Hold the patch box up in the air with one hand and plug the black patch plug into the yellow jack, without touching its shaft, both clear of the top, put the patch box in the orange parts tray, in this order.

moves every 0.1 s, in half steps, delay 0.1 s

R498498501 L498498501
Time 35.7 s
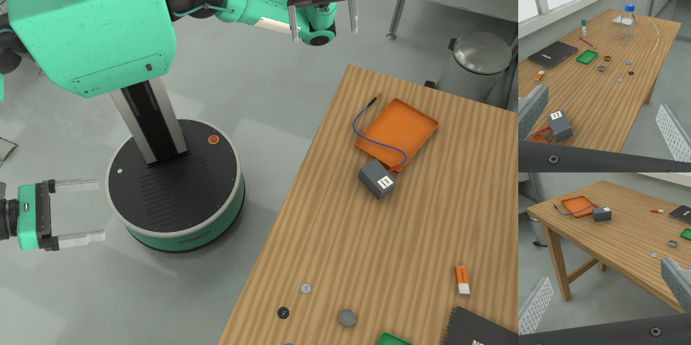C561 R420678333590534526534482408110e305717351 L527664421505533406401514500110e533732505

L505506497502504499500
L518518487504512500500
L536532477508520498500
L551546468512526497500
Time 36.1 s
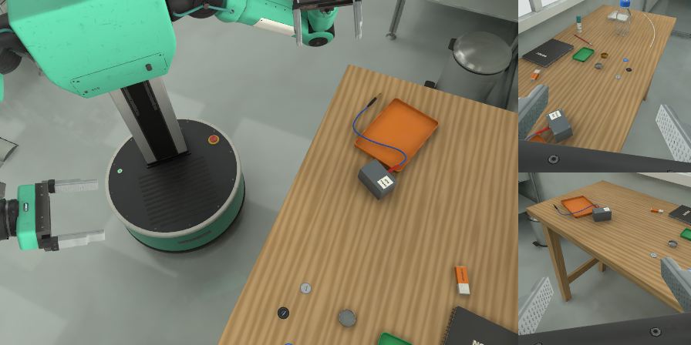C561 R420678333590535526534482408110e305717351 L531669418497537407401514509110e532734505

L559554462514532498500
L563556460514534498497
L563556460516534497500
L564556462516532497497
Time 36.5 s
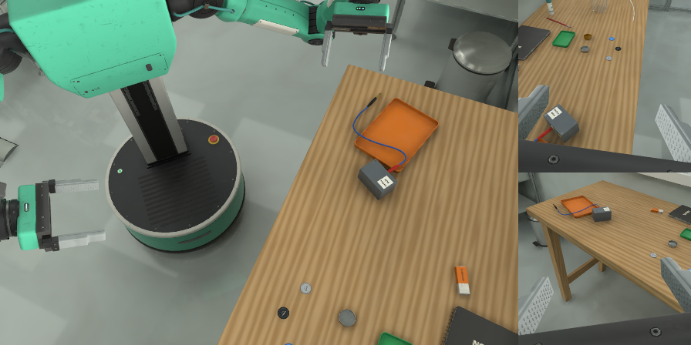C561 R420678333590535526534482408110e305717351 L547683408472548417409513539106e535730505

L564556462514532498500
L564556462514534496500
L564556462515534495500
L565556464516532497500e543428465
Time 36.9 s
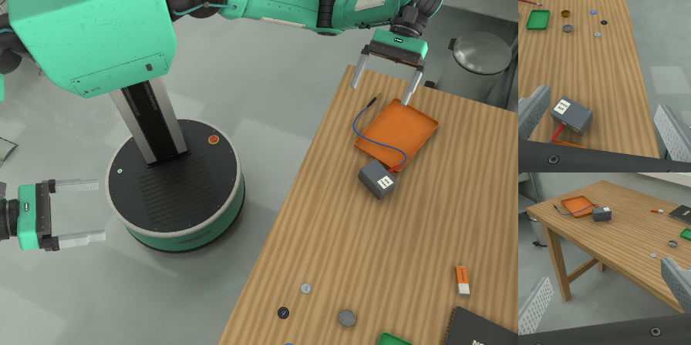C561 R420678333590535526534482408110e305717351 L559695400455556431420509560106e543718501

L562552467514530498500e538436449
L554548469514528496497e532446439
L548550471511526495500e525454436
L538562467512524497500
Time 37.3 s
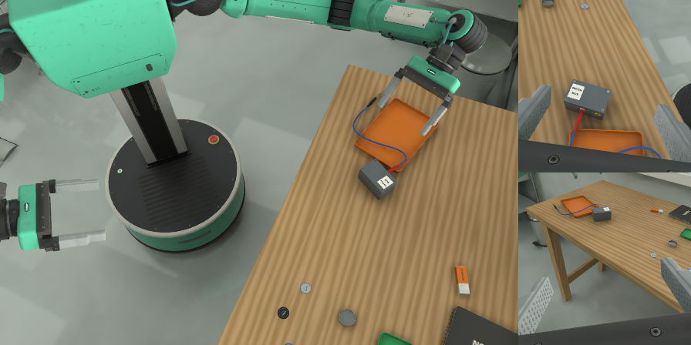C561 R420678333590535526534482408110e305716351 L573708392441564451438503578103e550706489

L524576461512522497500e504498417
L492584459507514497500e499510450
L469580466503506497500e492524484
L463562477
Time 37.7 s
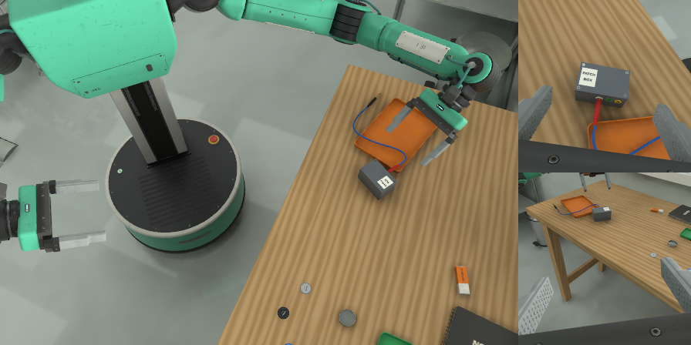C561 R420678333590535526534482408110e305717351 L572724385437566459446500584103e550708479

L471542485
L483520492
L492504497500500500500
hold
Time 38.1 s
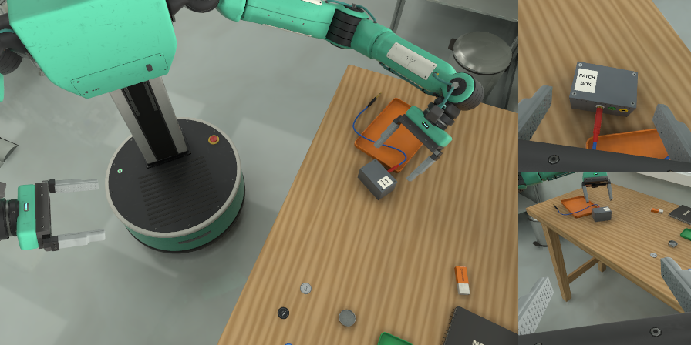C561 R420678333590535526534482408110e305717351 L568731382437567460446500584103e549711479

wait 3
L496496502
L495494503
hold
hold
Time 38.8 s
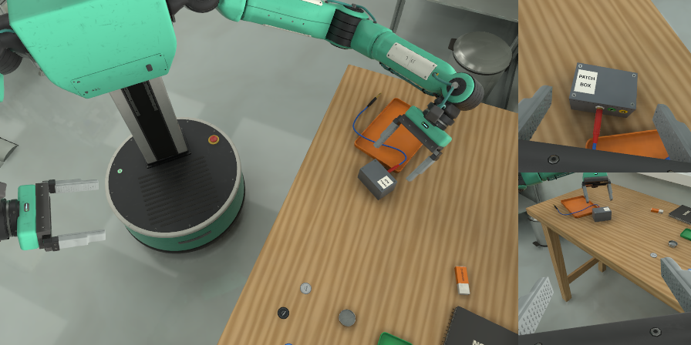C561 R420678333590535526534482408110e305717351 L568730382437567459446500584103e549710480

hold
L489514496
L480532489
L471542485
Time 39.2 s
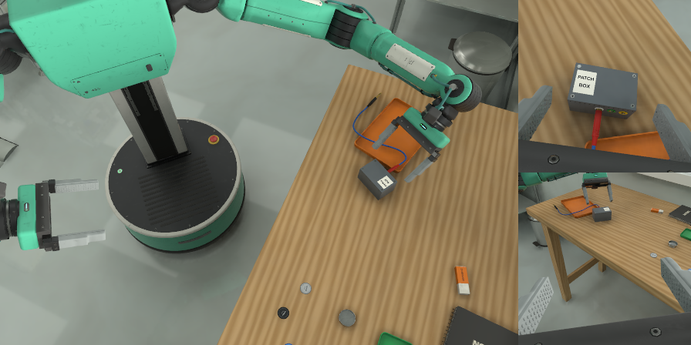C561 R420678333590535526534482408110e305717351 L566734381437567459446500584103e548712480

L467540482
L467534482
L474526486
L484514494
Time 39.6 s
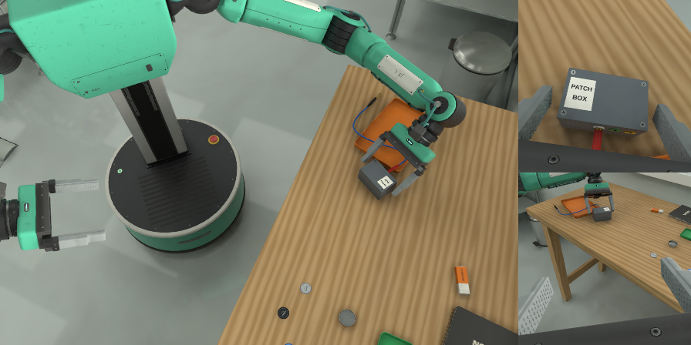C561 R420678333590535526534482408110e305717351 L560742377437567460446500584103e546716479

hold
hold
L498496501502502499460
L498498501502502499460
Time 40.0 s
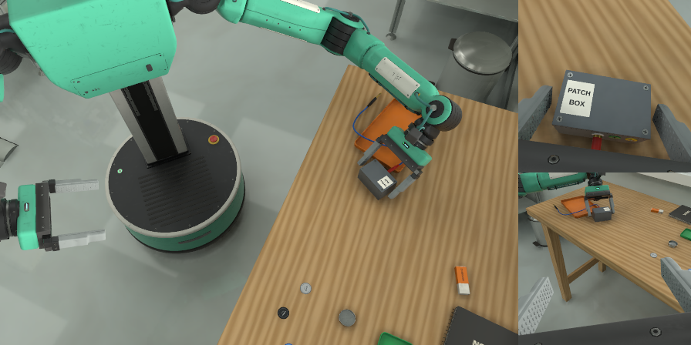C561 R420678333590535526534482408110e305717351 L560742377437567461446499584086e546716479

L498498501499500498460
L496498502499500498460
L496498502500500500490
L496498502500500500490
L496498502500500500490
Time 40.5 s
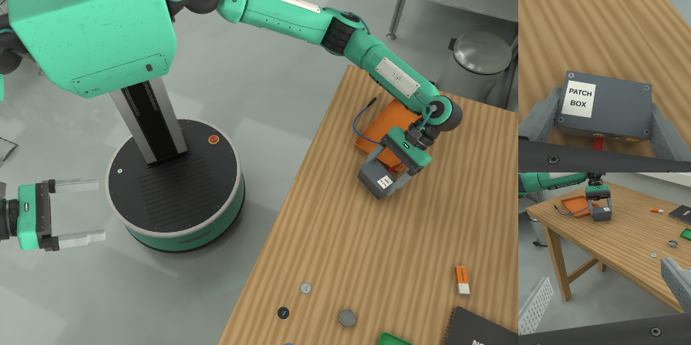C561 R420678333590535526534482408110e305717351 L560742377437567460446500584080e546716479

hold
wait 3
L496486502499494498500
L496476500499486498500
L496476500498476501500
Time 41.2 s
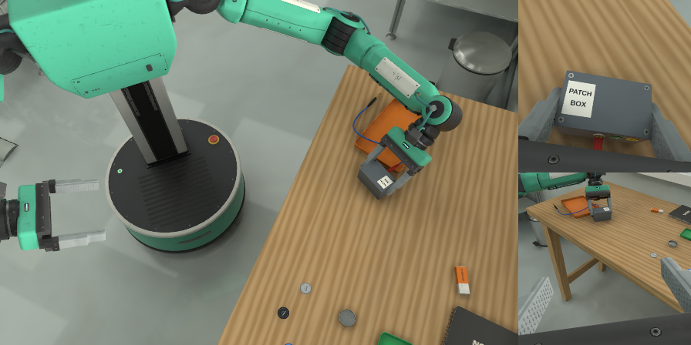C561 R420678333590535526534482408110e305717351 L559741377439567458443500582080e547716481

L494486501498468501500
L494494501498464501500
L494494501498462501500
L494494501500462500500
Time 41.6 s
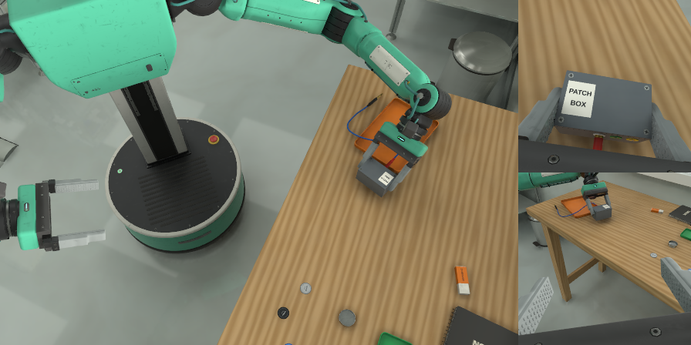C561 R420678333590535526534482408110e305717351 L559739377451567444425500566080e547713493

L495494503500462500500e497486546
L496496502499462498500
L496496502499460498500
L494496501500460500500
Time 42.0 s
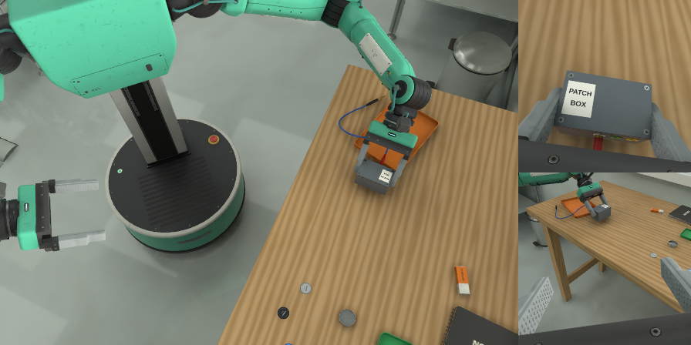C561 R420678333590535526534482408110e305717351 L558739377472567431407501538080e546708504

L495496503500462500500
L495496503498462501500
L495498503500462500500e503472516
L495496503500462500500
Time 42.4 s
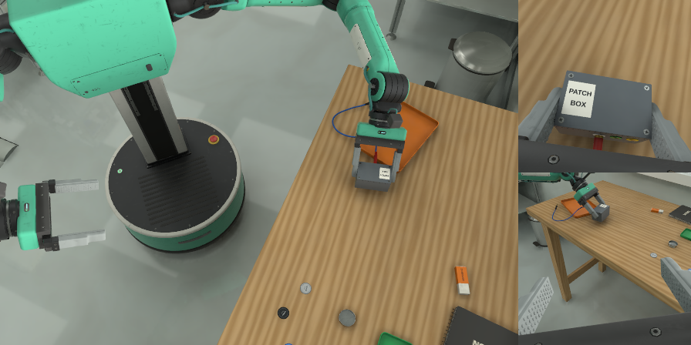C561 R420678333590535526534482408110e305717351 L558739377493567426400501510080e547700510

L495496503500462500500
L494498505500462500500
L494498505500460500500
L495496504498460501500
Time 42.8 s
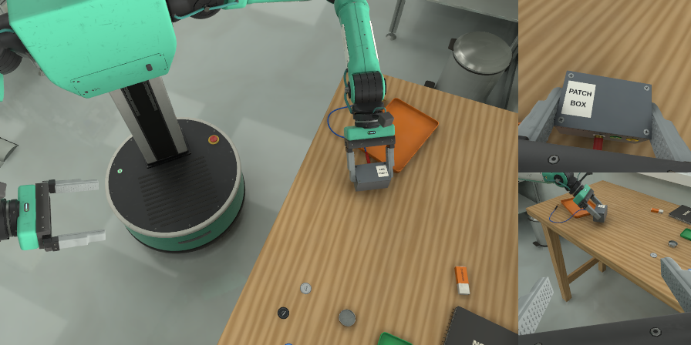C561 R420678333590535526534482408110e305717351 L557739377512567427401501484080e546702510

L497496503498460501500
L497496503500460500500
L495496504499462498500
L495496504499462498500
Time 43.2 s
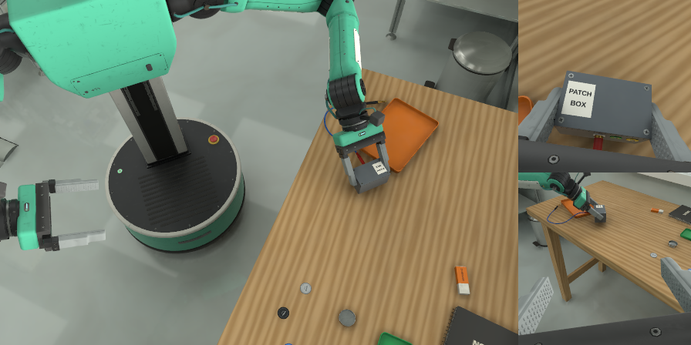C561 R420678333590535526534482408110e305716351 L557739377533567434410500456080e543714506

L495498504500460500500
L495498504500460500500
L494498505500462500500
L494498505500462500500
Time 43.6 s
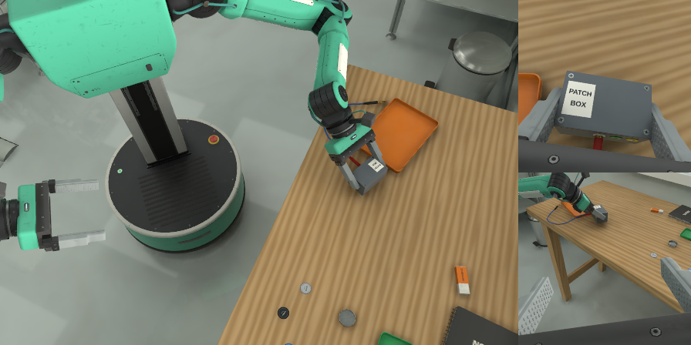C561 R420678333590535526534482408110e305716351 L556739378551567446427500431080e540726496

L494498505500460500500
L494498505500460500500e510498445
L495500504500462500500e533454452
R497498503 L498500505500462500500e535446451
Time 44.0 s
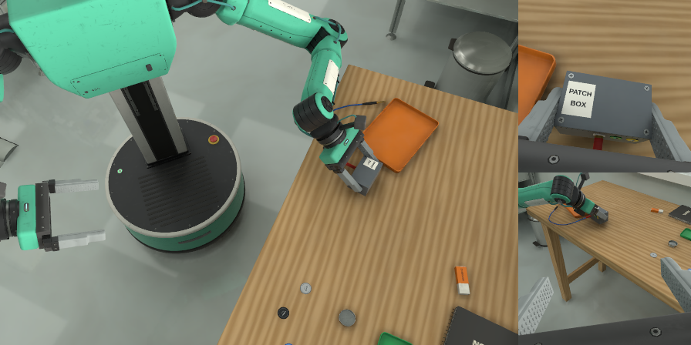C561 R420678333590535526534482408110e305717351 L555739379565567463451500413080e541726485

L494502507500462500500e523462450
L494502507501462502500e513476446
L494502505501464502500e504488447
L494502505500472500500e500498456
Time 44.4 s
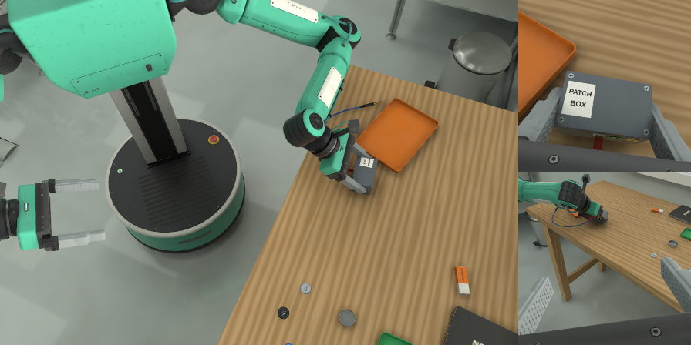C561 R420678333590535526534482408110e305716351 L554740380573567486480501402080e545720474

L495500503500480500500e497504469
L497498503500490500500
hold
hold
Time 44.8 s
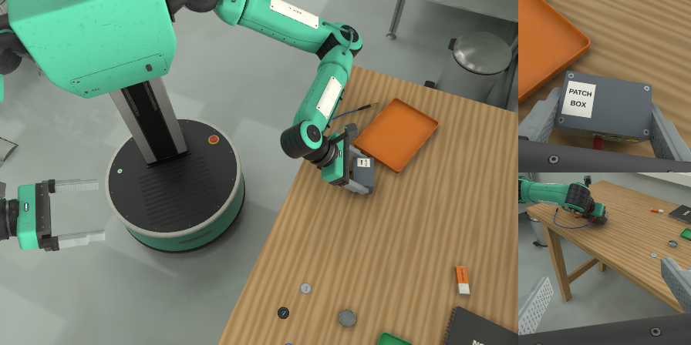C561 R420678333590535526534482408110e305717351 L554741380574567493490501401080e544720471

L498496501
hold
hold
L498498501
L498502501e505492496
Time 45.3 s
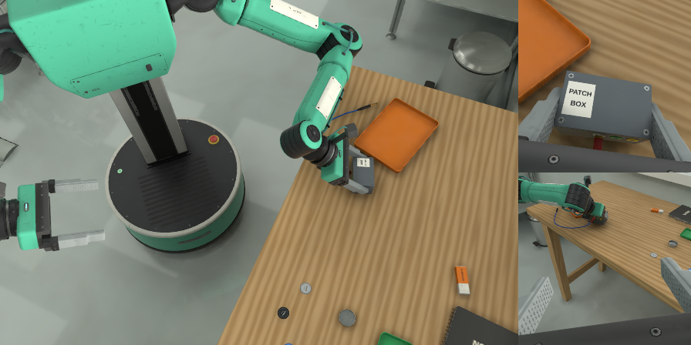C561 R420678333590535526534482408110e305717351 L554741380574567492489501401080e544720471

L498506501e507486497
L499508503e505488497
L499508503e504490498
L498496501e498502496
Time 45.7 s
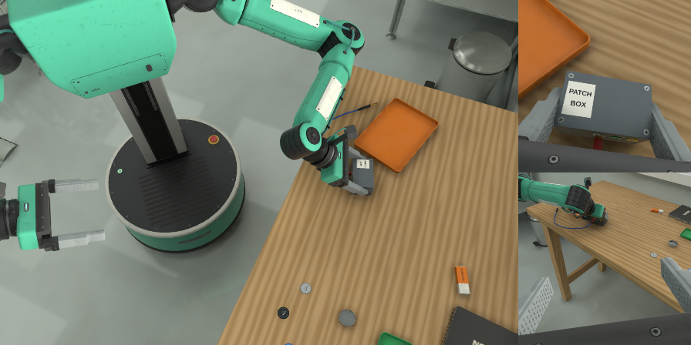C561 R420678333590535526534482408110e305717351 L554742380574567492489500401080e546717471

L499496503
hold
hold
hold
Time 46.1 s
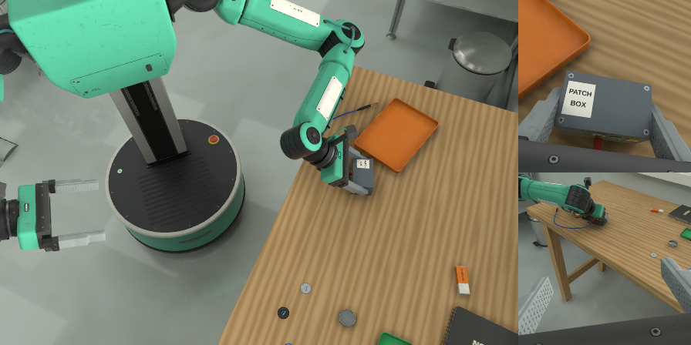C561 R420678333590535526534482408110e305717351 L554742380574567492489501401080e546718471

hold
hold
Le504492494
hold
hold
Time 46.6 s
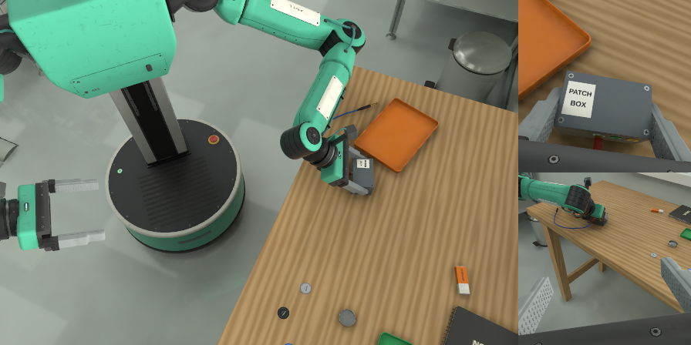C561 R420678333590535526534482408110e305717351 L554742380574567493489501401080e546716471

hold
hold
L498498501500500500516
hold
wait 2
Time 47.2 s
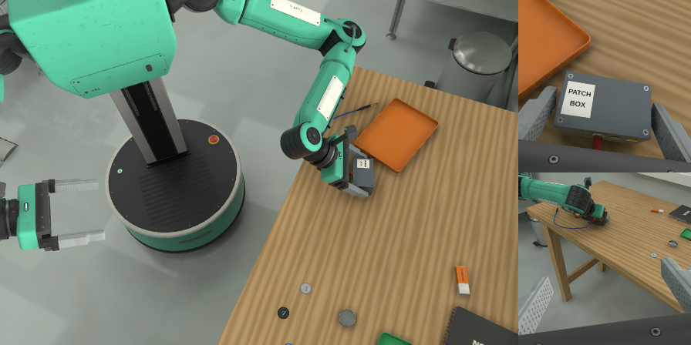C561 R420678333590535526534482408110e305717351 L554742380574567493489501401096e546716471

L496496502
L488480503e507482490
L480462505e511470486
L479450512500498500500e514462487
L482452517500494500500e515458489
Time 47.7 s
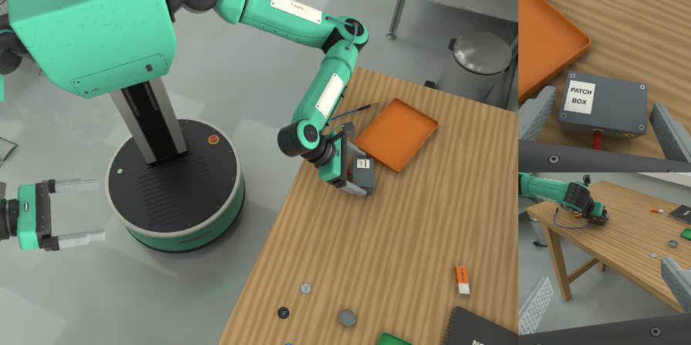C561 R420678333590535526534482408110e305717351 L551737380574567493489501401096e548711469

L480452518e517446490
L485456533500490500494e524416500
L498466563500480500500e528392522
L510476590498474501479e524388546
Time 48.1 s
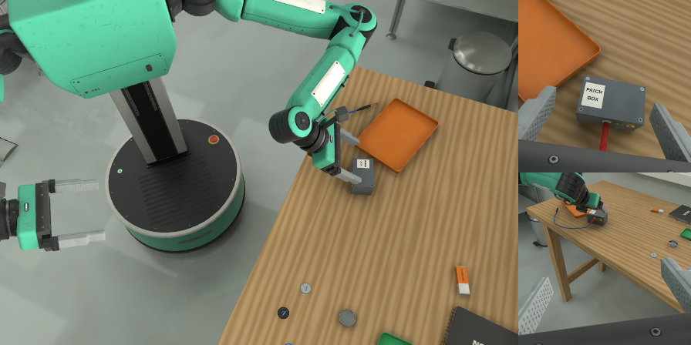C561 R420678333590534526534482408110e305716351 L548727389575566499498501400090e553693471

L519488604498470501500e514410560
L524496610501468502481e506440570
Re500496500 L526500609501468502500e500454572
L526504609501468502484e498466576
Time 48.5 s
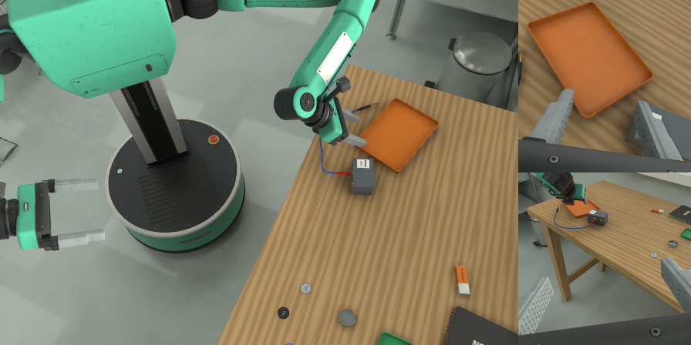C561 R420678333590534526534482408110e305716351 L553725409573567513518500402052e555678486

L526512605500470500500e492488578
L527526598500474500497
L527546582500484500500
L524558562500492500500
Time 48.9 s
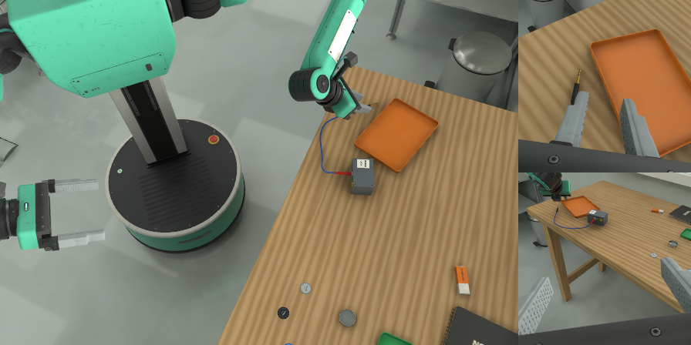C561 R420678333590535526534482408110e305716351 L559730430569567528537500407033e552676503

L517554541
L512538525
L505518511
L500504504
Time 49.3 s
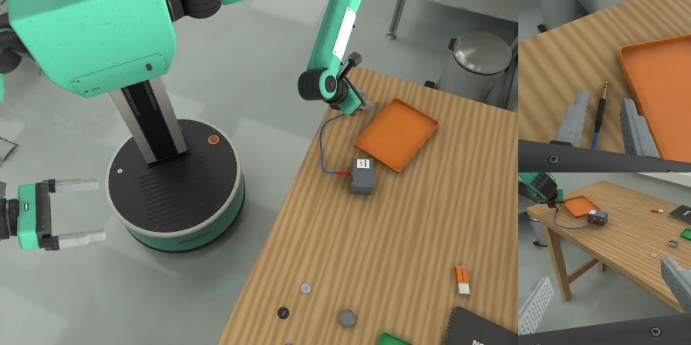C561 R420678333590535526534482408110e305716351 L563741438568567529539500408033e551677508

hold
hold
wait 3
L497498499
hold
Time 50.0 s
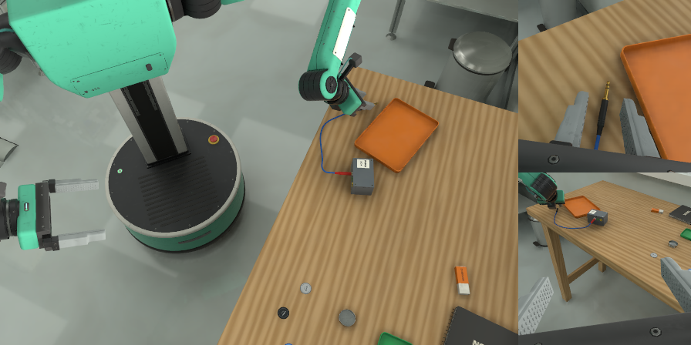C561 R420678333590535526534482408110e305716351 L563741438568567529539500408033e551677508

hold
L498498501500500500497
L499500503500500500497
L501502502500502500500
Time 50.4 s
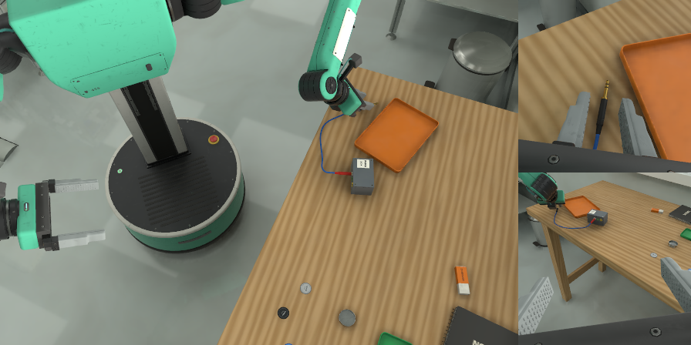C561 R420678333590535526534482408110e305716351 L563741438568567529539500408030e551677508

L501504502500504500500
L499506503
L499506503500504500500
L500506500499504498495
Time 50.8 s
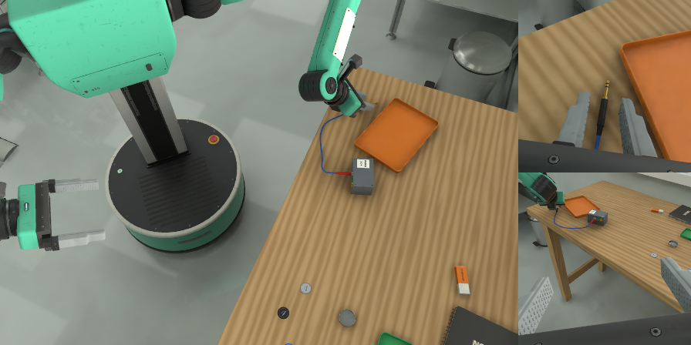C561 R420678333590535526534482408110e305716351 L564743438569567527537500407030e551677509

L498506501499504498500
L498506501500504500497
L499508503
L498508501
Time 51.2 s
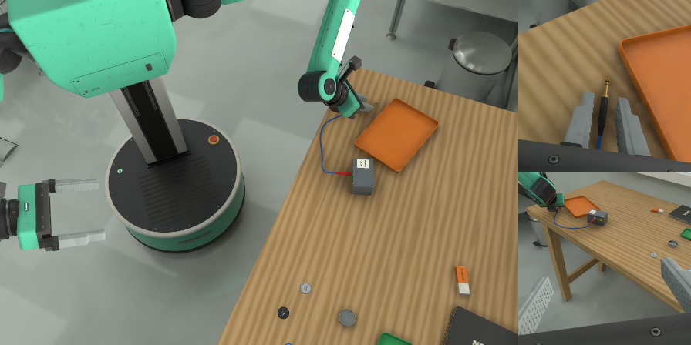C561 R420678333590535526534482408110e305716351 L564745438570567525534500406022e551677509

L498508501
L498506501
L498506501
L498498501
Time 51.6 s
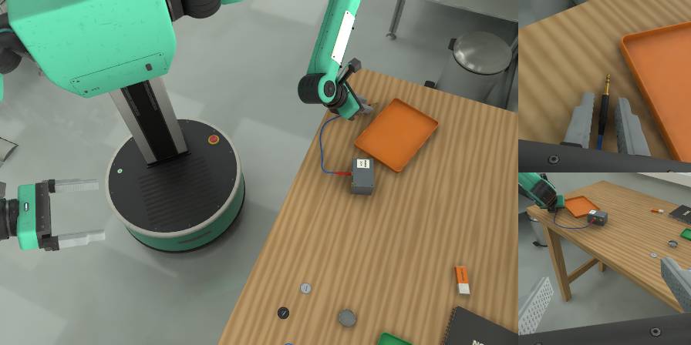C561 R420678333590535526534482408110e305716351 L564746438570567526534500406022e551677508

hold
hold
hold
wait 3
L498496501500500500478
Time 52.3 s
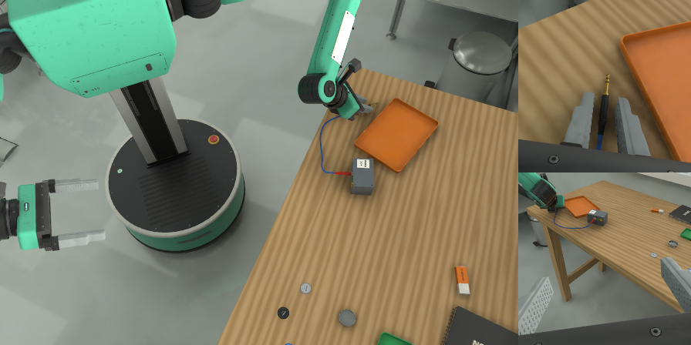C561 R420678333590535526534482408110e305716351 L564746438570567525534500406022e551677508

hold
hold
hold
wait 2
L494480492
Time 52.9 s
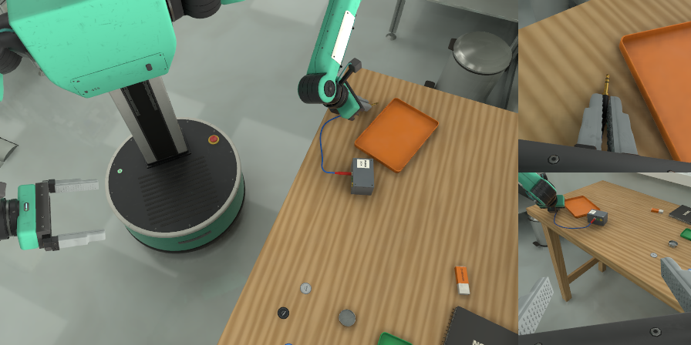C561 R420678333590535526534482408110e305716351 L564746438570567525534500406006e551677508

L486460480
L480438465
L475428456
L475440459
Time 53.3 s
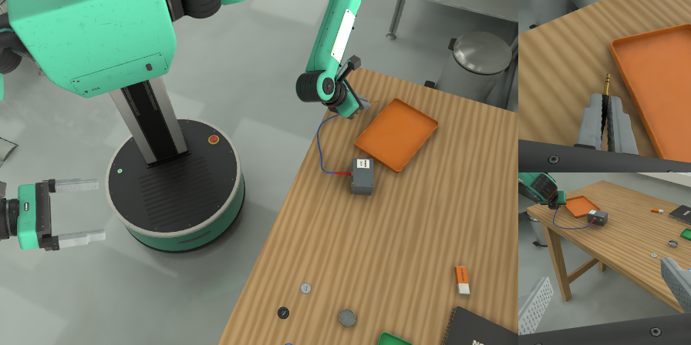C561 R420678333590535526534482408110e305716351 L560734431570567525534500406008e552677503

L479458468
Re502500499 L480470472500502500500e507490464
Re500500500 L480472472e508476459
Re500500500 L477468464500502500500e507462448
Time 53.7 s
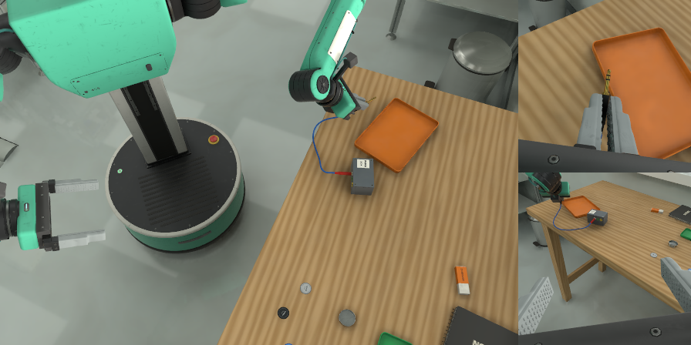C561 R420678333590535526534482408110e305716351 L557728425570567525533500406007e554674495

L463464444500504500500e506448418
L450462424500506500500e504442395
L445468413500508500500e498450386
L447476410500510500500e490462388
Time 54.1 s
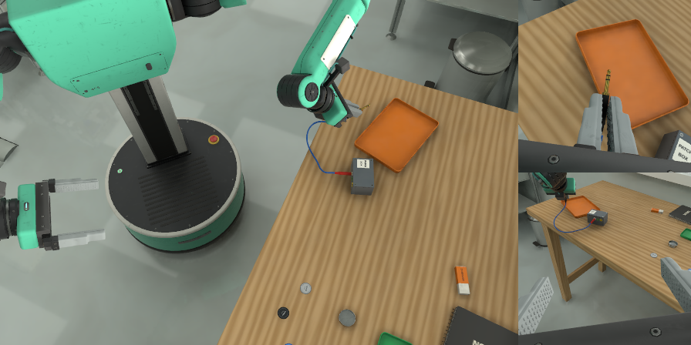C561 R420678333590535526534482408110e304716351 L547720409571567522529500404007e555663475

L457482406500512500500e483468391
L461490401498512501500e476460394
L465500400498512501500e469462395
L466510401500514500500e467480400
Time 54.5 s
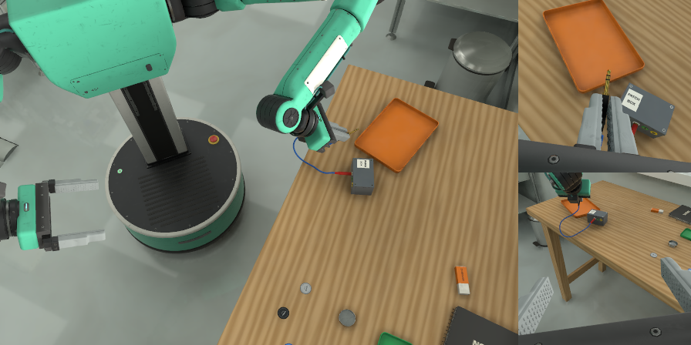C561 R420678333590535526534482408110e304716351 L538718387573567516521500402007e550655452

L463522405500514500500e467500405
L459534411498512501500e464510407
L461550419498510501500
L464564431
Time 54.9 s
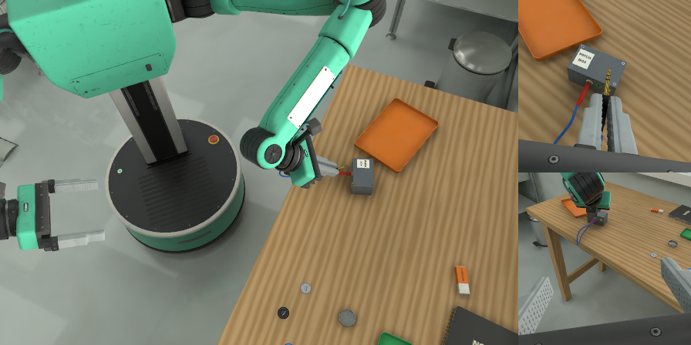C561 R420678333590535526534482408110e304716351 L530725367574567510513501401007e542656432

L471578447498504501500
L480578461
L488564475
L491542484
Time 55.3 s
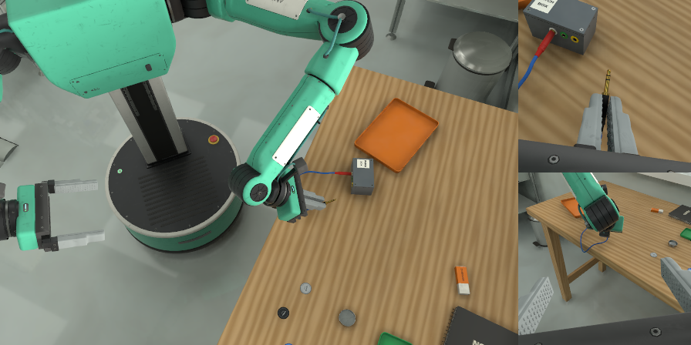C561 R420678333590535526534482408110e304716351 L525740358574567509512500401007e536665421

L496520495
hold
hold
hold
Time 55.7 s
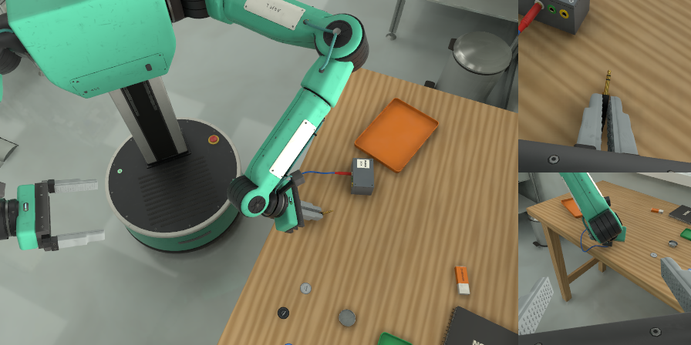C561 R420678333590534526534482408110e304716351 L525744357574567508511500401007e536667420

hold
hold
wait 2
L498502501
L498506501
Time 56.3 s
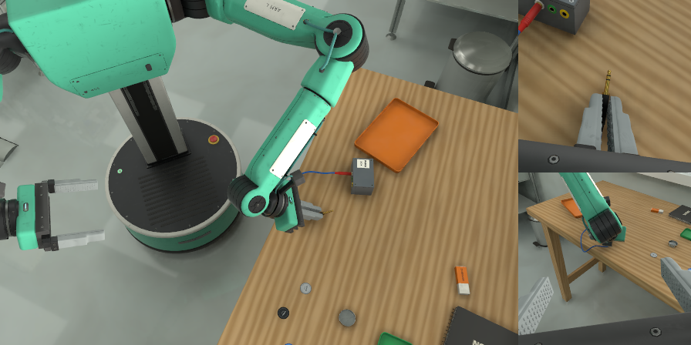C561 R420678333590534526534482408110e304716351 L525744357574567508511500401007e535667419

L499508503e495498494
L501508502e495498494
L499508503e494504492
L499498503
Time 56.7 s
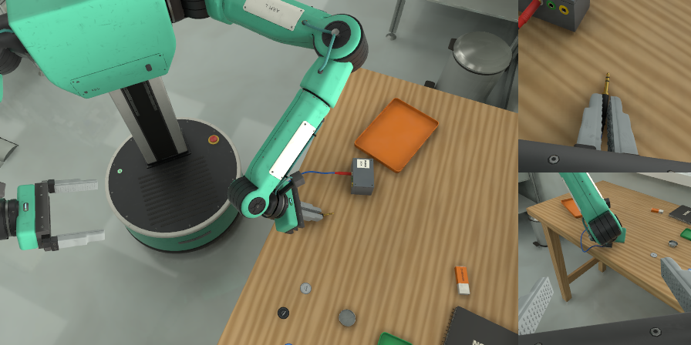C561 R420678333590534526534482408110e304716351 L525745357574567508511500401007e535667419

hold
hold
hold
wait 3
L500496500499500498521
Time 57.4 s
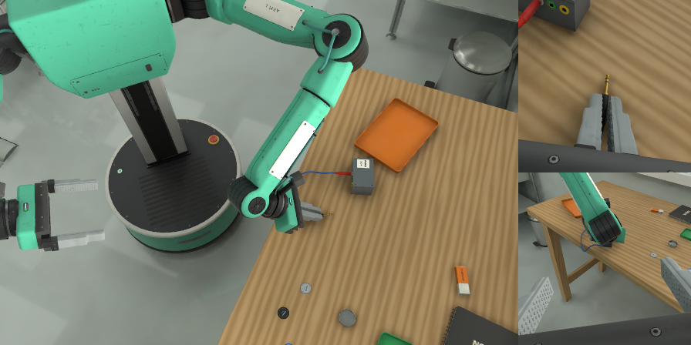C561 R420678333590534526534482408110e304716351 L525745357574567508511500401007e535666419

hold
L499498503500500500500
hold
hold
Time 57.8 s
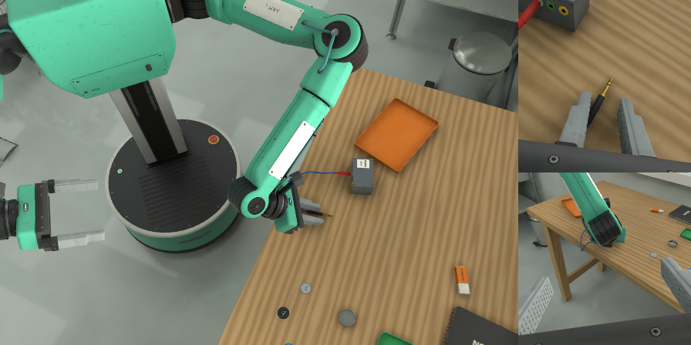C561 R420678333590534526534482408110e304716351 L525745357574567508511500401028e535666419

hold
hold
hold
L501500502
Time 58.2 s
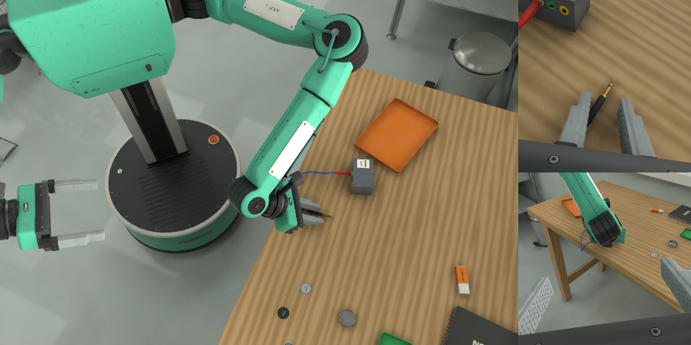C561 R420678333590534526534482408110e304716351 L525745357574567508511500401028e535666419

hold
hold
hold
hold
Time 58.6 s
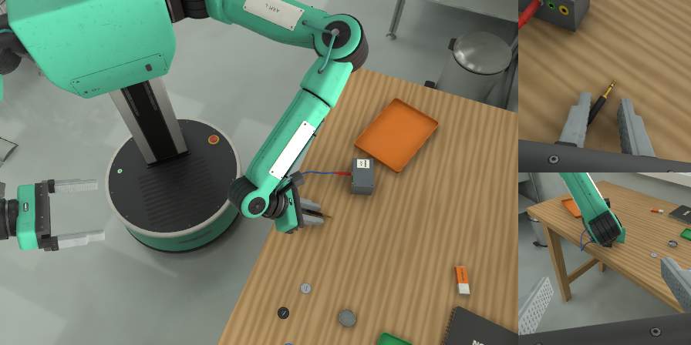C561 R420678333590534526534482408110e304716351 L525745357574567508511500401028e535667419

hold
hold
hold
L499498503
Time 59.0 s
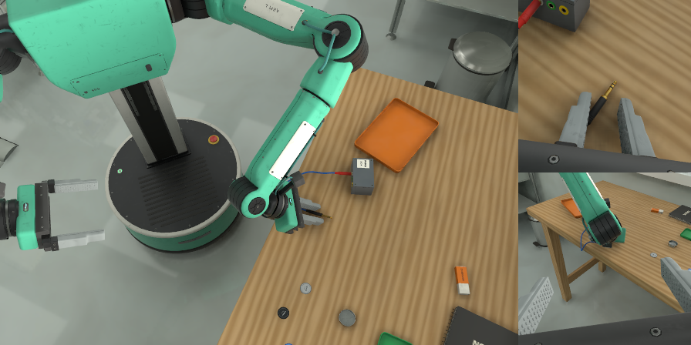C561 R420678333590534526534482408110e304716351 L525745357574567508511500401028e535667419

hold
hold
hold
hold
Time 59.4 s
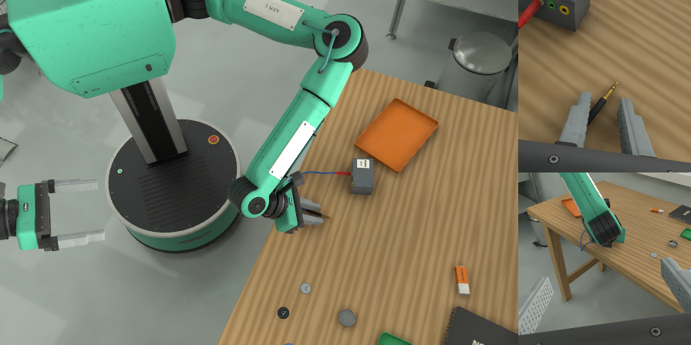C561 R420678333590534526534482408110e304716351 L525745357574567508511500401028e535666419

hold
hold
hold
hold
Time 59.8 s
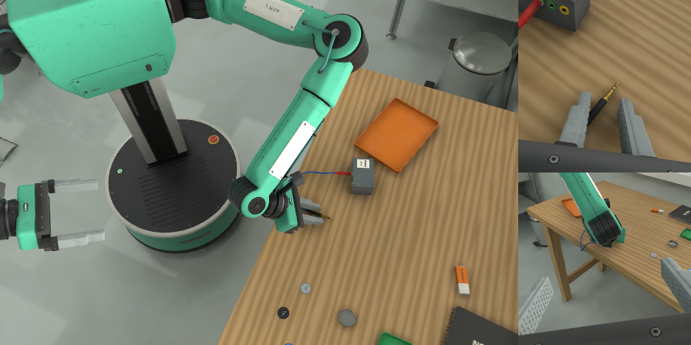C561 R420678333590534526534482408110e304716351 L525745357574567508511500401028e535666419

hold
hold
hold
hold
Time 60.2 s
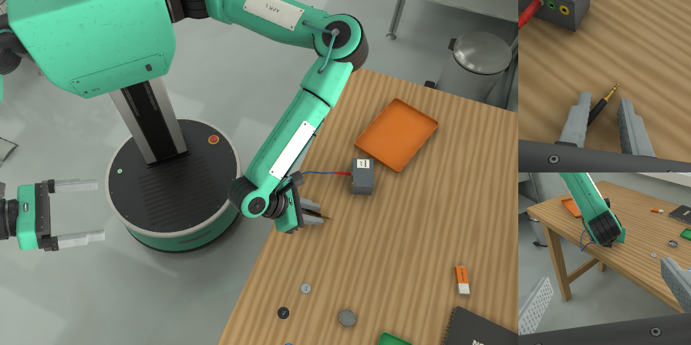C561 R420678333590534526534482408110e304716351 L525745357574567508511500401028e535666419

hold
hold
hold
hold
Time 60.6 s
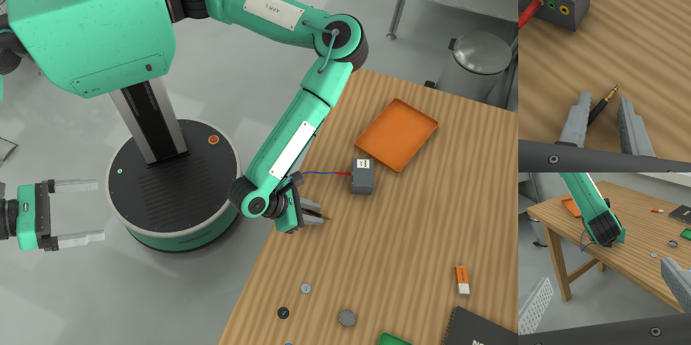C561 R420678333590534526534482408110e304716351 L525745357574567508511500401028e535666419

hold
hold
hold
hold
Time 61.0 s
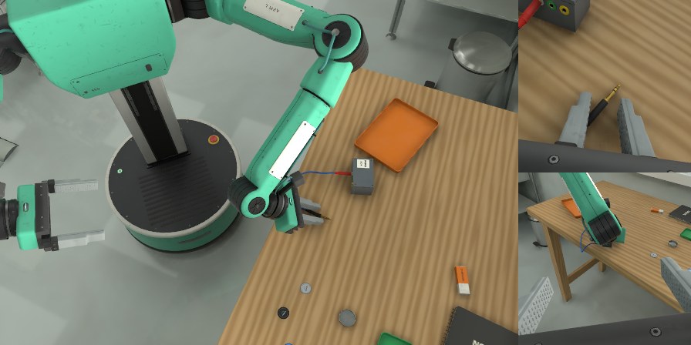C561 R420678333590534526534482408110e304716351 L525745357574567508511500401028e535666419

hold
hold
hold
hold
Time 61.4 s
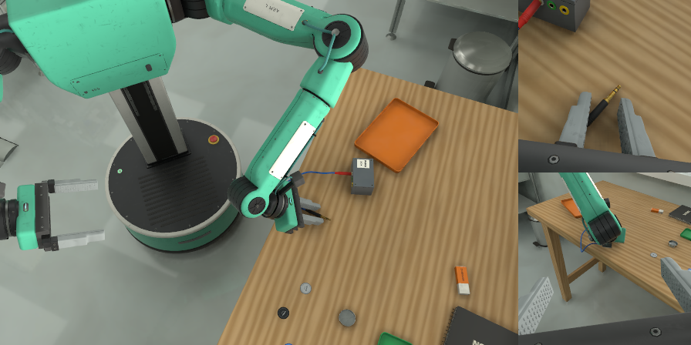C561 R420678333590534526534482408110e304716351 L525745357574567508511500401028e535666419

hold
hold
hold
hold
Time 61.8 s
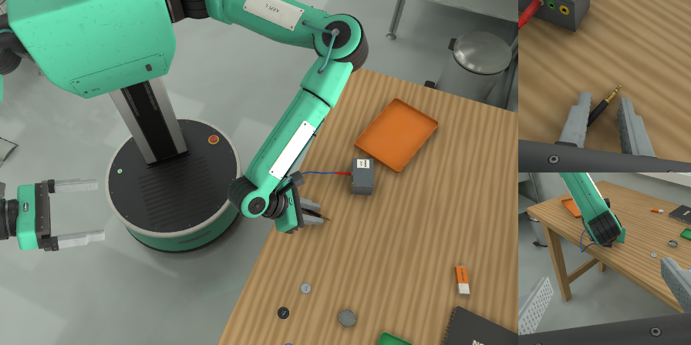C561 R420678333590534526534482408110e304716351 L525745357574567508511500401028e535666419

hold
L494498505500512500500
L485498507500524500500
L487498510500528500500
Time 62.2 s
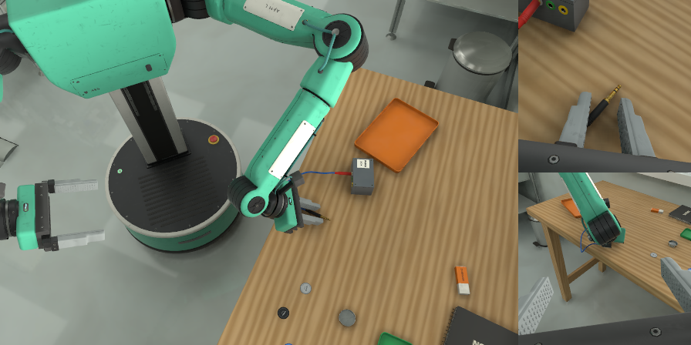C561 R420678333590534526534482408110e304716351 L523745357574567502502500400028e536666420

L493498510500526500500
L498498505500516500500
hold
hold
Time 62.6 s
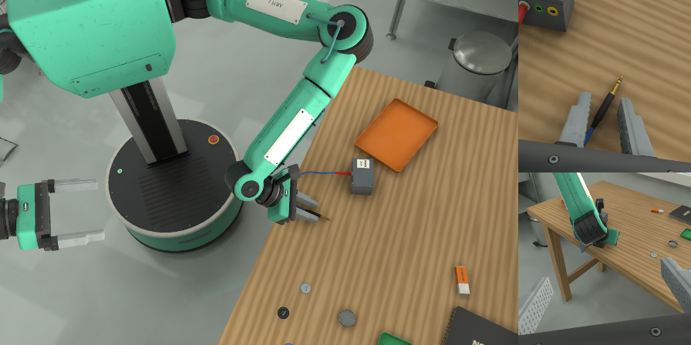C561 R420678333590534526534482408110e304716351 L523745358574567493490500401028e538665423

L499498503500500500494
hold
hold
hold
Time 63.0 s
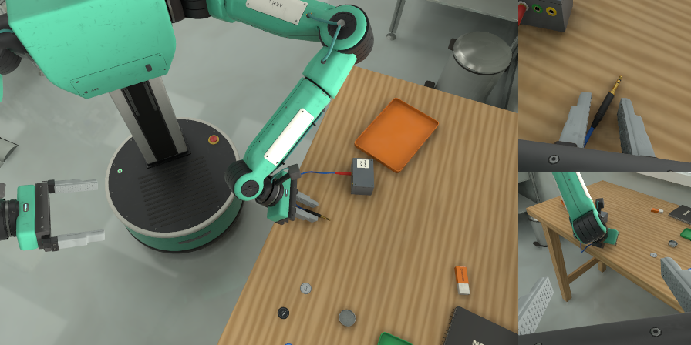C561 R420678333590534526534482408110e304716351 L522745358574567493490500401028e538665423

hold
hold
L500498500500500500478
hold
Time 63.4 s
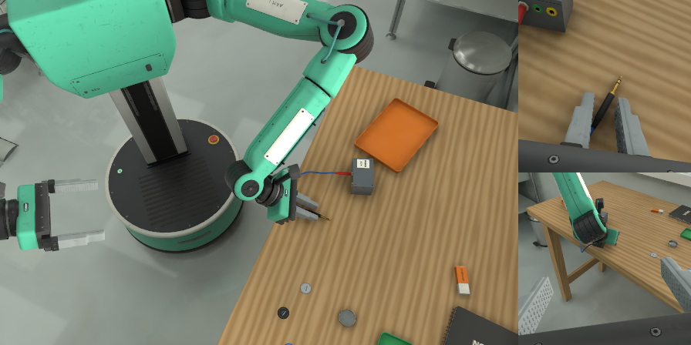C561 R420678333590534526534482408110e304716351 L523745358574567493490500401007e538665423

L499500503
hold
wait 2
L510486498500498500500
L522474494500494500500
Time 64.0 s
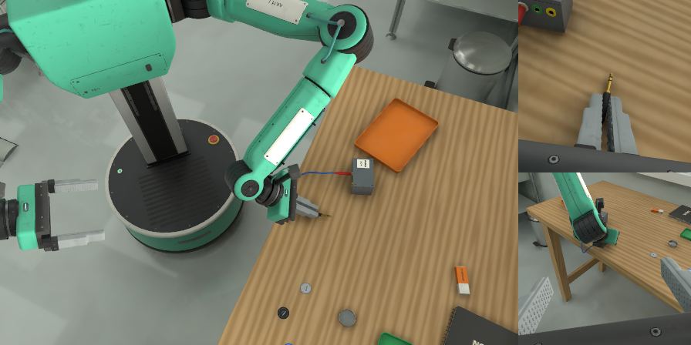C561 R420678333590534526534482408110e304716351 L523744358574567493490500400006e538664424

L527476492498488501500
L526488495498482501500
L524496495500480500500
L523500494500478500500
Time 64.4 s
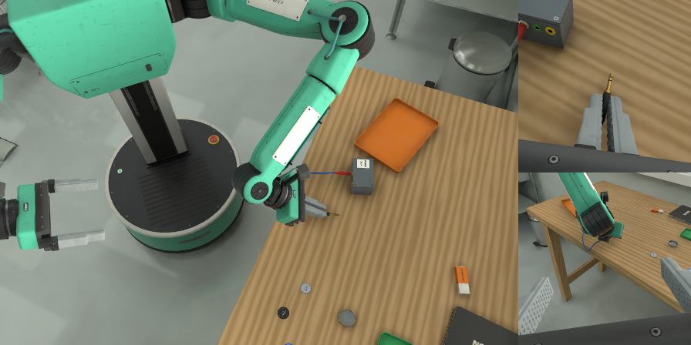C561 R420678333590535526534482408110e304716351 L529741356574567502502500400006e538664424

L522500494500478500500
L522500496500480500500
L522498496500480500500
L522500496500480500500
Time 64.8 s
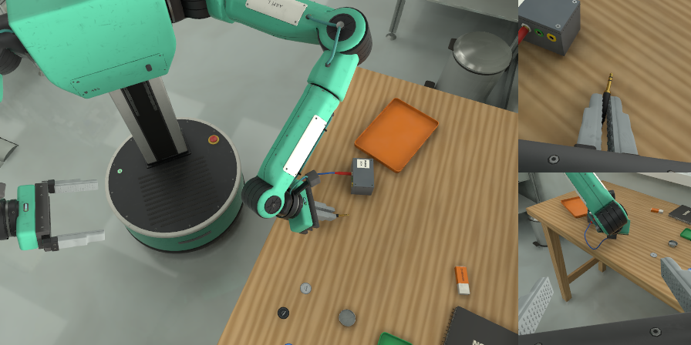C561 R420678333590535526534482408110e304716351 L534742355573567514518500402006e537666421

L518506496500486500500
L514512496500490500500
L510514498e493508490
L506512499e493504490
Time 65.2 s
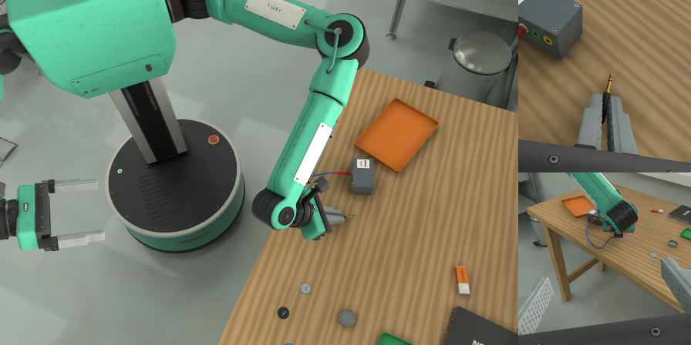C561 R420678333590535526534482408110e304716351 L537744354571567520527500404006e536668420

L503506501
L500500500498500501523
hold
L501500502500500500500
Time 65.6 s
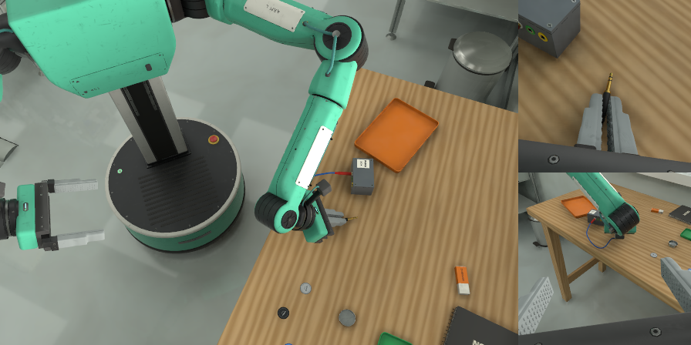C561 R420678333590534526534482408110e304716351 L538745353571567519526500404029e535668419

hold
hold
hold
hold
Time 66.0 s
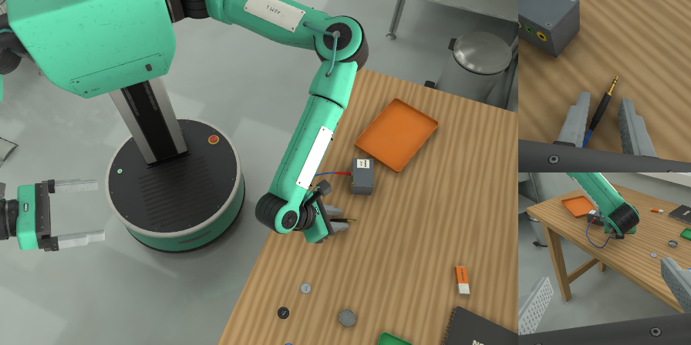C561 R420678333590534526534482408110e304716351 L538745353571567520526500404029e535668419

L496476502
L494448501500500500503
L491420500
R502500504500500500496 L490404502500502500503
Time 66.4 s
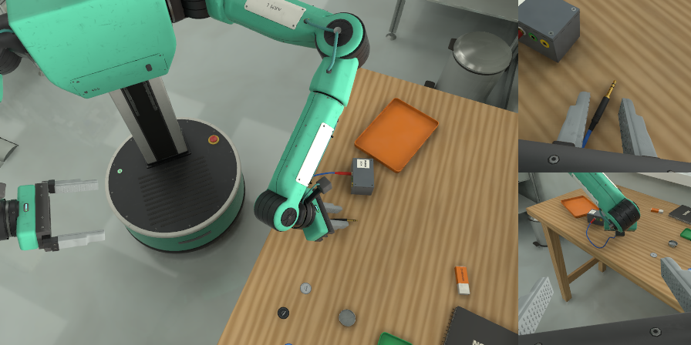C561 R420678333590534526534482408110e304716351 L537736353571567520526500404032e536663421

R519506507501502502500 L496406511499512498500
R540514510501502502492 L506426523499524498503
R567524516502504504500 L515458533499534498500e530470561
R585532518503506505492 L517484536499538498503e530478565
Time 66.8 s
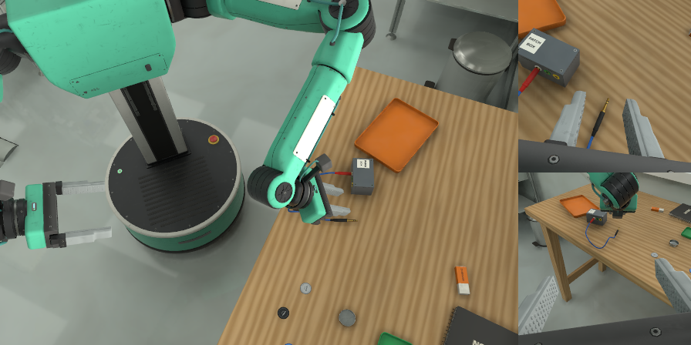C561 R428682335590536525533484407099e310717349 L538720357574567507510499401039e541655431

R594536518503506505500 L517496536497538499500
R596538517503506505493 L517496536497538499503
R597538519503508505500 L518496538499538498500
R595536520503508505492 L516496539499538498503
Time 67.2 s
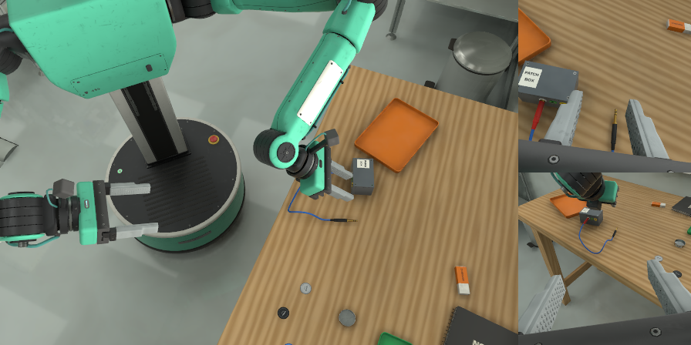C561 R450690338589539522529487405084e325719346 L542720365574566485481498402045e548654449

R595536520503508505500 L515496537499538498500
R595536520503508505492 L515496537497538497503
R594538518503508507500 L512494536497540497500
R594538518503508507492 L511494539499540498503
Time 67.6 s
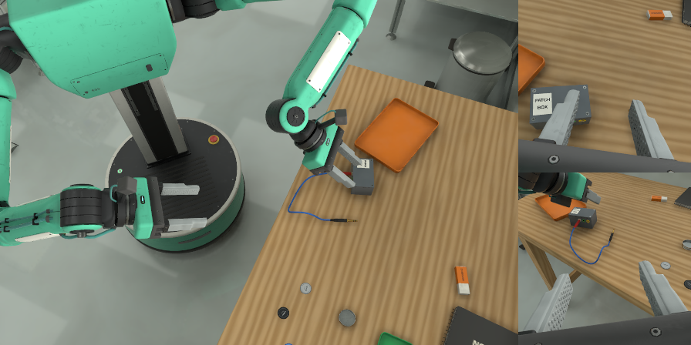C561 R471699342588543519525491404068e342720346 L545719373567565463453497412051e554659471

R596538517503506505500 L511494539499538498500
R596538517503506505493e582496511 L511496539497538497503
R594538518504508505500e581492513 L510496537497538497500
R593536516503508505492 L509494540499538498503
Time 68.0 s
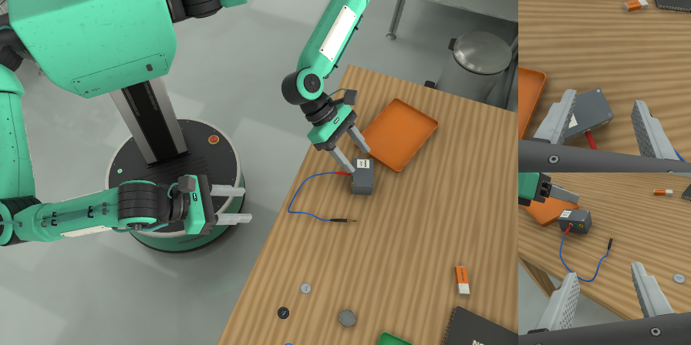C561 R492708346587547516521495402053e360719348 L548719381554563444430497429057e553669497

R593536516503508505500 L509492540499540498500
R594536518503508505493 L509494540497540499503e468554603
R594540518503508505500 L509496540497540499500e463542592
R593544515503508505495 L508496542498538496503e461536582
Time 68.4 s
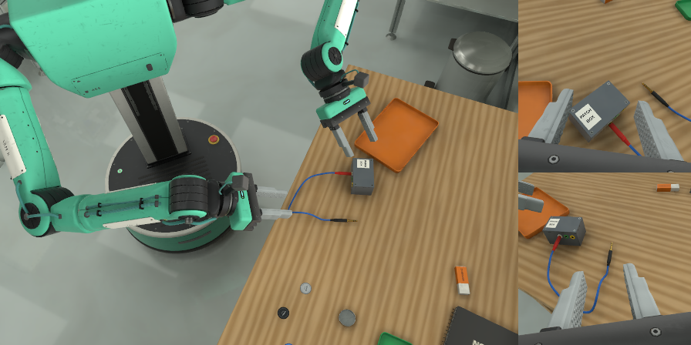C561 R511715350585550513517497401038e379717355 L550718388538563432414497450063e546681520

R587552513502506504500 L508496542498538496500
R581558513502504504500 L508494541499540498503
R569570510501504502500 L508494541497540499500
R556574507e555502547 L508494542497538497503
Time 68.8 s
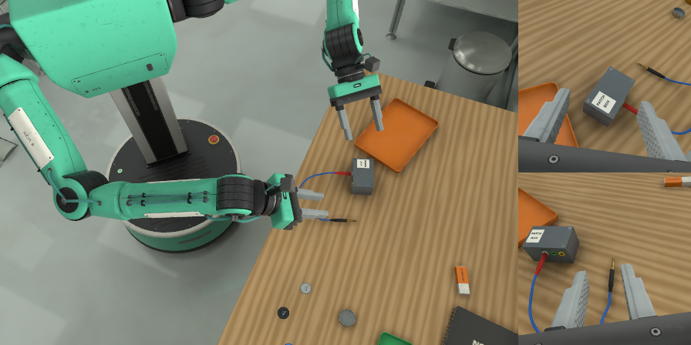C561 R530727353584553512514500401033e395716365 L553717397517561423403498477069e538686534

R537564505 L508494542498538496500e474516534
R523544503 L505496540499536498500e481522520
R511522499 L503496530499530498500e488518512
L501496522499522498500e494512505
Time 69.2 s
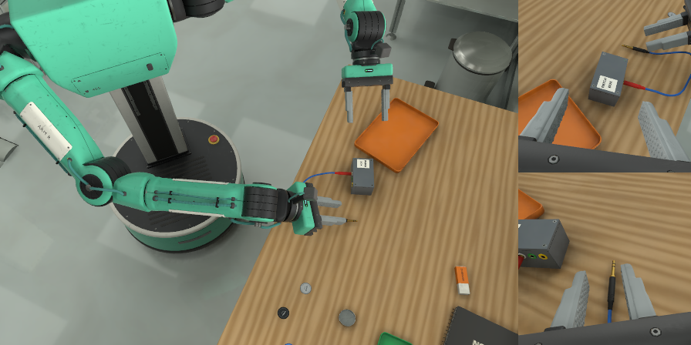C561 R538740354584553511513500401033e401717371 L555717406497560420400499503072e533690540

R496498500 L499496512e498506501
L496498506500504500500e502496499
L496498502e504494498
Le503500497
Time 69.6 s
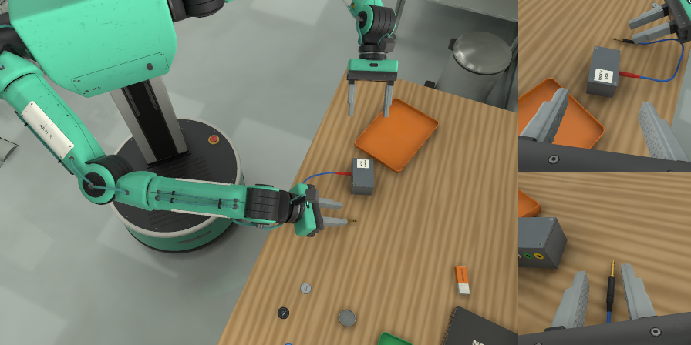C561 R538740354584553510513500401033e401717370 L555717408491560420401499511072e532690541

hold
hold
hold
hold
R496496502 L496496500
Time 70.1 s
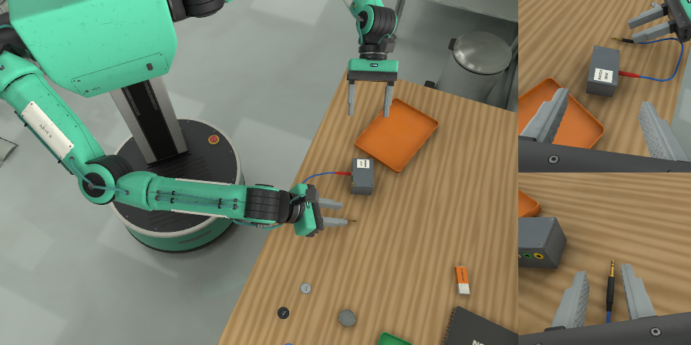C561 R538740354584553510513499401033e401717371 L555717408491560421401499511072e532690541

R495494503 L494496501
hold
hold
hold
R498500501500500500497
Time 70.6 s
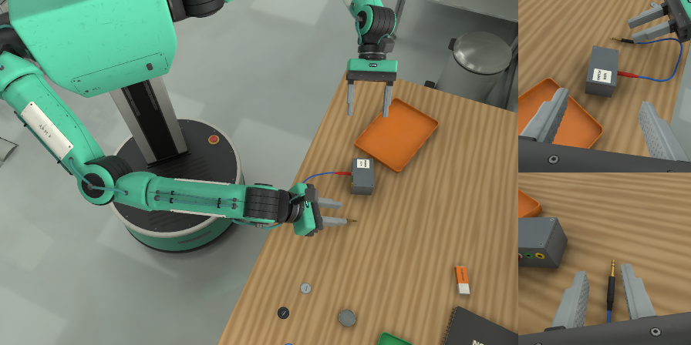C561 R538740354584553510513499401033e401717370 L555717407491560421401500511072e532690541

R497502499500500500497
R497504499
R497506499502502499500
R498506501502502499497
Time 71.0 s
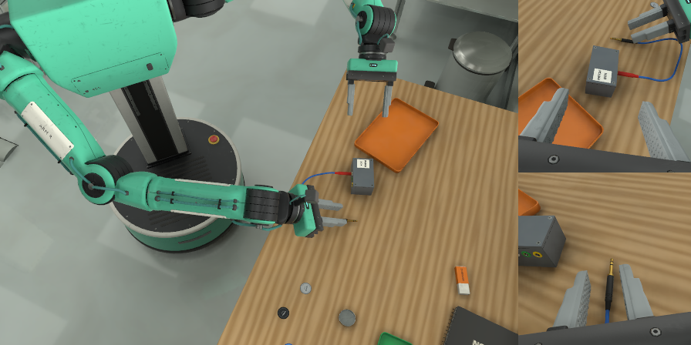C561 R538741354584553510512500401030e401717371 L555717408491560421401499511072e532690541

R497506499
R497506499
R497508499
R496506502500502500495
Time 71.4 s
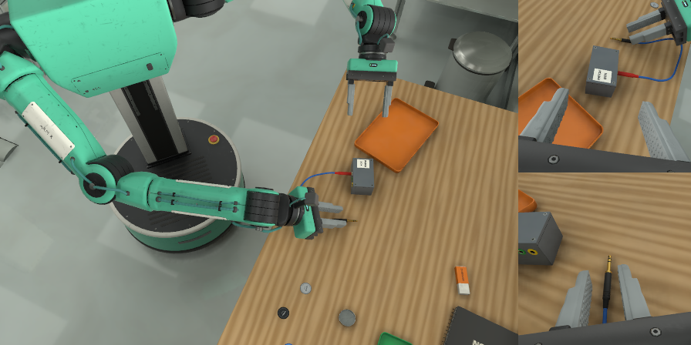C561 R538743353584553510512500401027e401718372 L555717408491560421401499511072e532690541

R496506502
R496506502
R498506501
R498504501
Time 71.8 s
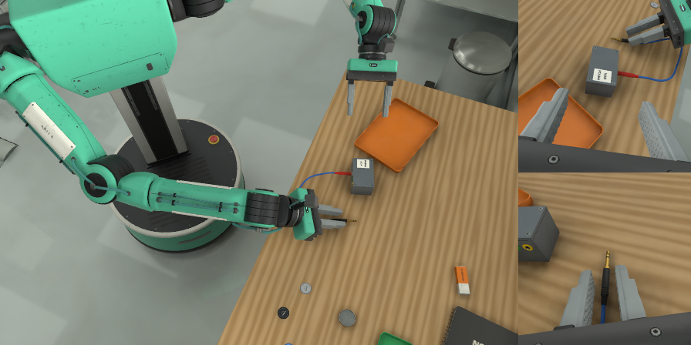C561 R538745353584553510511500401022e401719372 L555717408491560421401499511072e532690541

R496504502
R496504502
R496506502
hold
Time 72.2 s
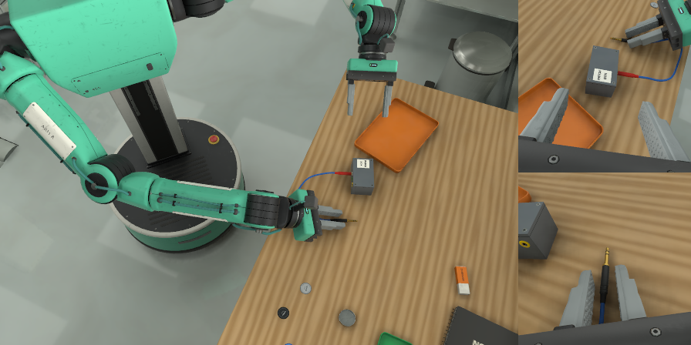C561 R538746353584553510511500401022e401720372 L555717408491560421401500511072e532690541

R498498501
hold
hold
hold
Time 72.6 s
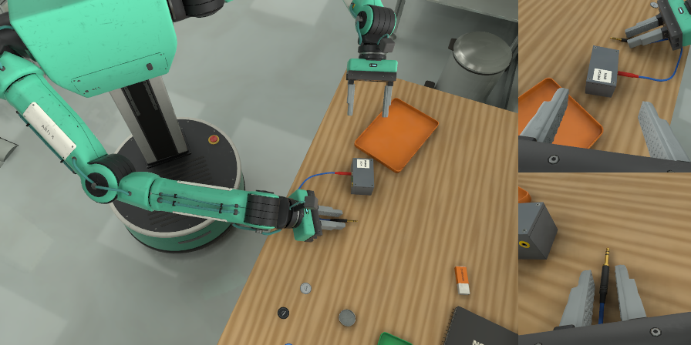C561 R538746353584553510511501401022e401719372 L555717407491560421401499511072e532690541

hold
hold
R497498503500500500478
hold
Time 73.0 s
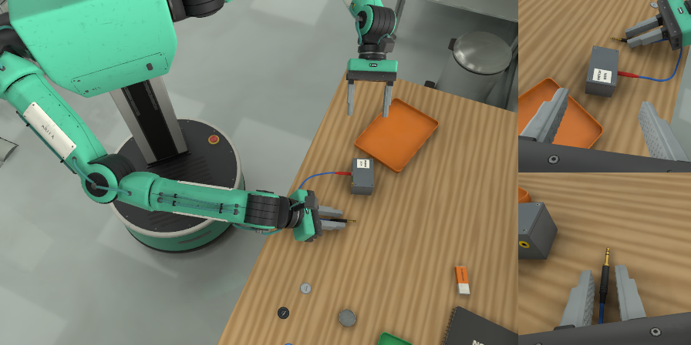C561 R538746354584553510511501401009e401719372 L555717408491560421401500511072e532690541

R496498502
hold
hold
hold
R494476501500498500500
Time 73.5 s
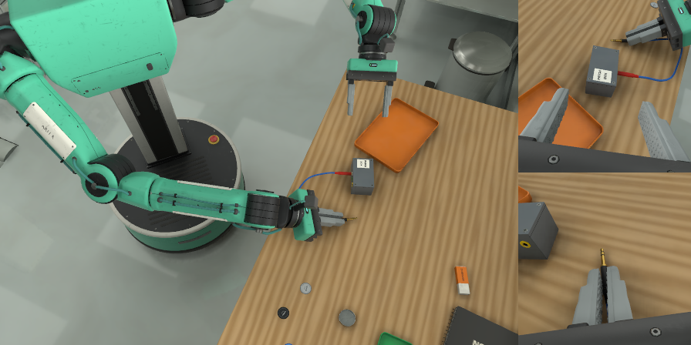C561 R538746353584553510511501401006e401719372 L555717408491560421401499511072e532690541

R488450503
R483420506500496500500
R475404507500492500500
R456410514500486500500e471476461
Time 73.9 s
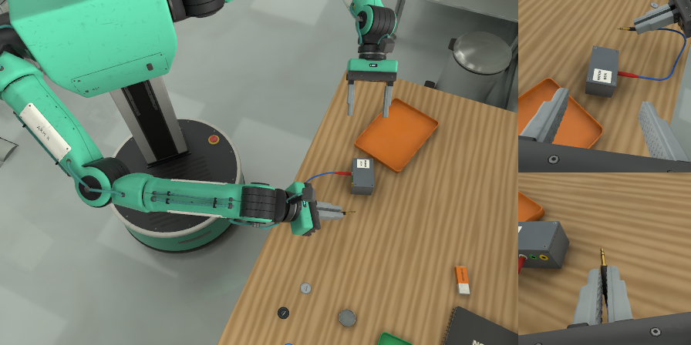C561 R534729354584553513516501401006e398716367 L555717408491560421401499511072e532690541

R433428517500480500500 L497500499
R411454521500472500500 L496516486
R403474523500468500500 L496534471
R417488521500472500500 L494556454
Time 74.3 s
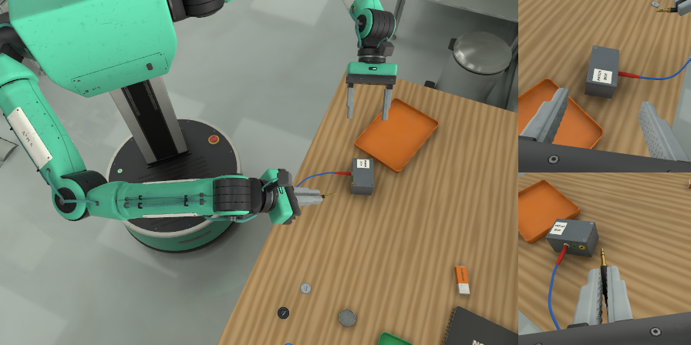C561 R518721358580553527532500405006e385717358 L555721404491560421401499511072e535689538

R441492516500480500500 L492568444
R469494510500488500500 L494560452
L494542468
R495498504 L497520484
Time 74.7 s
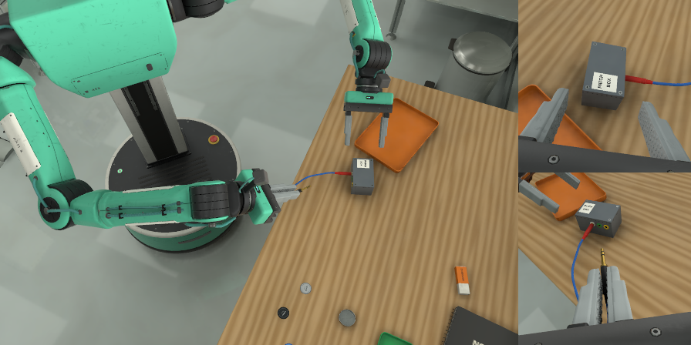C561 R511720360577553535541500409006e380719357 L554734394491560421401499511072e542683529

hold
hold
L496498502
L496500500
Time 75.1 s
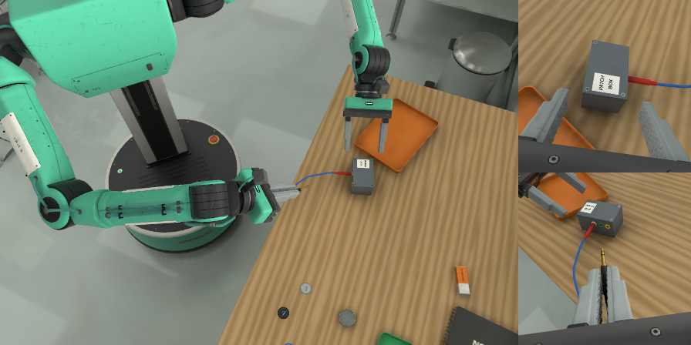C561 R510720360577553534541500409006e380719357 L554734393491560420401499511072e542683528

L495512489501500497500
L494526477
L494534468
L494534463
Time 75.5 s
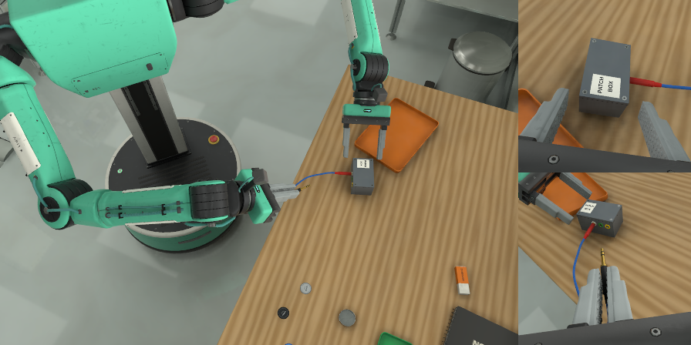C561 R510720360577553534541500409006e380719357 L553741388491560421401500511072e546680522

L493528466
L494522472
L495512485
hold
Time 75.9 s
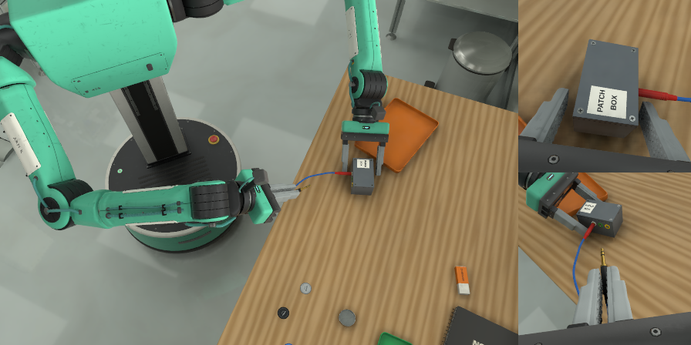C561 R510720360577553535541500409006e380719357 L552745383491560421401500511072e549678513

hold
L496496502499500498460
L496496502500500500460
L498496501500500500460
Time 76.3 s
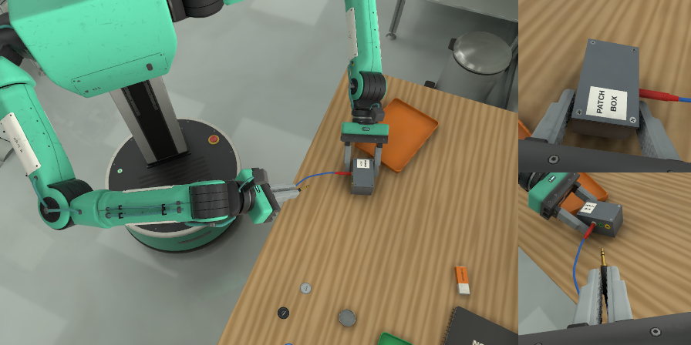C561 R510720360577553534541500409006e380719357 L552745383491560421401501511050e549678513

L498496501500500500490
L498496501500500500490
L496496502500500500490
hold
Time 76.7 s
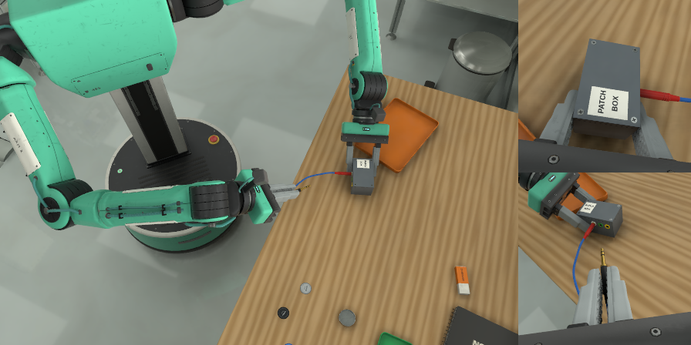C561 R510720360577553534541500409006e380719357 L552745383491560421401500511050e549678513

hold
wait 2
L496476500499498498500
L494456501500496500500
L480446500500490500500
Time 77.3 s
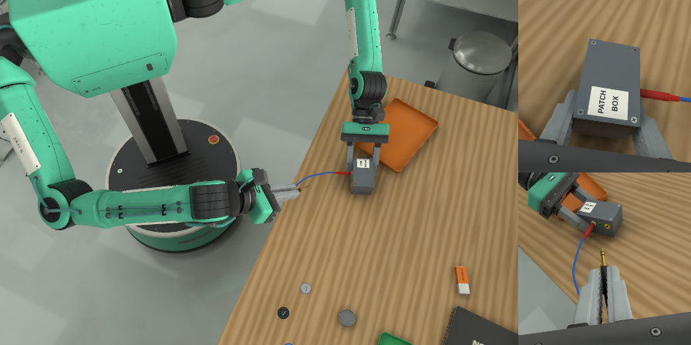C561 R510720360577553535541500409006e380719357 L552741383493561421400501510050e548678515

L468448497500480500500
L461456496500472500500
L458466495498470501500
L458472495498468501500
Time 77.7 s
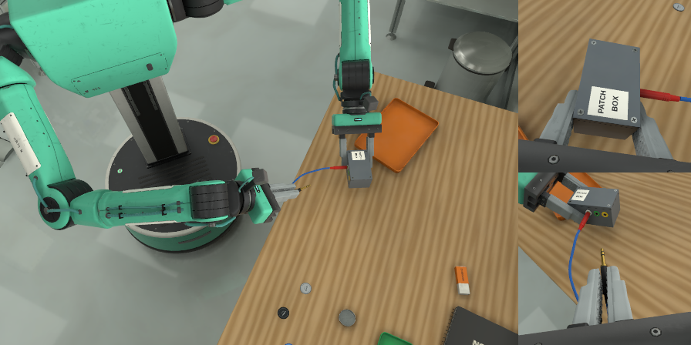C561 R510720360577553535541500409006e380719357 L546733382505561421400501494050e548678516

R499498503 L458472495498468501500
R509496505 L459472497498468501500
R522496510 L459474497498468501500
R532494516500502500500 L466478498498474501500
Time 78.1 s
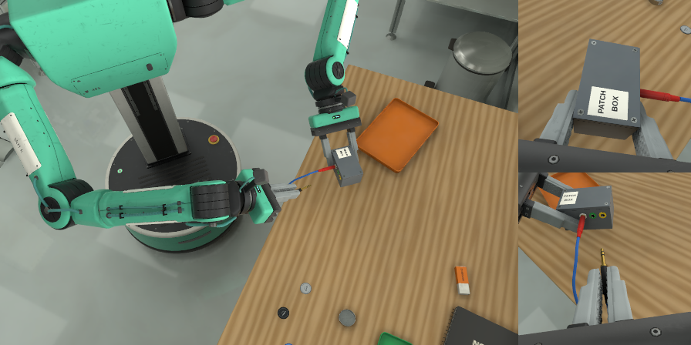C561 R512719360577553535541500409006e383719358 L538728381524560424405500470050e550676510

R534494517 L476484500500482500500
R532494516e531482510 L487490501500490500500
R526494514
R513496509 L496496500
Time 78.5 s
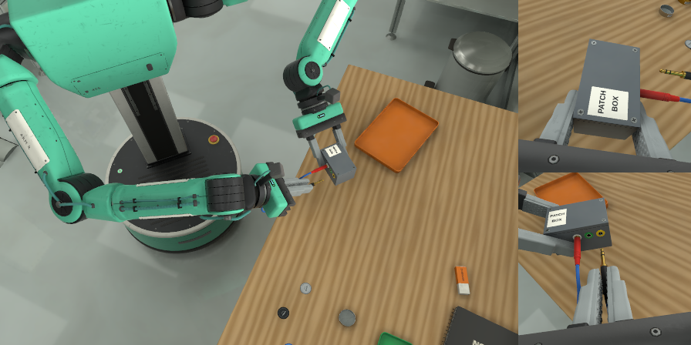C561 R520719364577553534540500408006e389715360 L534725381533560427409500459050e552675505

R502496504
hold
hold
R498498501
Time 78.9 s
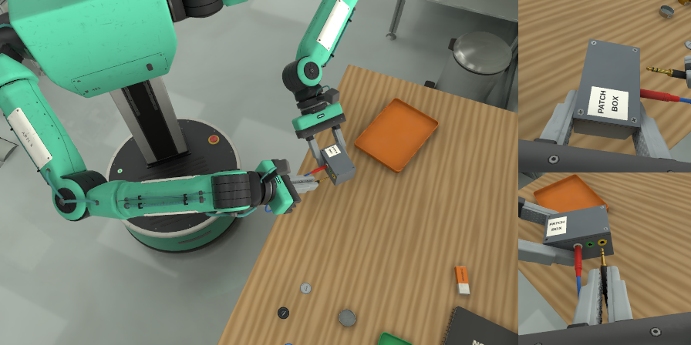C561 R521719364578553534540500408006e389715360 L533725381533560427409500459050e552675505

R501498502
R502498504
R503498503
R503500503
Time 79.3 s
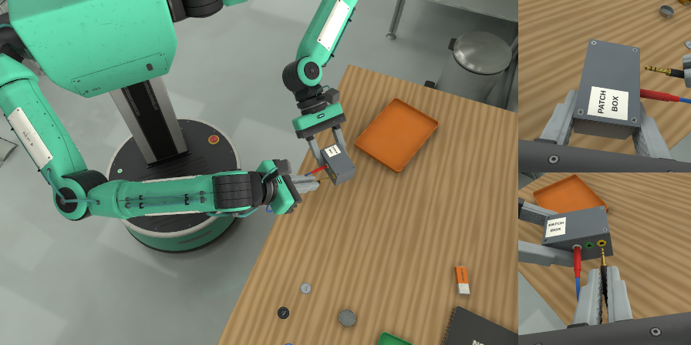C561 R522719365578553534540500408006e390715361 L534725381533560427409500459050e552675505

R504498505
R505498506
R507498506
R506498504
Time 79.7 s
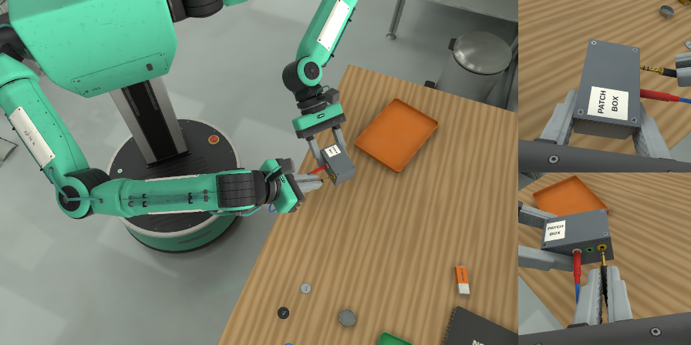C561 R524719365578553534540500408006e392715362 L534725381533560427409500459050e552675505

R507496506
R507496506
hold
hold
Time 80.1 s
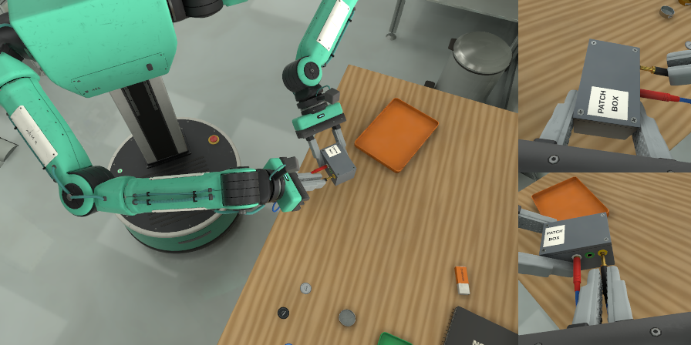C561 R525719366577553534540500408006e394714362 L534725381533560427409500459050e552675505

hold
hold
R504498505 L496496502499502498500
R512498508
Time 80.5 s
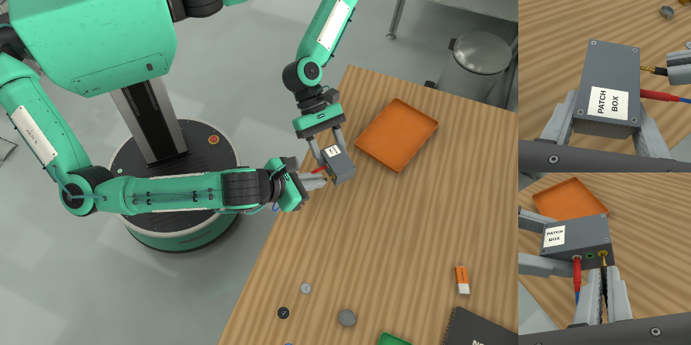C561 R526719366577553534540500408006e394714363 L534725381533560427409500459050e552675505

R518498510 L495496503500504500500
R518498510501500497500 L491496500500508500500
R515498509
R516496510 L487496500497508499500
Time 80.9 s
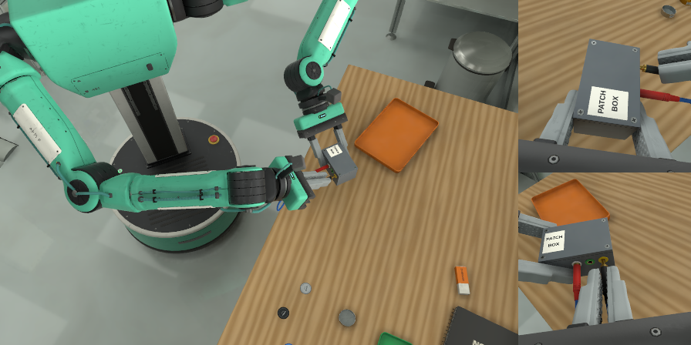C561 R529720367577553535541501409006e397713364 L535725381533560427409501459050e552675505

R516496510 L485496500497510499500
R515498513500502496500 L484496499500512500500
hold
hold
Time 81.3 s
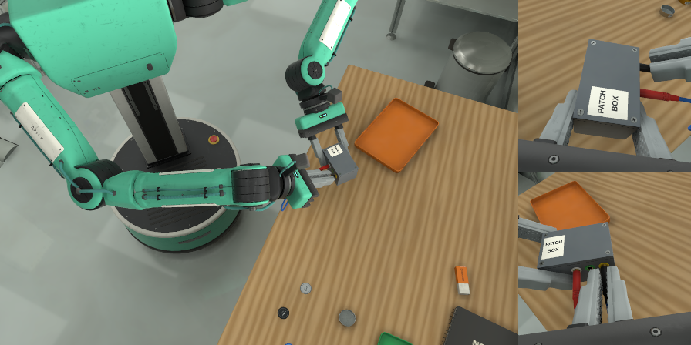C561 R530720368578553534540500408006e398713365 L535725381532560427408501461050e551675506

R505496506
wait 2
R500496504 L485494500498504501500
R492496502500500500500 L485494500498502501500
R488496499 L488496499500500500500
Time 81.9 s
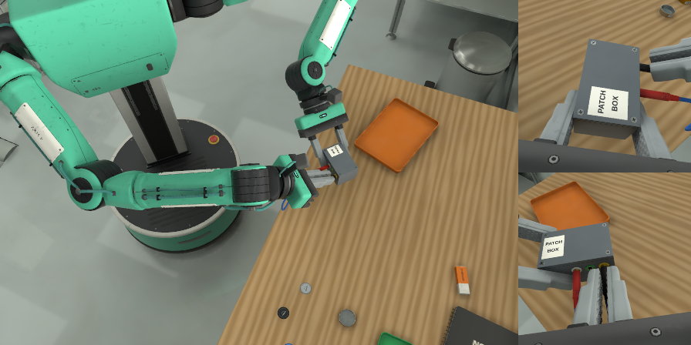C561 R530719368578553534540500409006e397713365 L534725381532560427408500460050e552675506

R490496498 L494496501500498500500
R493498499
hold
hold
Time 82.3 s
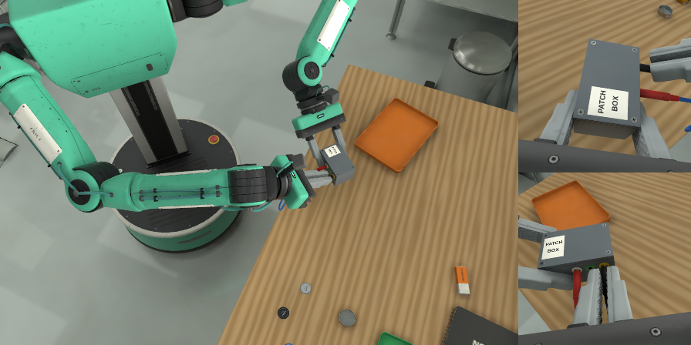C561 R529719368578553535541500409006e397713364 L533725381532560427408500460050e552675505

hold
R496496500500502500518
R495494498
R485482496
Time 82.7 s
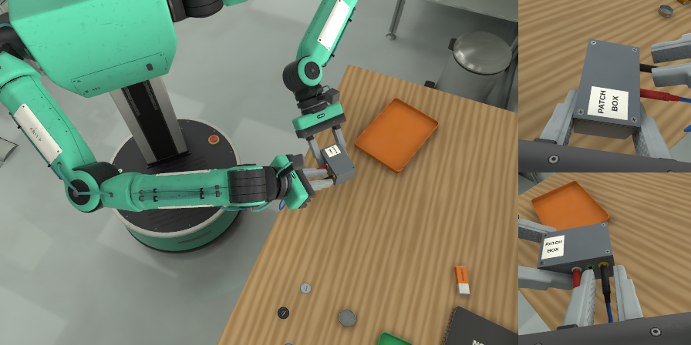C561 R529719367578553534540500408024e396713364 L534725381532560427409500459050e552675505

R470466492498500501510
R448452488499500503500e467484467
R432442487499500503514 L499496503499498498500
R424440489498498505500 L516496517499494498500
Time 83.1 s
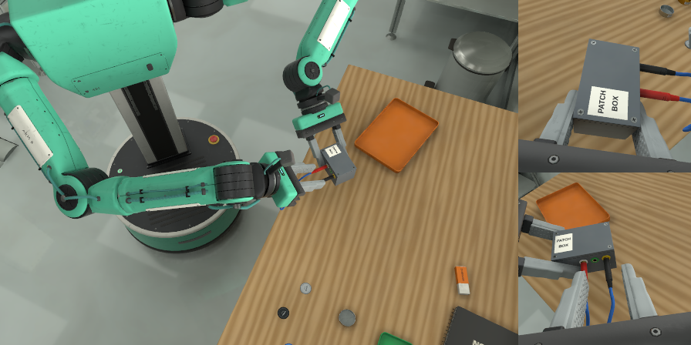C561 R517708364577554533539500408048e389711357 L534725381534560427409501459050e552675505

R423442491496498506507 L537498533499490498500
R438454495498500505500 L562500553498484501500
R455466499499500503500 L577500566500480500500
R476482500 L586500573499478498500
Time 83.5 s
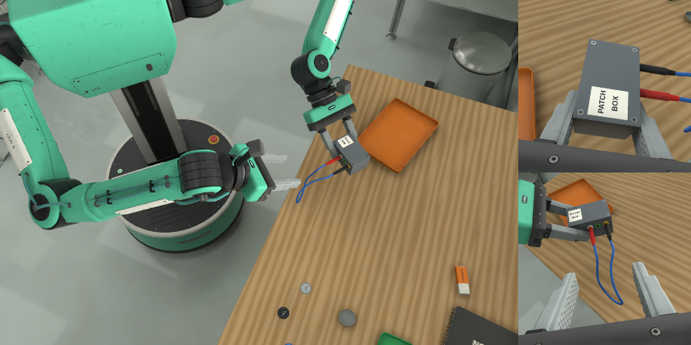C561 R505699363575557532540500408055e380708351 L549726393542560432415500447050e547679518

L589500574499476498500
L590500575499474498500e464522565
L589500574499474498500e466522555
L589504574499476498500e468516545
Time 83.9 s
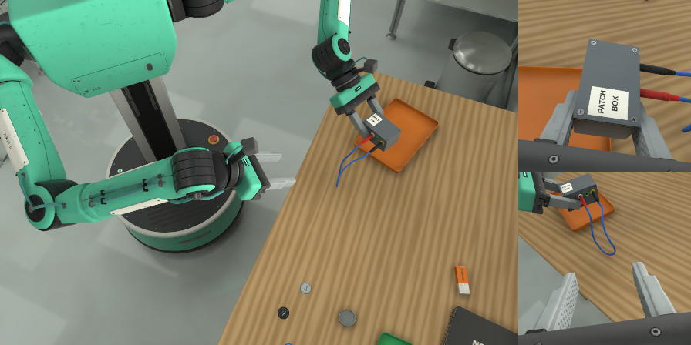C561 R505699363575557533540500408055e380708351 L569727408555559441426500433050e539683533

R496498502 L584514572499478498500e472510539
L564542558499484498500e479510527
L542566544
L528560533
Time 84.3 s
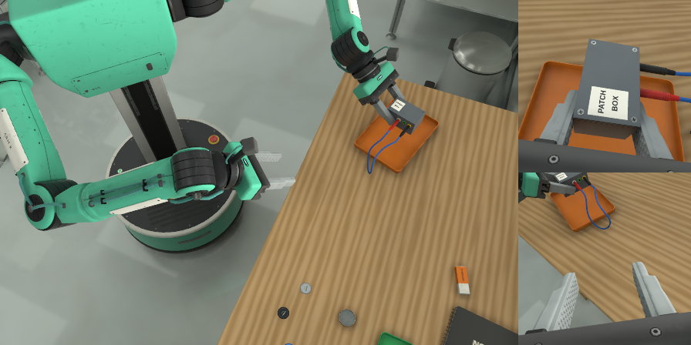C561 R505699363575557533540500408055e380708351 L581735419560559446433501426050e534685540

L520542528500498500500
L510518517
hold
hold
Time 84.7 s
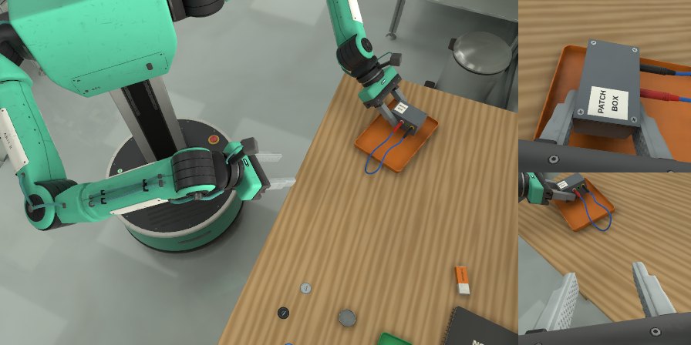C561 R505699363575557533540500408055e380708351 L585742423560559446433501426050e533686541

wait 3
L496498502
L496502502
L498506501
L498508501
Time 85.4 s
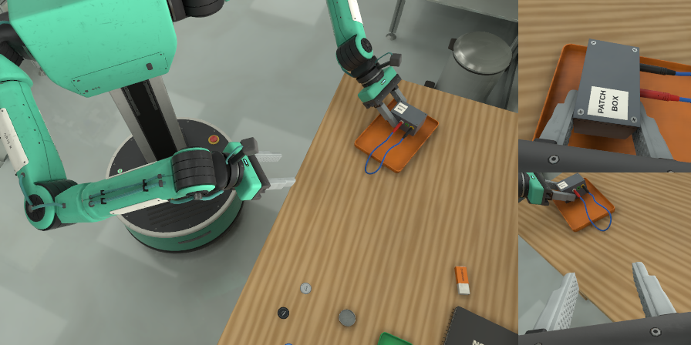C561 R505699363575557533540500408055e380708351 L585743423560559446433501426050e533686541

L498508501
L496506502
L496496502
hold
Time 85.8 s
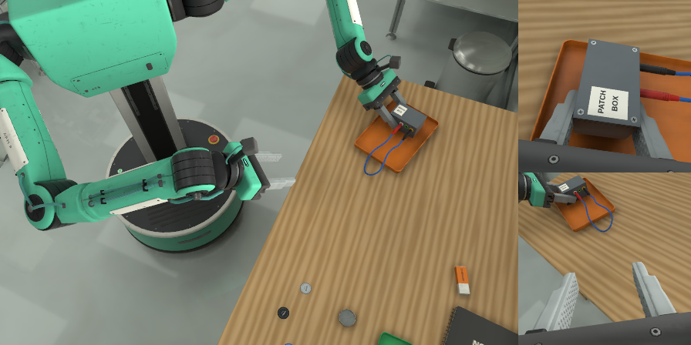C561 R505699363575557533540500408055e380708351 L585744423561558446433501426050e533686541

hold
hold
hold
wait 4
L498496501500500500516
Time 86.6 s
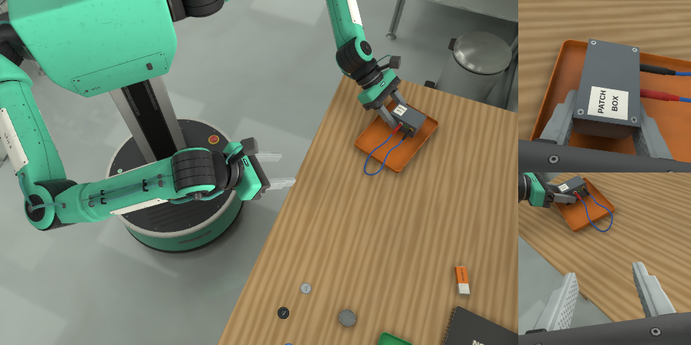C561 R505699363575557533540500408055e380708351 L585744423560559446433501426050e533686541

hold
hold
hold
L492490506
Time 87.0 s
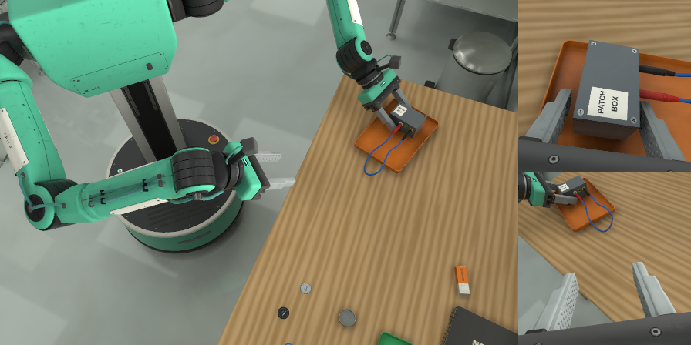C561 R505700363575557533540500408055e380708351 L585744423560559446433501426066e533686541

L481472515
L467450528499500498504
L456430538
L453416541500500500505
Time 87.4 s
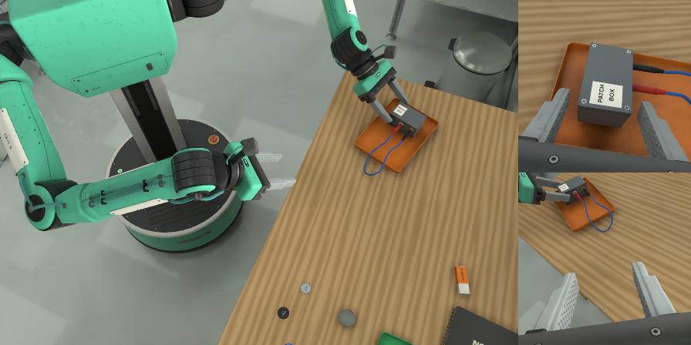C561 R505699363575557533540500408055e380708351 L577732429561558446433501426075e527685548

L454412539
L460424534e461494535
L470442525e470500527
L481462515
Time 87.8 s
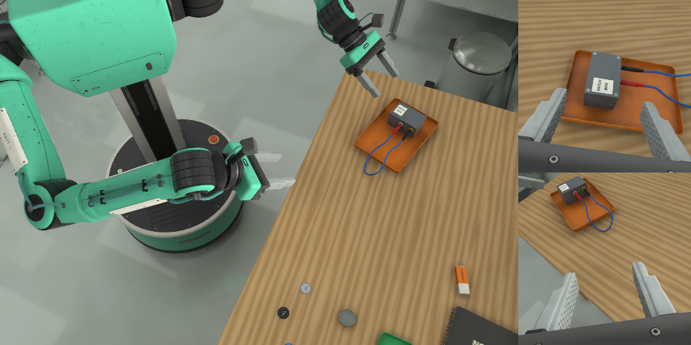C561 R505699363575557533540500408055e380708351 L570718436561559446433501426075e518684556

hold
L496496502500500500503
hold
hold
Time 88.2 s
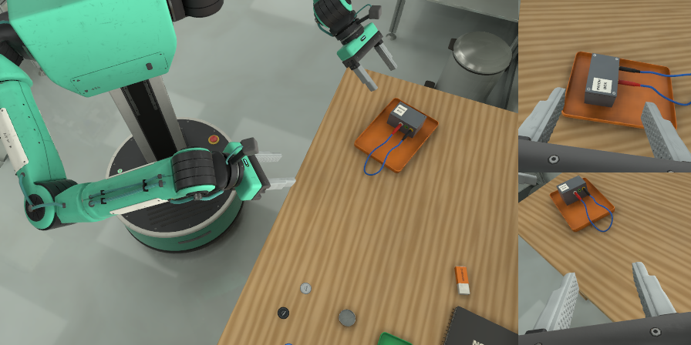C561 R505700363575557533540500408055e380708351 L570717436560559446433501426078e517684557

hold
hold
hold
hold
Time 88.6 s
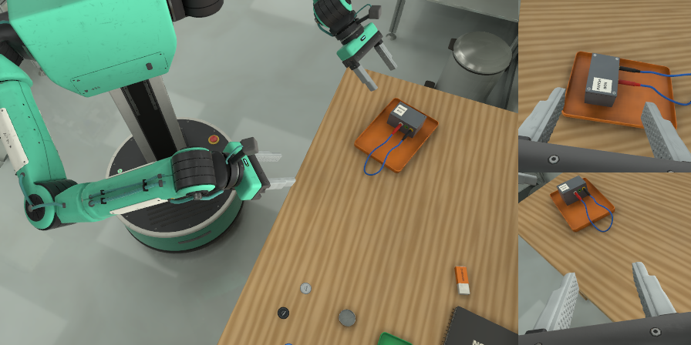C561 R505699363575557533540500408055e380708351 L570717436560559446433501426078e517684557

hold
hold
hold
hold
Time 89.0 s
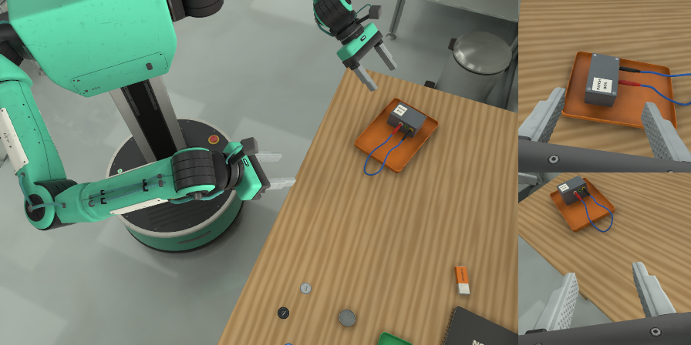C561 R505699363575557533540500408055e380708351 L570717436560559446433501426078e517684557

done
